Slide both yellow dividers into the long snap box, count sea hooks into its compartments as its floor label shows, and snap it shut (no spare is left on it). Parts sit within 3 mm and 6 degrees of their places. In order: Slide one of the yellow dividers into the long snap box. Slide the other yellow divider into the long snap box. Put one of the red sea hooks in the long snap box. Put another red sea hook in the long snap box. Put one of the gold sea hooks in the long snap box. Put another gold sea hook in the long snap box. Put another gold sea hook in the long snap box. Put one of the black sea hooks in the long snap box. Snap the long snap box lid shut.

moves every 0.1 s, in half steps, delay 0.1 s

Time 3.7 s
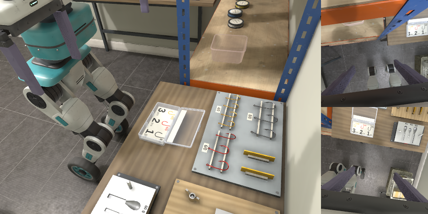C545 R437574358500600500465500406128e362509347 L491572447500600500465500406128e486514522

hold
B501500505
B502500518
R501500501 L501500501 B503500535
B505500549
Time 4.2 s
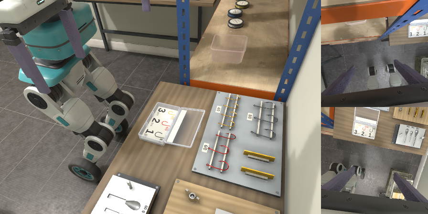C545 R444574361500600500470500405128e370509346 L493572453500600500470500405128e484514527

R503500503 B506500559
L501500501 B506501564
B506501564
B506500558
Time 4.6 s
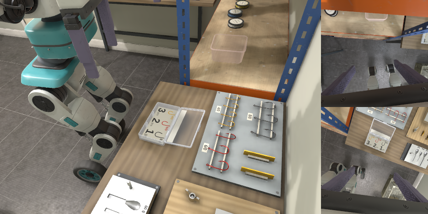C545 R464574372500600500486500401128e391509345 L497572471500600500486500401128e477514540

B505500548
B503500533
R499500499 L499500499 B501500516
R497500497 L498500496
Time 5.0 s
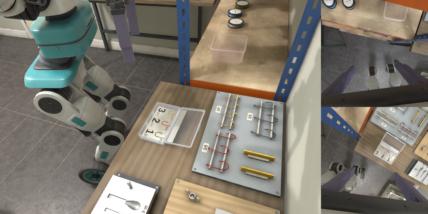C545 R479574383500600500499500400128e412509347 L498572486500600500499500400128e468514553

hold
hold
hold
hold
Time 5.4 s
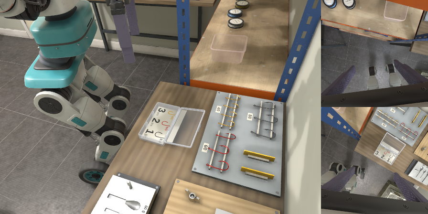C545 R478574383500600500499500400128e412509347 L498572485500600500499500400128e468514553

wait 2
R501500496500502500500
R501500487500504497500
R502500477500508497500
R503502467500510494500e480510492
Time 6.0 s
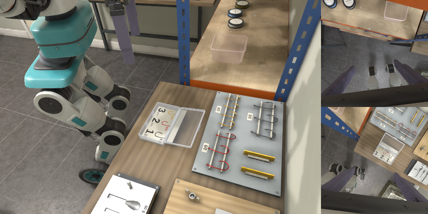C545 R478574381501600500497500400128e412510346 L498572485500600500499500400128e468514553

R503502459498514493500e474512489
R503504453500516492500e473522485
R504508446501518493500e471528484
R502514442501520493500e470534483
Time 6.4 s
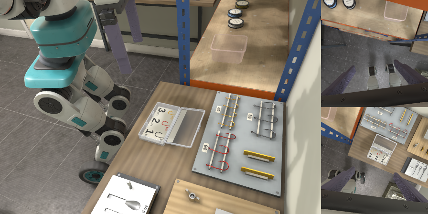C545 R479575370507600500484501401128e405516343 L498572485500600500499500400128e468514553

R501518441503522491500e470538483
R503524445503522491500e473544482
R505530447501520493500
R507536452503518494500
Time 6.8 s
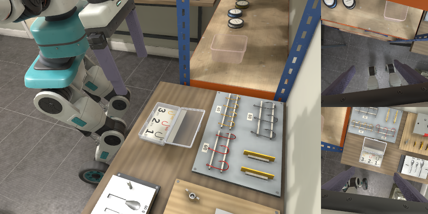C545 R480580359513599501470505405128e400523339 L498572485500600500499500400128e468514553

R510540460503516494500e492558485
R515544470503514494500e502564486
R522546480501510496500e512556490
R528544488500508497500e521552492
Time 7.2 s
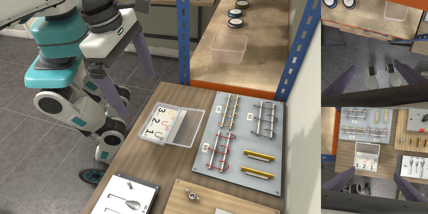C545 R483589351518598502460509409128e398536336 L498572485500600500499500400128e468514553

R531542496500506497500e528550493
R535538503497502497500
R538532509496500496500
R541526511494500497500e537528502 Le500500500
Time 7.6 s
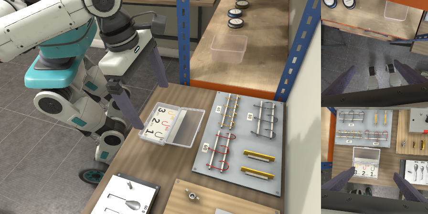C545 R490598350520598501457509410128e404547335 L498572485500600500499500400128e468514553

R541520514493498496500e537518505
R547512517491496495500e543514504
R541510514490496496500e541510506
R534504510490498496500e533506506
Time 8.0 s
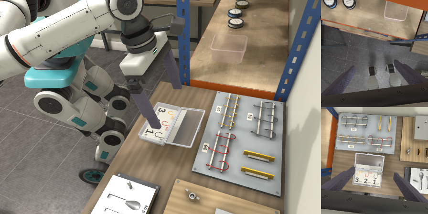C545 R499601353522597496459506409128e413552336 L498572485500600500499500400128e468514553

R529500510493498496500e526502505
R524500509494496497500e523500505
R519498506494498497500e516500504
R511498505496498499500e511498502
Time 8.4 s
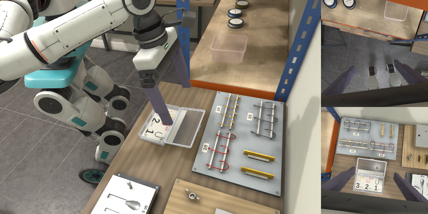C545 R505602355525596491461501408128e419553337 L498572485500600500499500400128e468514553

R506498503
hold
hold
R522508488498500496460
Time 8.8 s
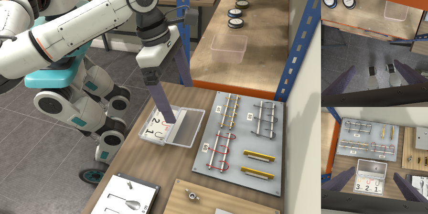C545 R507601356525596489461500408128e421553338 L498572485500600500499500400128e468514553

R546518475498500493460
R565526465497500492460
R578530458495500490500
R583530455494500489460
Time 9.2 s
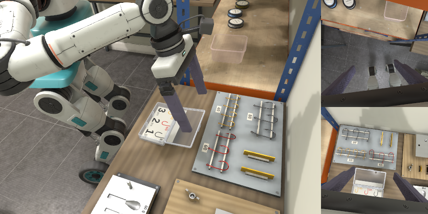C545 R518606350529595488461500408116e425555339 L498572485500600500499500400128e468514553

R585530454494500489460
R588530453495500487460
R588530453495500487460
R585530454494502489472
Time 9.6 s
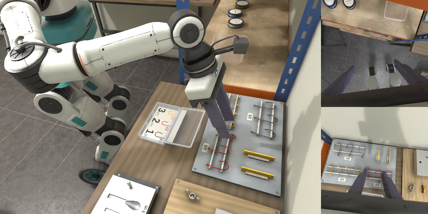C545 R539614338537592485462501408026e439560346 L498572485500600500499500400128e468514553

R579526457494502489500
R564520467495500490500
R545514476497500492500
R524506487497500494500
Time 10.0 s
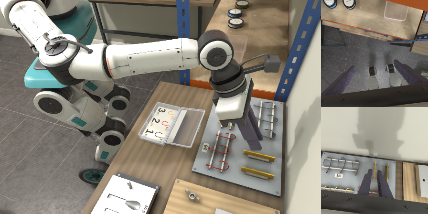C545 R552618332542589483461500408018e448562352 L498572485500600500499500400128e468514553

R508500494
R504500498
R501500499
hold
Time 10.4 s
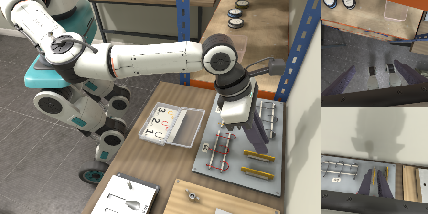C545 R554619330543588482461500408018e450562354 L498572485500600500499500400128e468514553

hold
R496518502500498500500
R493536502
R494536500500498500500
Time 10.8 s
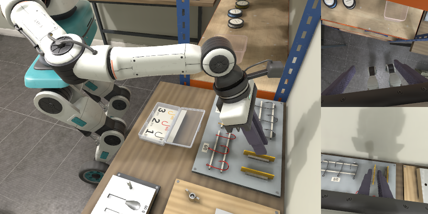C545 R553621330544588482462500407018e450563354 L498572485500600500499500400128e468514553

R499524501
R500516500
R500512500
hold
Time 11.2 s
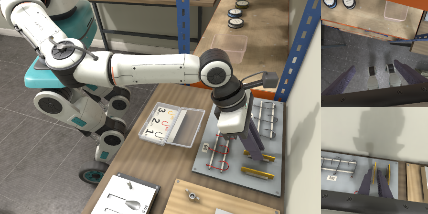C545 R553627330544588482463500407018e449565354 L498572485500600500499500400128e468514553

hold
R500500500500500500481
hold
hold
hold
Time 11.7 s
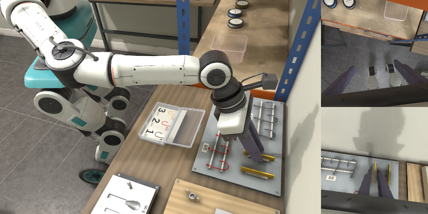C545 R553627330544588482463500407015e449565354 L498572485500600500499500400128e468514553

hold
hold
R497472503
R490446507
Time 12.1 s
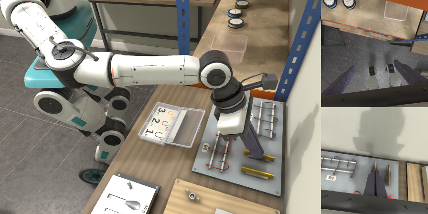C545 R553627330544588482463500407002e449565354 L498572485500600500499500400128e468514553

R464448524
R436466542500500497500
R418484555498500496500
R410496561500502497500
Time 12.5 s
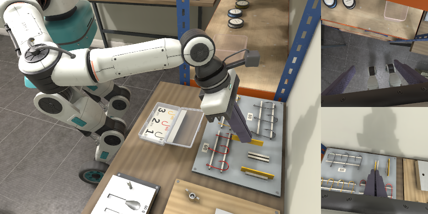C545 R541616339546587481462500407002e435561344 L498572485500600500499500400128e468514553

R409502562
R410504561501500499500
R409504562500500497500
R409502562
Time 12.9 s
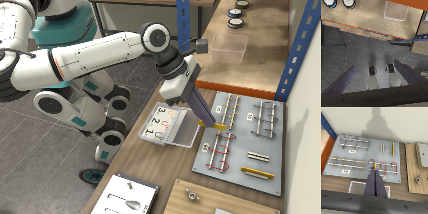C545 R523616351548585480461500408002e422558339 L498572485500600500499500400128e468514553

R409502562500502500500
R410502561500502497500
R413504558
R420510553500500500500
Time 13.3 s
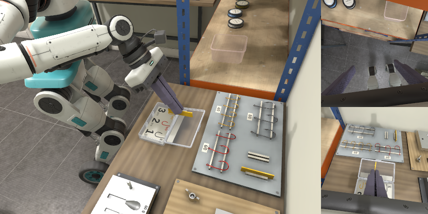C545 R501617366550584479460500408002e407551335 L498572485500600500499500400128e468514553

R446524537500500500500
R474536519
R490528507
R497510503500500500500
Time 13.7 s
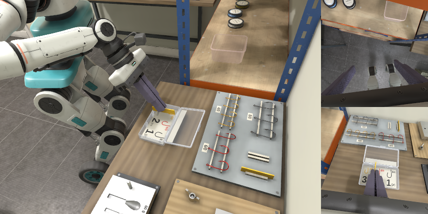C545 R493622371550584478460500408002e405551335 L498572485500600500499500400128e468514553

hold
hold
R500502500
hold
hold
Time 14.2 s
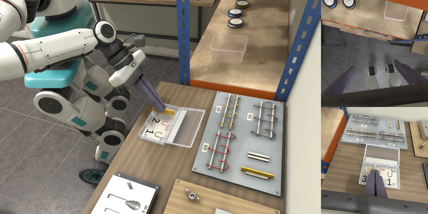C545 R493622371550584478460500408002e406551335 L498572485500600500499500400128e468514553

R500504500
R500508500
R497508500
R496506502
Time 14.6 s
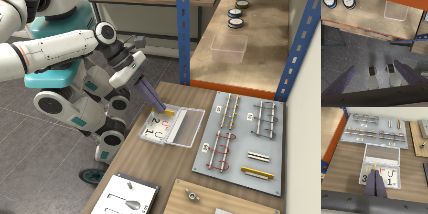C545 R493624371550584478460500408002e406551335 L498572485500600500499500400128e468514553

R497508500502500504500
R500512500504500507500
R503514500505500510500
R503516500505500510500
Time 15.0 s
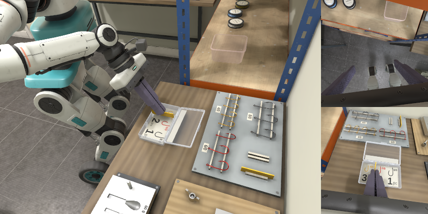C545 R492625371548585480460500408002e406552335 L498572485500600500499500400128e468514553

R503516500503500508500
R501514499
hold
hold
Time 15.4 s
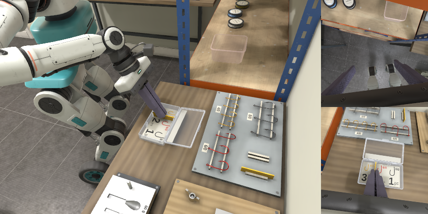C545 R493629371543588481460500408002e408553335 L498572485500600500499500400128e468514553

R500504500500500500500
hold
hold
R500504500500500500510
R500504500500500500507
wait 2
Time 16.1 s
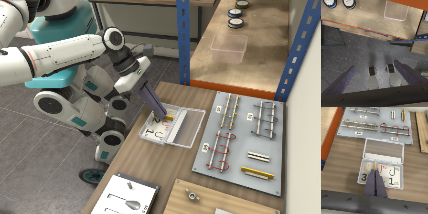C545 R493629371543588481460500408011e408553335 L498572485500600500499500400128e468514553

hold
hold
hold
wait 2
R500472500
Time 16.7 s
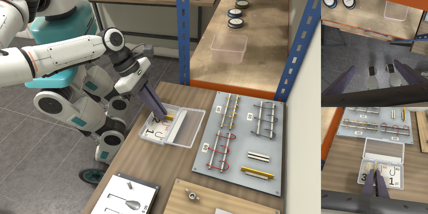C545 R493629371543588481460500408007e409554335 L498572485500600500499500400128e468514553

R505444494500500500511
R526442475
R548458455499498499500
R566478439500498497500
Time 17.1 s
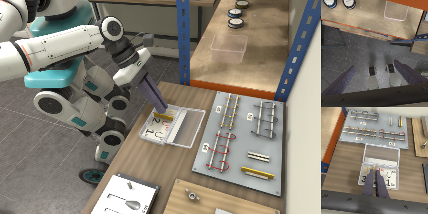C545 R495620369543588481460500408007e407552335 L498572485500600500499500400128e468514553

R576494428
R580502424498500496500
R583504424
R583504424498498496500e541516509
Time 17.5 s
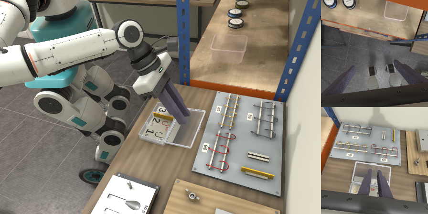C545 R511617354545587482461501408018e412554336 L498572485500600500499500400128e468514553

R583502424
R583502424496500496500
R581504425496500496500
R580502424497500494500
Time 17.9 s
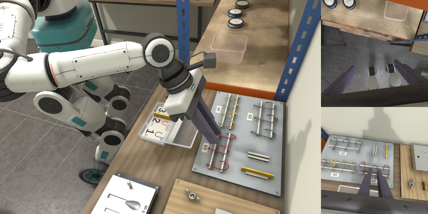C545 R532618335547586481462500407018e427560340 L498572485500600500499500400128e468514553

R576502428
R562504443497500497500
R544502459497498497500
R523500478
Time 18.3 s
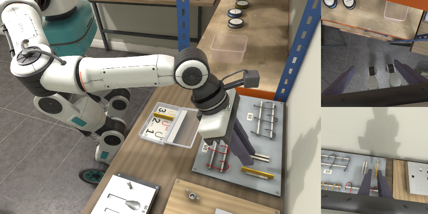C545 R546619321548585481463501407018e441562347 L498572485500600500499500400128e468514553

R510500493
hold
hold
hold
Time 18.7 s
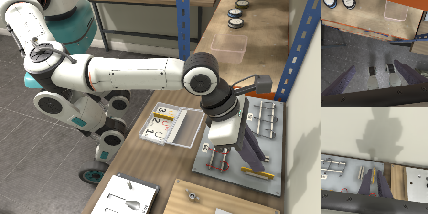C545 R548619319549585481463500407018e442562348 L498572485500600500499500400128e468514553

hold
R499518499500502500500
R499534499
R500534500
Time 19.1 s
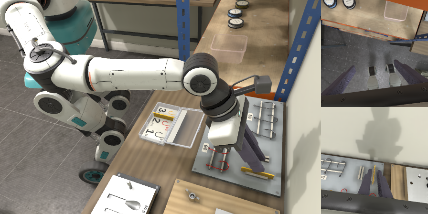C545 R548620319549585480463500407018e442563348 L498572485500600500499500400128e468514553

R500524500
R500516500
R500512500
hold
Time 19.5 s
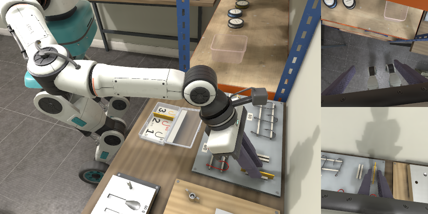C545 R548627319549585480462500407018e442565349 L498572485500600500499500400128e468514553

hold
R500500500499500499482
hold
hold
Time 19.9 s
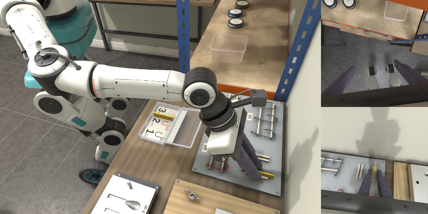C545 R548627319550585480462500407017e442565349 L498572485500600500499500400128e468514553

hold
hold
hold
R496472502
R489446506
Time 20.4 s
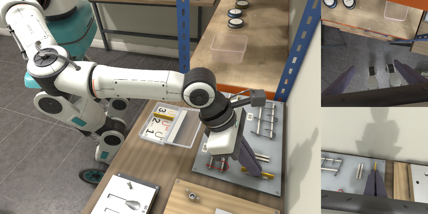C545 R548627319550584480463500407002e442565349 L498572485500600500499500400128e468514553

R464448524
R436466544500502497500
R420484556
R411496562500500497500
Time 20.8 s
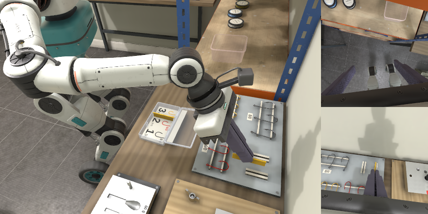C545 R540617324551584479462500408002e431561342 L498572485500600500499500400128e468514553

R409504565
R409504565501500499500
R409504562500500497500
R409502562
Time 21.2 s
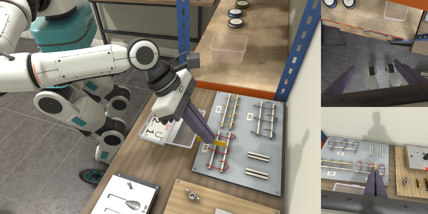C545 R518616339553582477461500408002e408552335 L498572485500600500499500400128e468514553

R409502565501502499500
R410504564500502497500
R413506561
R420510556500500500500
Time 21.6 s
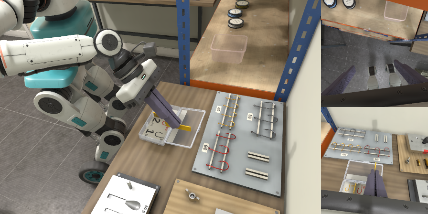C545 R498616353555580476460500408002e396543335 L498572485500600500499500400128e468514553

R445526539500500500500
R475534518
R492526506
R497512503
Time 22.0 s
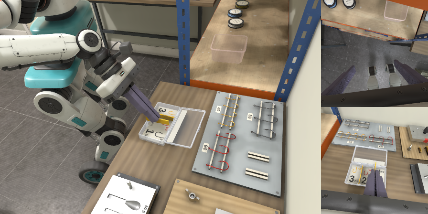C545 R489621360555580476460500408002e394541336 L498572485500600500499500400128e468514553

hold
hold
hold
hold
R501500501500502500500
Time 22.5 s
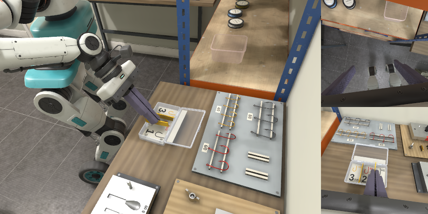C545 R488622360555580476460500408002e394542336 L498572485500600500499500400128e468514553

R501504501
R500508500
R497508500
R496506502
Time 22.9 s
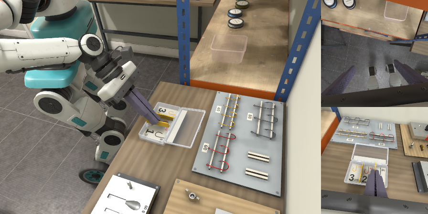C545 R488624360555580476459500409002e395542335 L498572485500600500499500400128e468514553

R496508502503500503500
R500510500503500506500
R501514499505500510500
R504516498505500513500
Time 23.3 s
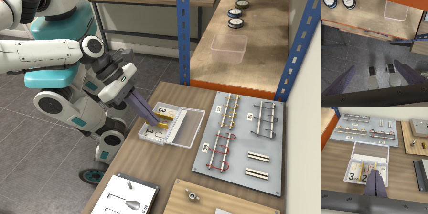C545 R488626360551583477459500409002e396543335 L498572485500600500499500400128e468514553

R504516498
R501514499
hold
R500502500
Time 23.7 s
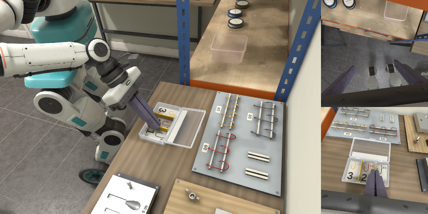C545 R488629360549585478459500409002e398545335 L498572485500600500499500400128e468514553

hold
hold
R500502500500500500510
R500502500500500500507
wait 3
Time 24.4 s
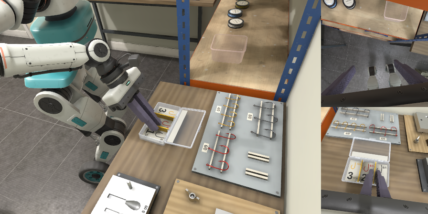C545 R488629360549585478459500409007e398545335 L498572485500600500499500400128e468514553

hold
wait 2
R500474500
R503450497
R516446483500500503500
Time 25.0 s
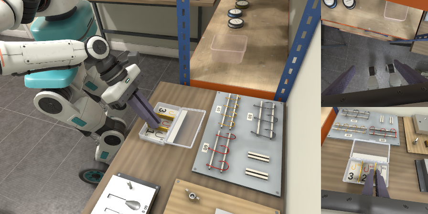C545 R489625360549584478459500409007e397544335 L498572485500600500499500400128e468514553

R534452466503500506500
R554472449504500507500
R565490437505500510500
R569500433503500511500
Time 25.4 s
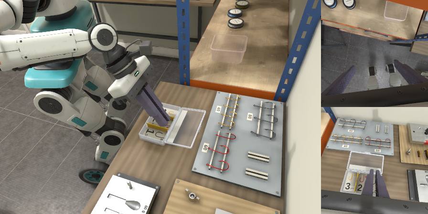C545 R497617351545587480459500409007e398545335 L498572485500600500499500400128e468514553

R569500433505500510500
R569500433503502508500
R570500431503502508500e574532512
R569500433503500508500
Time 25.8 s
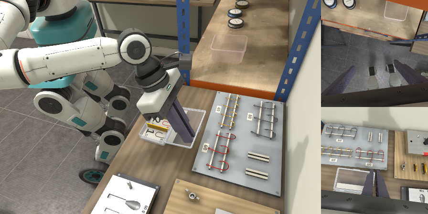C545 R513617337537591484459501409007e411553336 L498572485500600500499500400128e468514553

R564498434502500507500
R548502449500502506500
R533500465499502504500
R518500478
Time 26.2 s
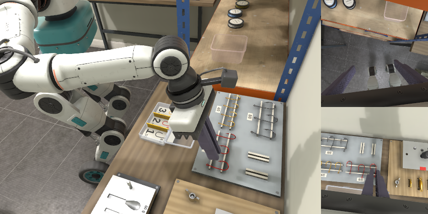C545 R525617325532594487459501409007e428559340 L498572485500600500499500400128e468514553

R507500490
hold
hold
hold
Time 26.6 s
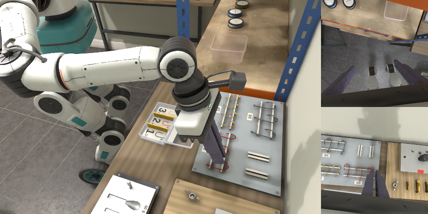C545 R526617323531594486459500409007e431559342 L498572485500600500499500400128e468514553

R500528500
R501552501
R501550501501498501500
R500532500
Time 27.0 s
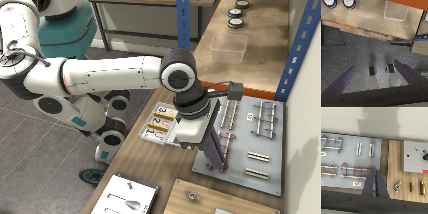C545 R527625323531594486459500409007e431561342 L498572485500600500499500400128e468514553

R500518500500500500500
R499512499
hold
hold
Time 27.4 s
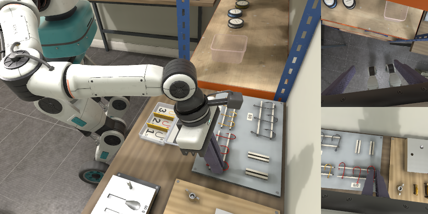C545 R527628323531594486459500409007e431562342 L498572485500600500499500400128e468514553

R500500500
R500500500500500500493
hold
hold
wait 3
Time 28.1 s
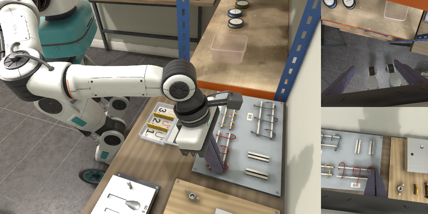C545 R527628323531594486459500409001e431562342 L498572485500600500499500400128e468514553

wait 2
R499474501
R493450507
R477448528
R458460551
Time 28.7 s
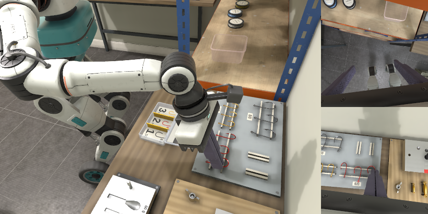C545 R526623323531594486459500409001e430561342 L498572485500600500499500400128e468514553

R443480567
R434494576
R432502579
R432502579
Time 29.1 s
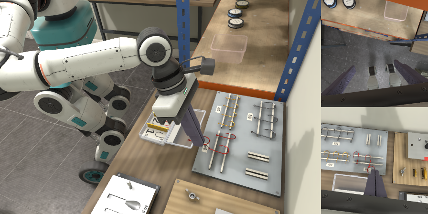C545 R514617337532594485459500409001e419556337 L498572485500600500499500400128e468514553

R430502580
R433504580501498501500
R439512574
R447520562
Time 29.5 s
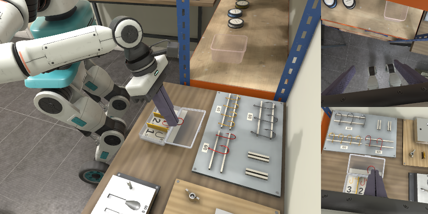C545 R500617354532594485459500409001e409551335 L498572485500600500499500400128e468514553

R464532541
R484536517
R495526506
hold
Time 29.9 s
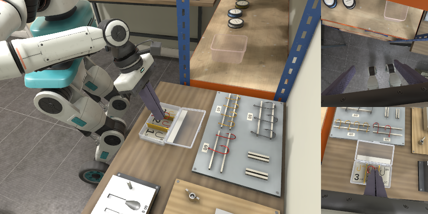C545 R491624363532594486460500409001e406551335 L498572485500600500499500400128e468514553

R501502501
hold
hold
hold
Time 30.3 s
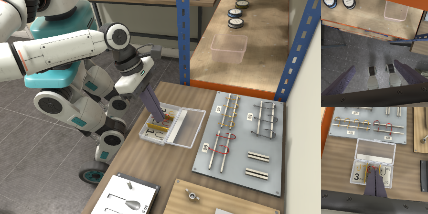C545 R492624364531594486460500408001e406551335 L498572485500600500499500400128e468514553

R500512500
R500524500
R500526500
R500522503
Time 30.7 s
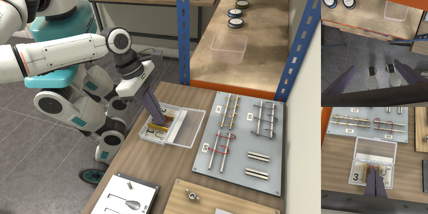C545 R492628363531594486460500408001e407551335 L498572485500600500499500400128e468514553

R500516503
R501510501500500500510
R501504501500500500508
R500500500
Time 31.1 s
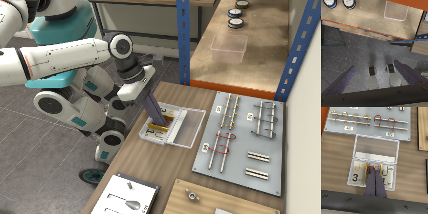C545 R492631364531594486460500408001e408552335 L498572485500600500499500400128e468514553

hold
hold
hold
hold
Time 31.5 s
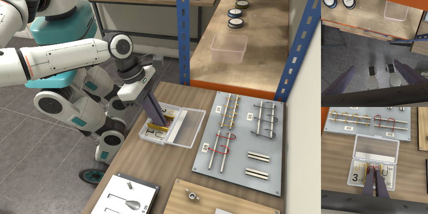C545 R492631364531594486460500408007e408552335 L498572485500600500499500400128e468514553

hold
R500472500
R503446497
R519438485
R541444468500502500500
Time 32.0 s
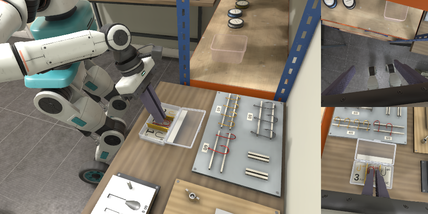C545 R493621362532594486460500408007e407551335 L498572485500600500499500400128e468514553

R564468450500504500500
R579490440500504500500
R586500435500504500500
R586500432500506500500e564522516
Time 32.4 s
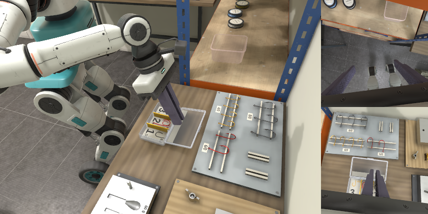C545 R507617352531594486458501409007e414555336 L498572485500600500499500400128e468514553

R586500432
R583500435496504499500
R565502448496504499500
R544500465
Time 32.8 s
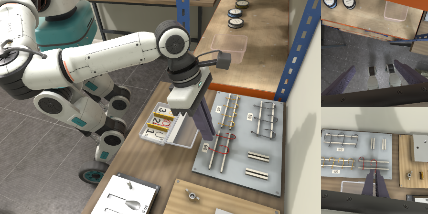C545 R526617337529594485454500411007e432560342 L498572485500600500499500400128e468514553

R525500479
R511500491
R503500497
hold
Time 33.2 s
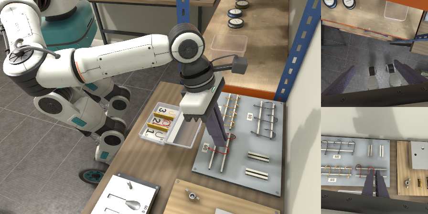C545 R530617334530594484454500411007e435560344 L498572485500600500499500400128e468514553

hold
R499528499500502500500
R499552499
R500548500
R500530500
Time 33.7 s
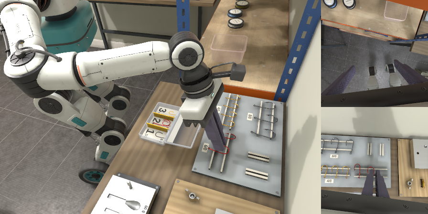C545 R529623334530594484453500412007e434562344 L498572485500600500499500400128e468514553

R500518500
R500512500
R501506501
hold
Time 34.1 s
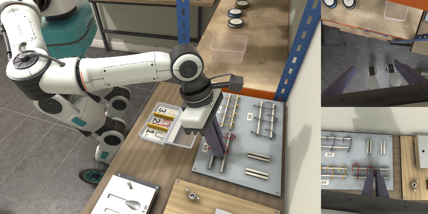C545 R529628334530594484453500412007e434563344 L498572485500600500499500400128e468514553

R500500500
R500500500500500500493
hold
hold
hold
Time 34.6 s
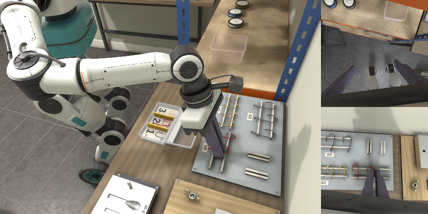C545 R530628334530594484453500412003e434564344 L498572485500600500499500400128e468514553

hold
hold
R499476501
R494454503
R476448516
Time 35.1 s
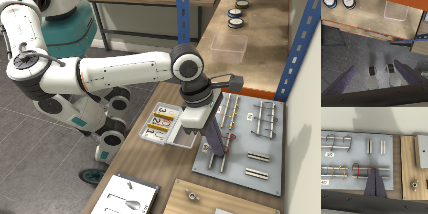C545 R529626334530594484453500412001e434563344 L498572485500600500499500400128e468514553

R456458533
R441476546
R430494555
R425502559
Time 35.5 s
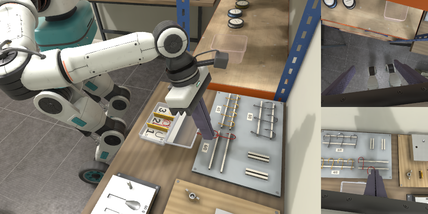C545 R519617342530594483453499412001e423558339 L498572485500600500499500400128e468514553

R425502559
R425502559
R427504557
R434512553
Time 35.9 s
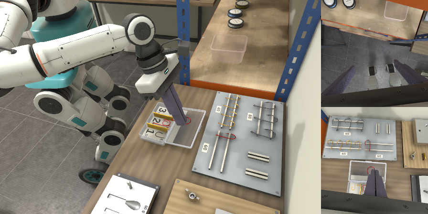C545 R503617355531594483453499412001e412554336 L498572485500600500499500400128e468514553

R446524543
R467532526
R486534512
R494524503
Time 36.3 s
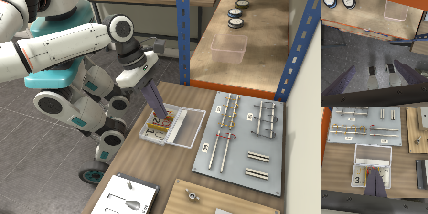C545 R493621363530594483453500412001e409552335 L498572485500600500499500400128e468514553

R499510501
hold
hold
R500512500
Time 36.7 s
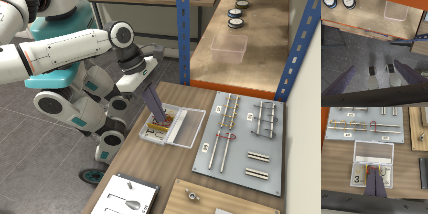C545 R493624363530594484453500412001e409553335 L498572485500600500499500400128e468514553

R500524500501500499500
R501524501
R502518504
R502512504
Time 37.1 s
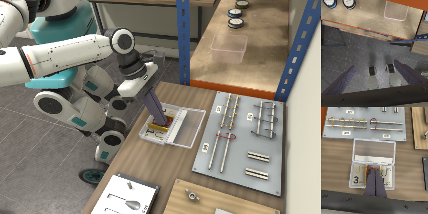C545 R493629364530594484453500412001e409553335 L498572485500600500499500400128e468514553

R500506500500500500510
R500504500500500500508
hold
R500500500
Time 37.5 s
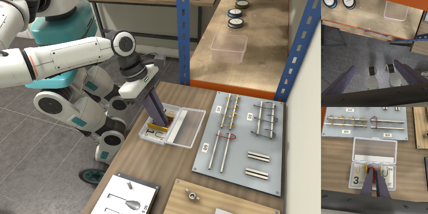C545 R493630364530594484453500412011e409554336 L498572485500600500499500400128e468514553

hold
hold
hold
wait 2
R500474500
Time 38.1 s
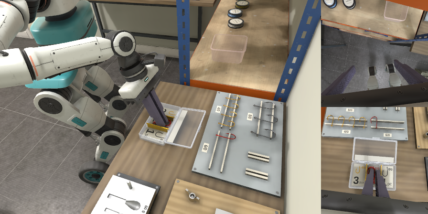C545 R493630364530594484453500412007e409554336 L498572485500600500499500400128e468514553

R504448498
R527440495
R554450493
R580474488
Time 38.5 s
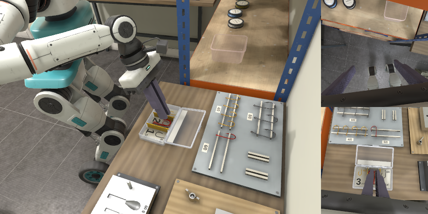C545 R497619363531594484453501412007e410553336 L498572485500600500499500400128e468514553

R597494484500498500500e578530522
R604502483e581526527
R604502483499498499500
R601504483499496499500
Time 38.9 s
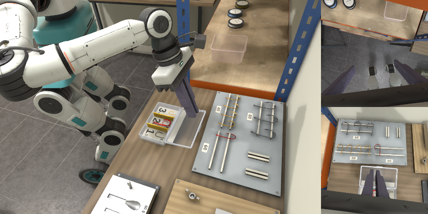C545 R518618360530594485454501411007e426559340 L498572485500600500499500400128e468514553

R599504483
R579502486
R555502491
R531502493
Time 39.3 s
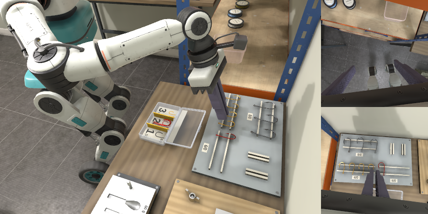C545 R537618357530594486456501410007e443563349 L498572485500600500499500400128e468514553

R513500495
hold
hold
hold
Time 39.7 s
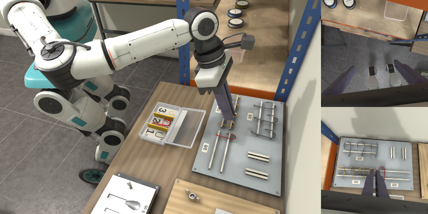C545 R540618356531594485456501410007e446563351 L498572485500600500499500400128e468514553

R500522500
R499542501
R499540501
R500528500
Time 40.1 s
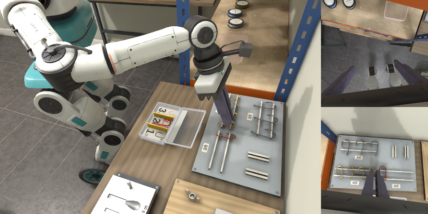C545 R539624356531594485456500410007e445565351 L498572485500600500499500400128e468514553

R500518500
R500514500
hold
hold
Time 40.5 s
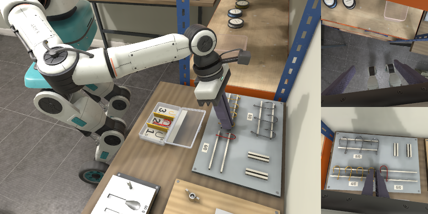C545 R539628356531594485456501410007e445566351 L498572485500600500499500400128e468514553

R500500500497500500493
hold
R500498500500500500500
hold
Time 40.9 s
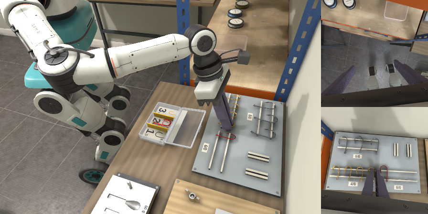C545 R539628356531594484456499410004e445566351 L498572485500600500499500400128e468514553

hold
hold
R496474502
R489448506
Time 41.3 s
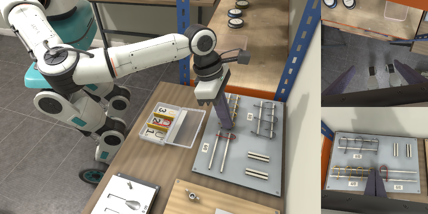C545 R539627356531594484456500410000e445566351 L498572485500600500499500400128e468514553

R462448517
R433464530
R412482538
R402494543
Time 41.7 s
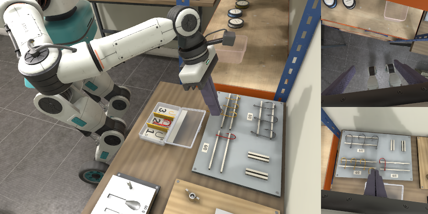C545 R526617362531594484456500410000e436562345 L498572485500600500499500400128e468514553

R398502544
R399504543
R406510541
R418520538
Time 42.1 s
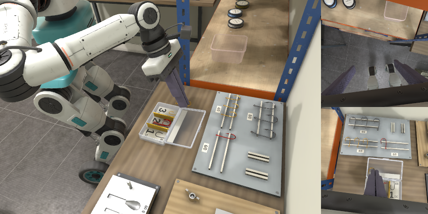C545 R505617371532593484456500410000e422559339 L498572485500600500499500400128e468514553

R446532526
R473538511
R492528503
R497512500
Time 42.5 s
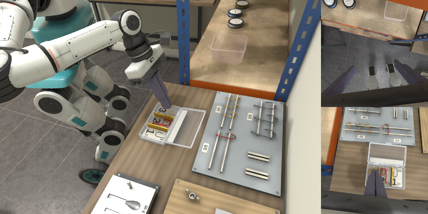C545 R497624375531594484456500410000e418558337 L498572485500600500499500400128e468514553

R500504500
hold
hold
hold
R500510503500502500500
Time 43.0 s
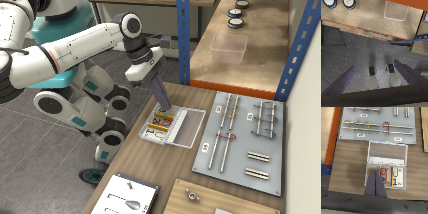C545 R497625375531594484456500410000e418558337 L498572485500600500499500400128e468514553

R500522503
R501526501
R500522500
R499514501
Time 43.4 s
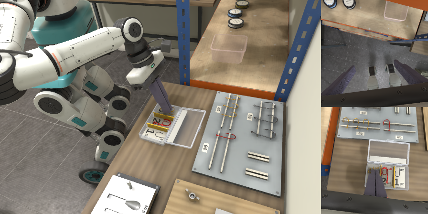C545 R497629375531594484455500411000e419560338 L498572485500600500499500400128e468514553

R499508501501500501510
R500504500501500501508
hold
hold
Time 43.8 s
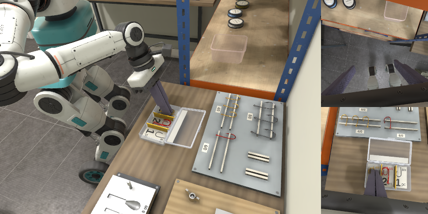C545 R497631375530594485455500411004e419560338 L498572485500600500499500400128e468514553

hold
hold
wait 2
R500474500
R504448498
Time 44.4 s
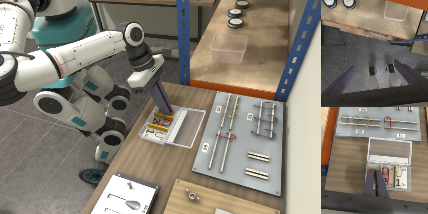C545 R497631375530594485455500411007e419560338 L498572485500600500499500400128e468514553

R524438495
R548446490500498500500
R577468485
R597492479500498500500
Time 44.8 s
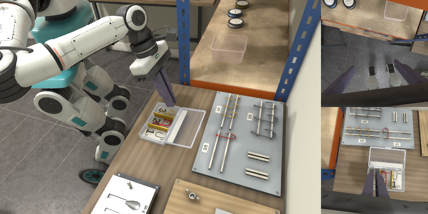C545 R502619374530594485455500411007e422559339 L498572485500600500499500400128e468514553

R604502477499496499500
R605504478500496497500
R604504477500496497500
R598502477
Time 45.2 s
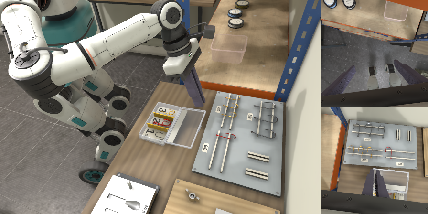C545 R527618368530594487458501409007e441564348 L498572485500600500499500400128e468514553

R579502483499498499500
R555502488
R531502491497498497500
R513500495
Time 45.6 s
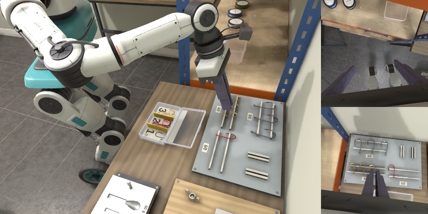C545 R542618365530594487459500409007e450565355 L498572485500600500499500400128e468514553

hold
hold
hold
R500522500500502500500
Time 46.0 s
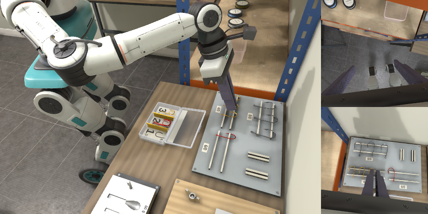C545 R543618365531594486460500408007e450565355 L498572485500600500499500400128e468514553

R500542500
R500540500
R500528500
R500518500
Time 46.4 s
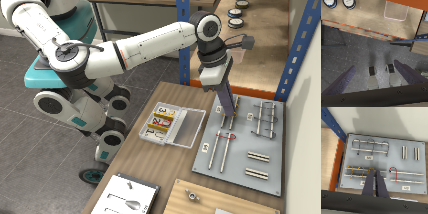C545 R543626365531594486459500409007e450567355 L498572485500600500499500400128e468514553

R500512500
R500508500
hold
hold
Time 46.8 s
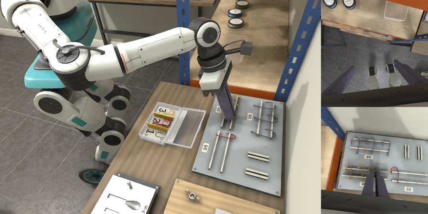C545 R543628365531594486459500409007e450568355 L498572485500600500499500400128e468514553

R500498500500500500493
hold
R500500500
hold
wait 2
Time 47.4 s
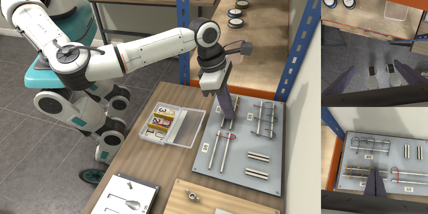C545 R543628365531594486459500409001e450568355 L498572485500600500499500400128e468514553

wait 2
R497474500
R489448503
R461446510
R430462514
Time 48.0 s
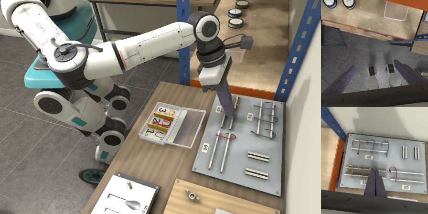C545 R542622365531594486459500409000e449566354 L498572485500600500499500400128e468514553

R409482518
R399496520
R395502522
R395502522501500501500
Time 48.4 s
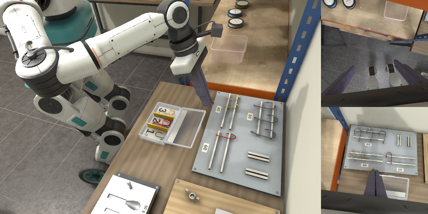C545 R524617369532594485459500409000e436563345 L498572485500600500499500400128e468514553

R402510520
R414520518
R444532513
R473538505
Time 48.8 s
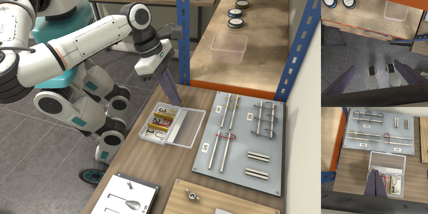C545 R502619373532594486459500409000e421559338 L498572485500600500499500400128e468514553

R492526503
R499510501
R499504501
hold
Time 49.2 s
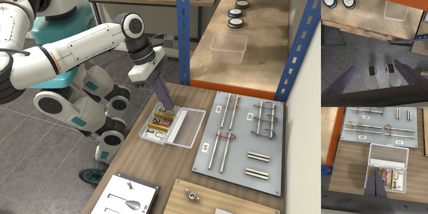C545 R499624374531594486459500409000e418559338 L498572485500600500499500400128e468514553

hold
hold
R501512499
R500522497500498500500
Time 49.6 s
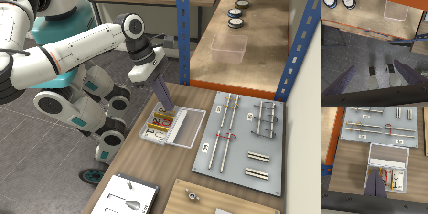C545 R499625374531594486459500409000e419559338 L498572485500600500499500400128e468514553

R499522499
R500516500
R500512500
R500508500500500500510
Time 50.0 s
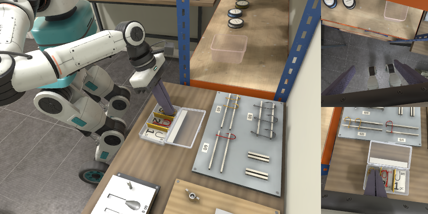C545 R499629374531594486460500408000e418560338 L498572485500600500499500400128e468514553

R500504500500500500508
hold
hold
hold
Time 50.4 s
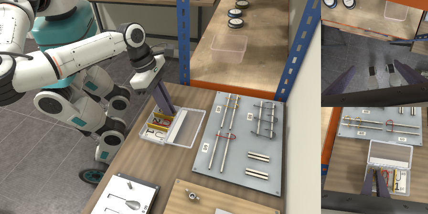C545 R499630374531594486460500408010e418560338 L498572485500600500499500400128e468514553

hold
hold
hold
R500472500
R506446500
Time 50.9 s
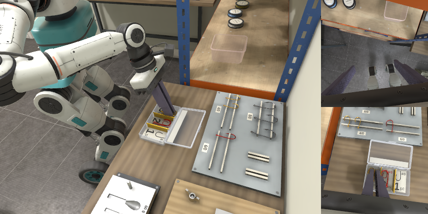C545 R499630374531594486460500408007e418560338 L498572485500600500499500400128e468514553

R527442501500502500500
R554452501e546504513
R582472500500504500500
R599492500500504500500
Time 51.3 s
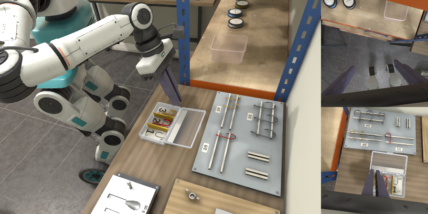C545 R507618374531594486459500409007e423559339 L498572485500600500499500400128e468514553

R605502500500504500500
R608504499499504499500
R605504500499504499500
R599504500499504499500
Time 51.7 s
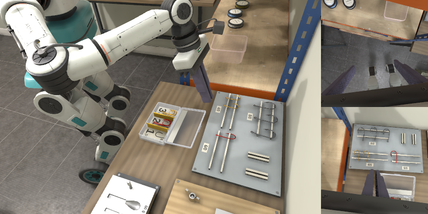C545 R533618374530594485455500411007e446565352 L498572485500600500499500400128e468514553

R579502498499504499500
R555502500
R531502499498502496500
R513502498
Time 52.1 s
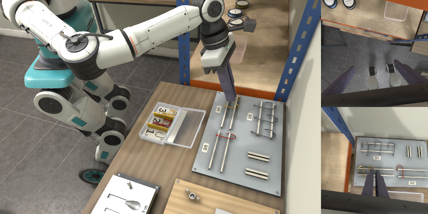C545 R546618374529594485454500411007e455564359 L498572485500600500499500400128e468514553

hold
R500500500
hold
hold
R500522500
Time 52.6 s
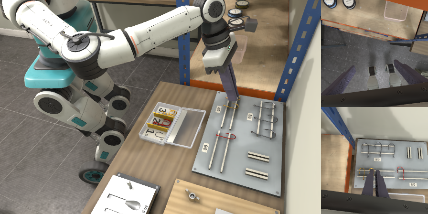C545 R546618374530594484453500412007e456565360 L498572485500600500499500400128e468514553

R500542500
R500540500
R500528500
R500518500
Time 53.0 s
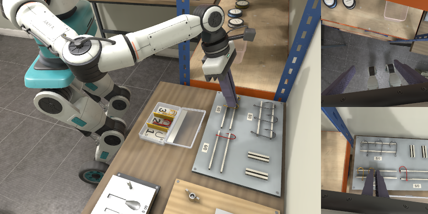C545 R546625374530594484453500412007e455567360 L498572485500600500499500400128e468514553

R500512500
R500506500
hold
R500500500500502500493
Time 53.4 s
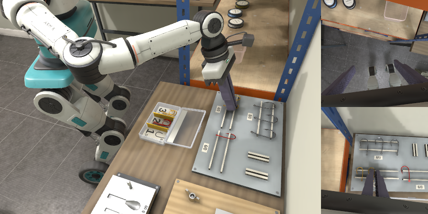C545 R546628374530594484453500412007e455568360 L498572485500600500499500400128e468514553

hold
hold
hold
hold
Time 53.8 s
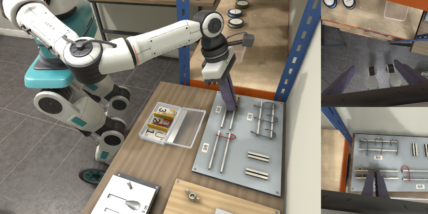C545 R546628374530594484452500412001e455568360 L498572485500600500499500400128e468514553

hold
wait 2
R497476500
R492452500
R467448500
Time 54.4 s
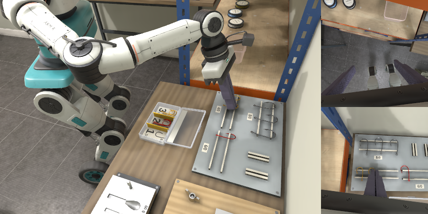C545 R546624374530594484453500412000e455566360 L498572485500600500499500400128e468514553

R439460500
R418478503
R404494503
R398502503
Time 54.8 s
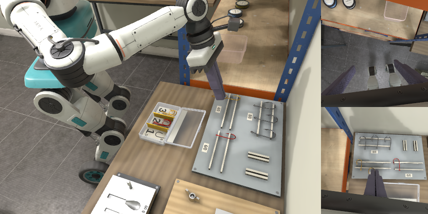C545 R534617374531594484453500412000e447564352 L498572485500600500499500400128e468514553

R398504503
R398502503
R401502503
R408512504
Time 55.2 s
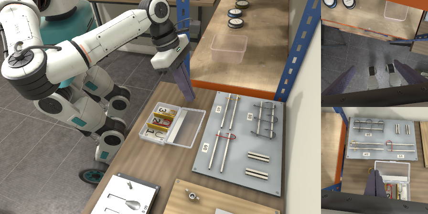C545 R512617375531594483453500412000e431562342 L498572485500600500499500400128e468514553

R422522504
R452532501
R480534501
R493524502501498501500
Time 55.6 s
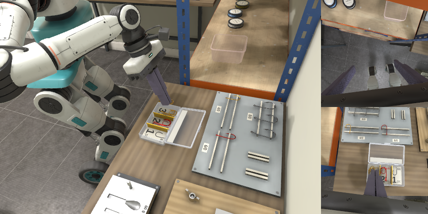C545 R496621375531594483452500412000e419558338 L498572485500600500499500400128e468514553

R497510500
hold
hold
hold
R500514500
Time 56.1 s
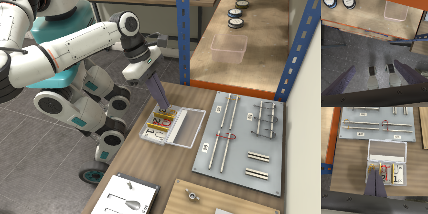C545 R495624376531594484453500412000e418558337 L498572485500600500499500400128e468514553

R500524500
R500522500
R500514500
R500508500499500501500
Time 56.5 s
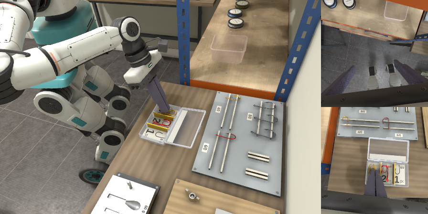C545 R495628376530594484453500412000e418559338 L498572485500600500499500400128e468514553

R500506500499500501510
R500504500500500500508
hold
R500500500
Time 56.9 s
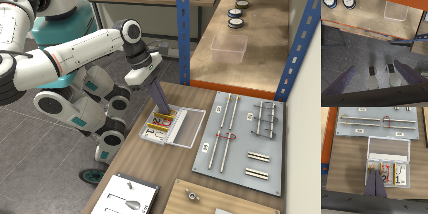C545 R495629376530594484453500412000e418560338 L498572485500600500499500400128e468514553

hold
hold
hold
hold
R500474500
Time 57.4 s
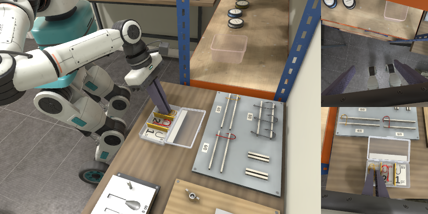C545 R495629376530594484453500412007e418560338 L498572485500600500499500400128e468514553

R506448497
R528442488
R553452476499502499500
R577472465498502496500
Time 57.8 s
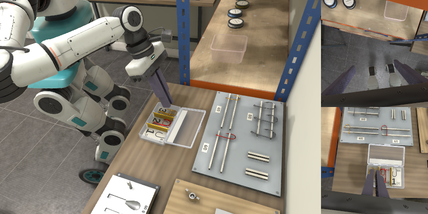C545 R500619374530594484453500412007e419558338 L498572485500600500499500400128e468514553

R592492458497500494500
R598498455496500493500
R598500455496502493500
R598500455496502493500
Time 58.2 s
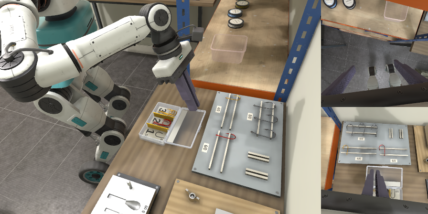C545 R522617363534592482452500412007e432563343 L498572485500600500499500400128e468514553

R599500453496502493500
R599500453496500493500
R598500455496500493500
R598500455497502492500
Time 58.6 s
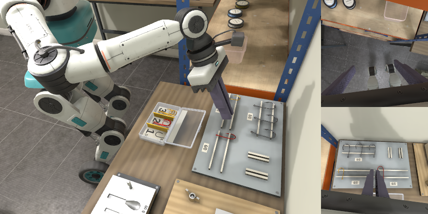C545 R541617354536591480452500412007e442564349 L498572485500600500499500400128e468514553

R592500458497502492500
R574500465496500493500
R553498476
R529498486
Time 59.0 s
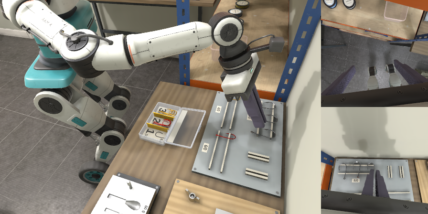C545 R558617346539589478451500413007e456563360 L498572485500600500499500400128e468514553

R511500494
hold
hold
R501500499499502499500
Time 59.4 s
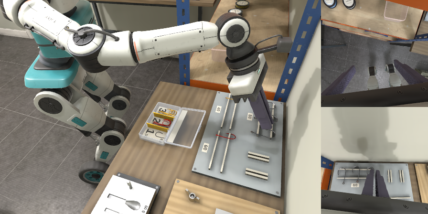C545 R561617345540589478451500413007e459562363 L498572485500600500499500400128e468514553

hold
hold
R497526500
R496548502
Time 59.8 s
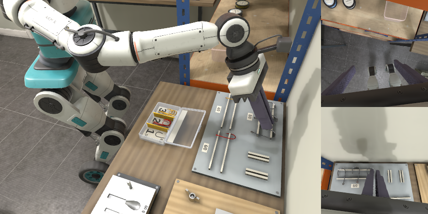C545 R561617345541588477450500413007e459563363 L498572485500600500499500400128e468514553

R497546500
R500530500
R500520500
R500512500
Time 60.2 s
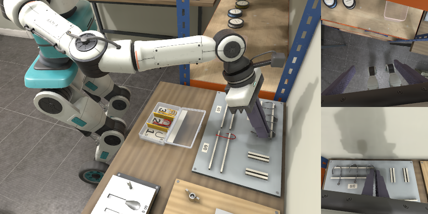C545 R561626345540589477450500413007e458566364 L498572485500600500499500400128e468514553

R500506500
hold
hold
R500500500500500500493
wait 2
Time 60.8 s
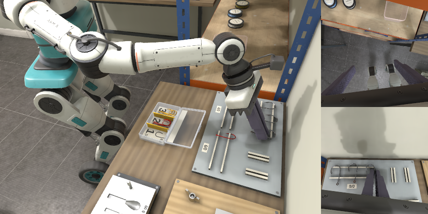C545 R561628345540588477450500413007e458567364 L498572485500600500499500400128e468514553

hold
hold
hold
R499474501
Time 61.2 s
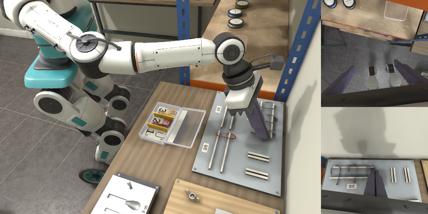C545 R561628345540588477450500413001e458567364 L498572485500600500499500400128e468514553

R492450500
R465448503500504500500
R437462506500510500500
R414480507500512500500
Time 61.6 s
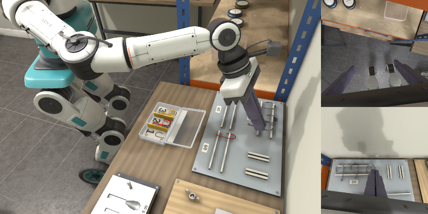C545 R555618346540588476449500414001e455564359 L498572485500600500499500400128e468514553

R401494512500514500500
R397502513501514501500
R396502512501514501500
R396502512501516501500
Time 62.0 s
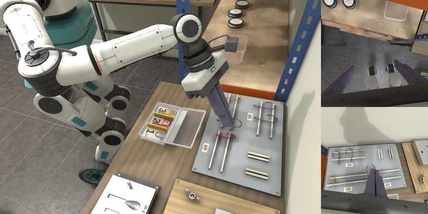C545 R534617348538588471440500420001e439564347 L498572485500600500499500400128e468514553

R396502512501516501500
R397502510501514501500
R397502510502514504500
R397502513502516504500
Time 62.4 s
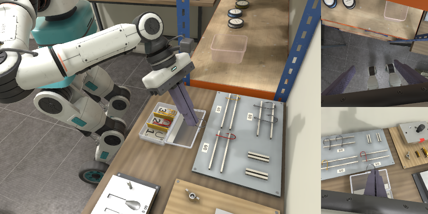C545 R511616351535588467432500427001e423559339 L498572485500600500499500400128e468514553

R397504513501516501500
R406512510501514501500
R421522508501512501500
R451534506500508503500
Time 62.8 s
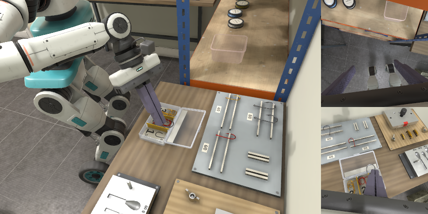C545 R488619353531588464423500436001e406551335 L498572485500600500499500400128e468514553

R477536504
R493524502
R497510500
hold
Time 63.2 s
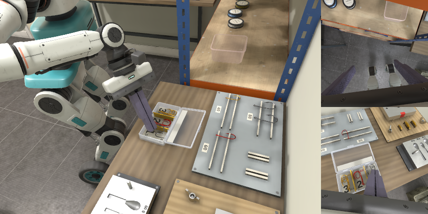C545 R485624354530588463423499437001e406551335 L498572485500600500499500400128e468514553

hold
hold
R500512500501500499500
R501524501
R501526501
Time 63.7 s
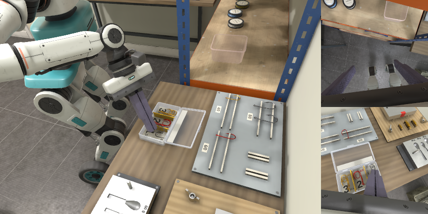C545 R485625354530588464423500437001e406551335 L498572485500600500499500400128e468514553

R503522503
R500516503
R499510501500500500510
R500504500500500500508
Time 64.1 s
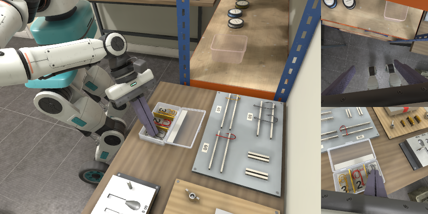C545 R486630354530588464423500437001e407553335 L498572485500600500499500400128e468514553

hold
hold
hold
hold
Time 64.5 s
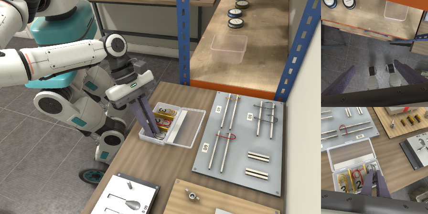C545 R486630354530588464423500437008e407553335 L498572485500600500499500400128e468514553

hold
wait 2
R500474500
R503448500500500500525
R513442501503498503500
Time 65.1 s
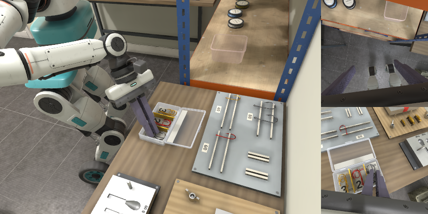C545 R486626354530588464423500437008e406551335 L498572485500600500499500400128e468514553

R523452499506494508500
R534470499510486515500
R542488499516482521500
R548500499518480522500
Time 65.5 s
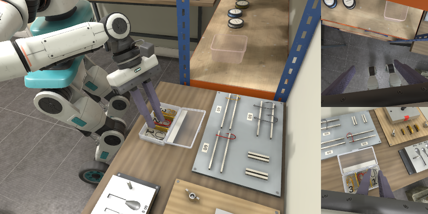C545 R492618354525593472428498431033e412554336 L498572485500600500499500400128e468514553

R551504498515480522500
R552504500515480522500
R552504500518478522500e573518525
R551504498516478521500
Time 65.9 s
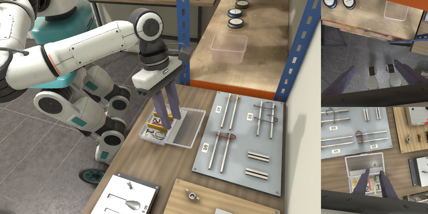C545 R503618354511599488440496420033e427560340 L498572485500600500499500400128e468514553

R549504497516480521500
R548504496515480522500
R545504496513482521500
R535502497510486515500
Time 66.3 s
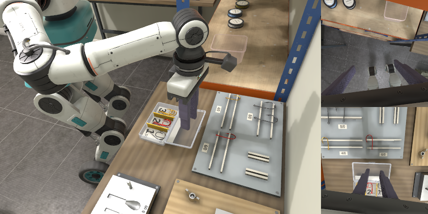C545 R513619354496600500452498412033e441561347 L498572485500600500499500400128e468514553

R525500496506490508500
R513500495502494504500
hold
R501502499
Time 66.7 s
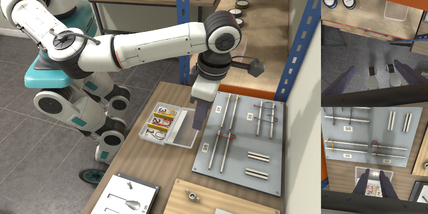C545 R518619353487599506460500408033e452560356 L498572485500600500499500400128e468514553

hold
hold
hold
R500514500
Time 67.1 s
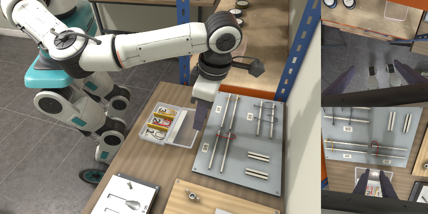C545 R519619353488599505460500408033e453560356 L498572485500600500499500400128e468514553

R500528500
R500526500
R500516500
R500508500
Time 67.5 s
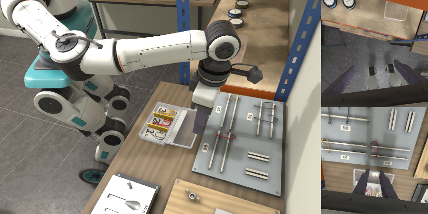C545 R518624353488599505460500408033e452562356 L498572485500600500499500400128e468514553

hold
hold
R500500500501502501467
hold
R500500500500500500500
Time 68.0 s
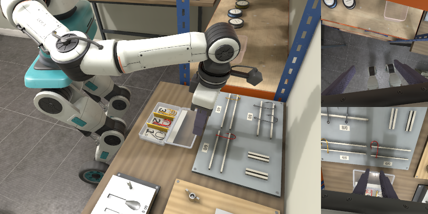C545 R518625353487599506459500409033e453562357 L498572485500600500499500400128e468514553

hold
hold
hold
R500492500495500490500
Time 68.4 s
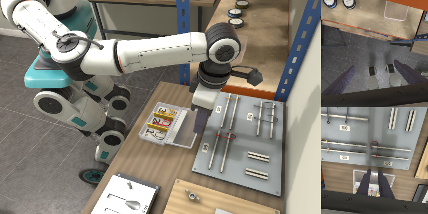C545 R519625353487599506459500409023e453562356 L498572485500600500499500400128e468514553

R497486500491500480500
R494480500489500473500
R493478502486500471500
R493478504488500469500
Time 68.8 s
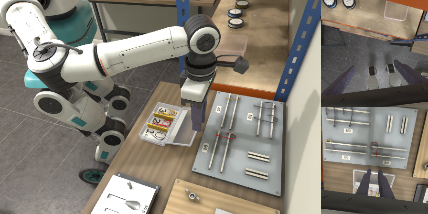C545 R518621353507600497459500409023e439562346 L498572485500600500499500400128e468514553

R492478506488500469500
R490480505486500471500
R489480506486498471500
R486480506488498469500
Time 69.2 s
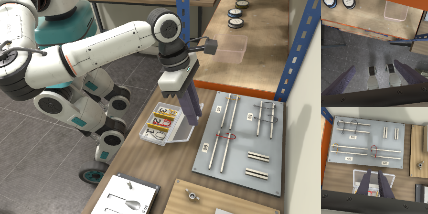C545 R516616354527595488459500409023e428560341 L498572485500600500499500400128e468514553

R486482506486500468500
R485482508485500469500
R485484508486500471500
R483486506486500471500
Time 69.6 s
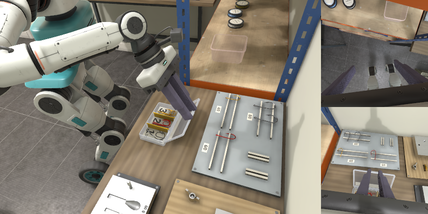C545 R513612356550584477459500409023e414555336 L498572485500600500499500400128e468514553

R482488508486498471500
R482490508488498475500
R486492506491500478510
R493496504
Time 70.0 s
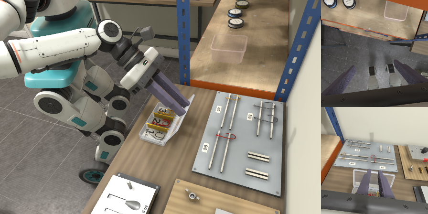C545 R509609358568567470459500409023e403549335 L498572485500600500499500400128e468514553

hold
R500500500500500500500
R501500499500500503500
R500500497506500514500
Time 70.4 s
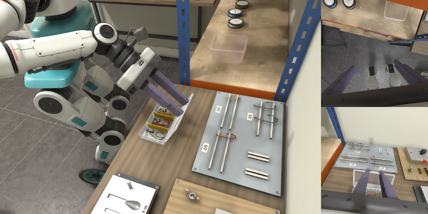C545 R508609358568566470459500409033e403549335 L498572485500600500499500400128e468514553

R501498499511500527500
R500498500514500532500
R500500500515500533500
R500500500515500533500
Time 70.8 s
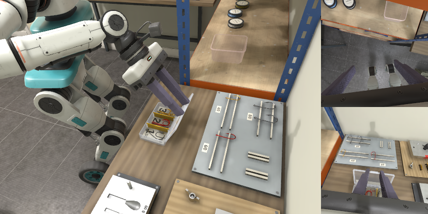C545 R508609357554580476459500409033e406551335 L498572485500600500499500400128e468514553

R501500501514500532500
R501500501514500532500
R500500500514500532500
R501500499514500532500
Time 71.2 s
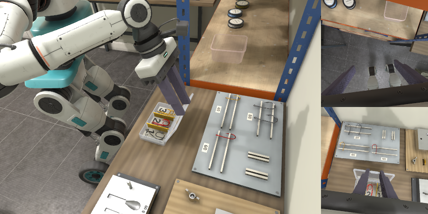C545 R509609358532594486459500409033e417556337 L498572485500600500499500400128e468514553

R501500499514500532500
R500500500514500532500
R500500500514500532500
R500500500514500532500
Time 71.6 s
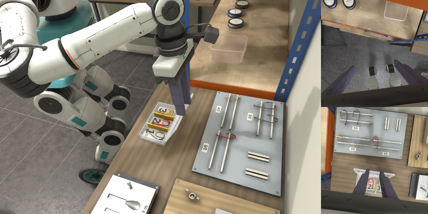C545 R509609358508600497460501408033e431559342 L498572485500600500499500400128e468514553

R501500499512500531500e562492533
R501502499512502531500e562484536
R501500499511502529500e555478538
R500500500506500517500
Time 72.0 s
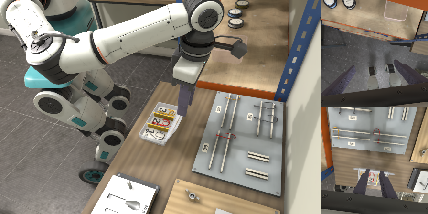C545 R509609358481598509459501409033e448557352 L498572485500600500499500400128e468514553

R500498500502500507500
hold
hold
hold
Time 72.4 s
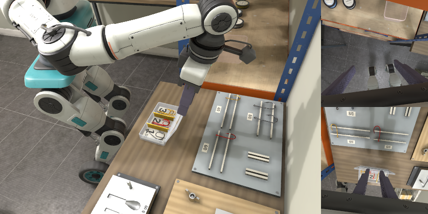C545 R509609358477597510459500409033e450556353 L498572485500600500499500400128e468514553

hold
R500504497e497494497
R500506497499500499467e494492495
R501502499e496492496
hold
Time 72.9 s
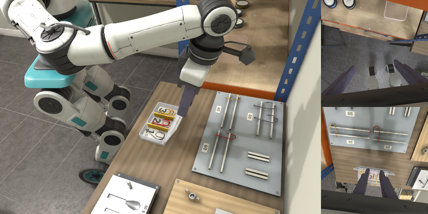C545 R509609357478597510459500409033e449555352 L498572485500600500499500400128e468514553

hold
hold
hold
hold
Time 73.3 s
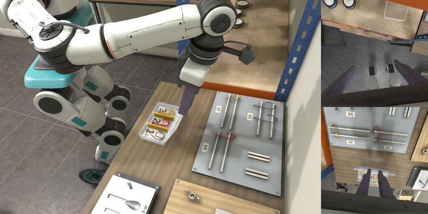C545 R509609357478597510459500409023e449554352 L498572485500600500499500400128e468514553

hold
R494498503497500492500
R489494503492500482500
R485494505489500476500
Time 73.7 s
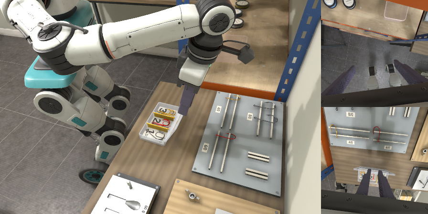C545 R508609358483598507459500409023e444555348 L498572485500600500499500400128e468514553

R482494508489500473500
R480496509488500472500
R478496509488500472500
R478498509489500473500
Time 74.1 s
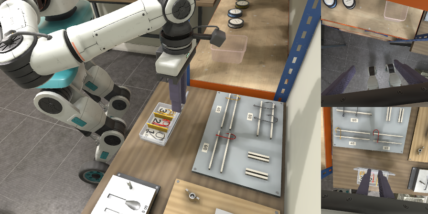C545 R505608359502600499459500409023e432554342 L498572485500600500499500400128e468514553

R479500511489500473500
R479502511489498473500
R479502511489498473500
R480504509489500473500
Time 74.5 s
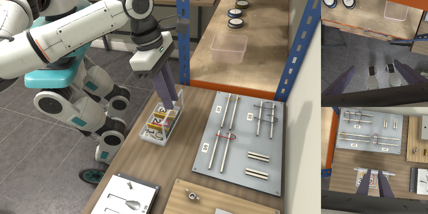C545 R500607361524596489459500409023e417552337 L498572485500600500499500400128e468514553

R480506509489500473500
R482506508491500478500
R485506508492500482510
hold
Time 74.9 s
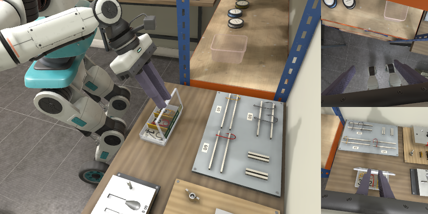C545 R496608363544588480459500409023e404549335 L498572485500600500499500400128e468514553

hold
R500502500501500501500
hold
hold
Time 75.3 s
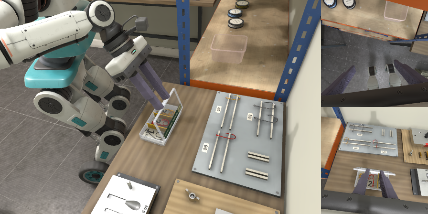C545 R495608364548585479459500409033e401548335 L498572485500600500499500400128e468514553

hold
R506498497506500517500
R508494494512502531500
R510496495515500533500
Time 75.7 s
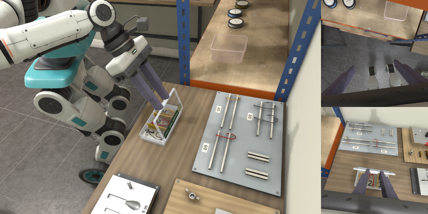C545 R495608363543588481459500409033e404549335 L498572485500600500499500400128e468514553

R507498498515500533500
R499502501515500533500
R489508506515500533500
R478512509512500531500
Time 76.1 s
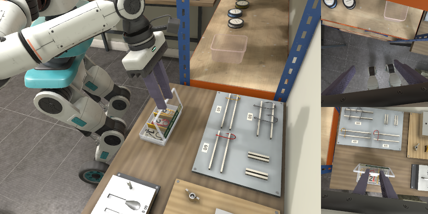C545 R496608363519598492459500409033e416552337 L498572485500600500499500400128e468514553

R472516512511500527500
R471522514506500514500
R468530514502500504500
R469532512
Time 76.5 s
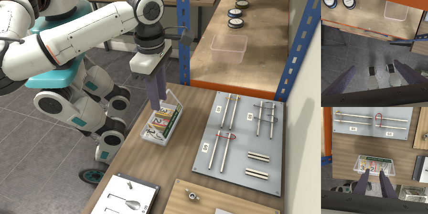C545 R491611366500600500459500409033e422554338 L498572485500600500499500400128e468514553

R473534511
R479534508
R485532508
R490530505
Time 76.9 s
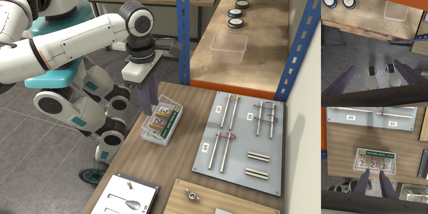C545 R484619368500600500459500409033e416554337 L498572485500600500499500400128e468514553

R493526502
R496522502
R499520501
R500518500
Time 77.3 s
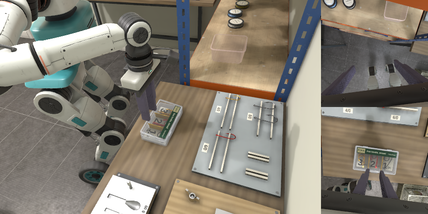C545 R483624369500600500459500409033e415554337 L498572485500600500499500400128e468514553

R500514500
R500516500
R500518500
hold
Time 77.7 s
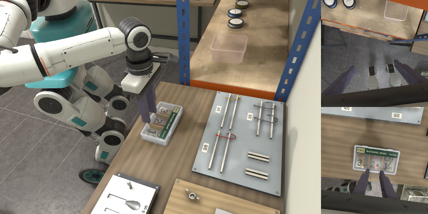C545 R483626369500600500459500409033e415555337 L498572485500600500499500400128e468514553

hold
R501486499
R500456500500500500540
R494428503499500499540
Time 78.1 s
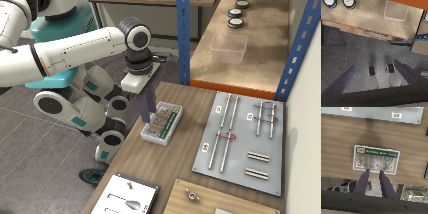C545 R483624369500600500459500409033e415554336 L498572485500600500499500400128e468514553

R485414508498500496540
R471412514495500490540
R458420518492500485540
R459436517494500486540
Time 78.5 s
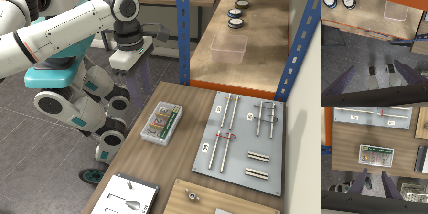C545 R478606371506600497459500409069e409549335 L498572485500600500499500400128e468514553

R472456512495500490540
R486478506498500496540
R494492503500500500523
hold
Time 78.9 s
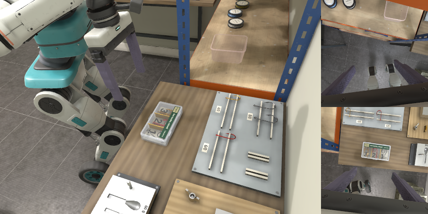C545 R473597373513599494459500409128e405548335 L498572485500600500499500400128e468514553

hold
hold
hold
hold
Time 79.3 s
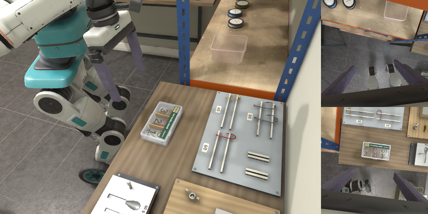C545 R473597373512599494459500409128e405548335 L498572485500600500499500400128e468514553

hold
hold
hold
hold
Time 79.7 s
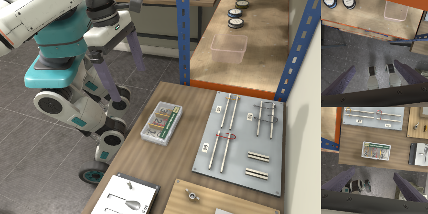C545 R473597373512599494459500409128e405548335 L498572485500600500499500400128e468514553

hold
hold
hold
hold
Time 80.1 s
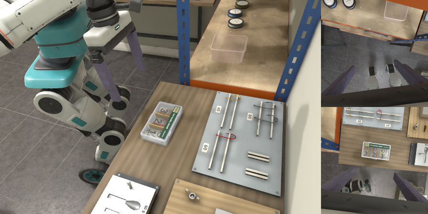C545 R473597373512599494459500409128e405548335 L498572485500600500499500400128e468514553

done
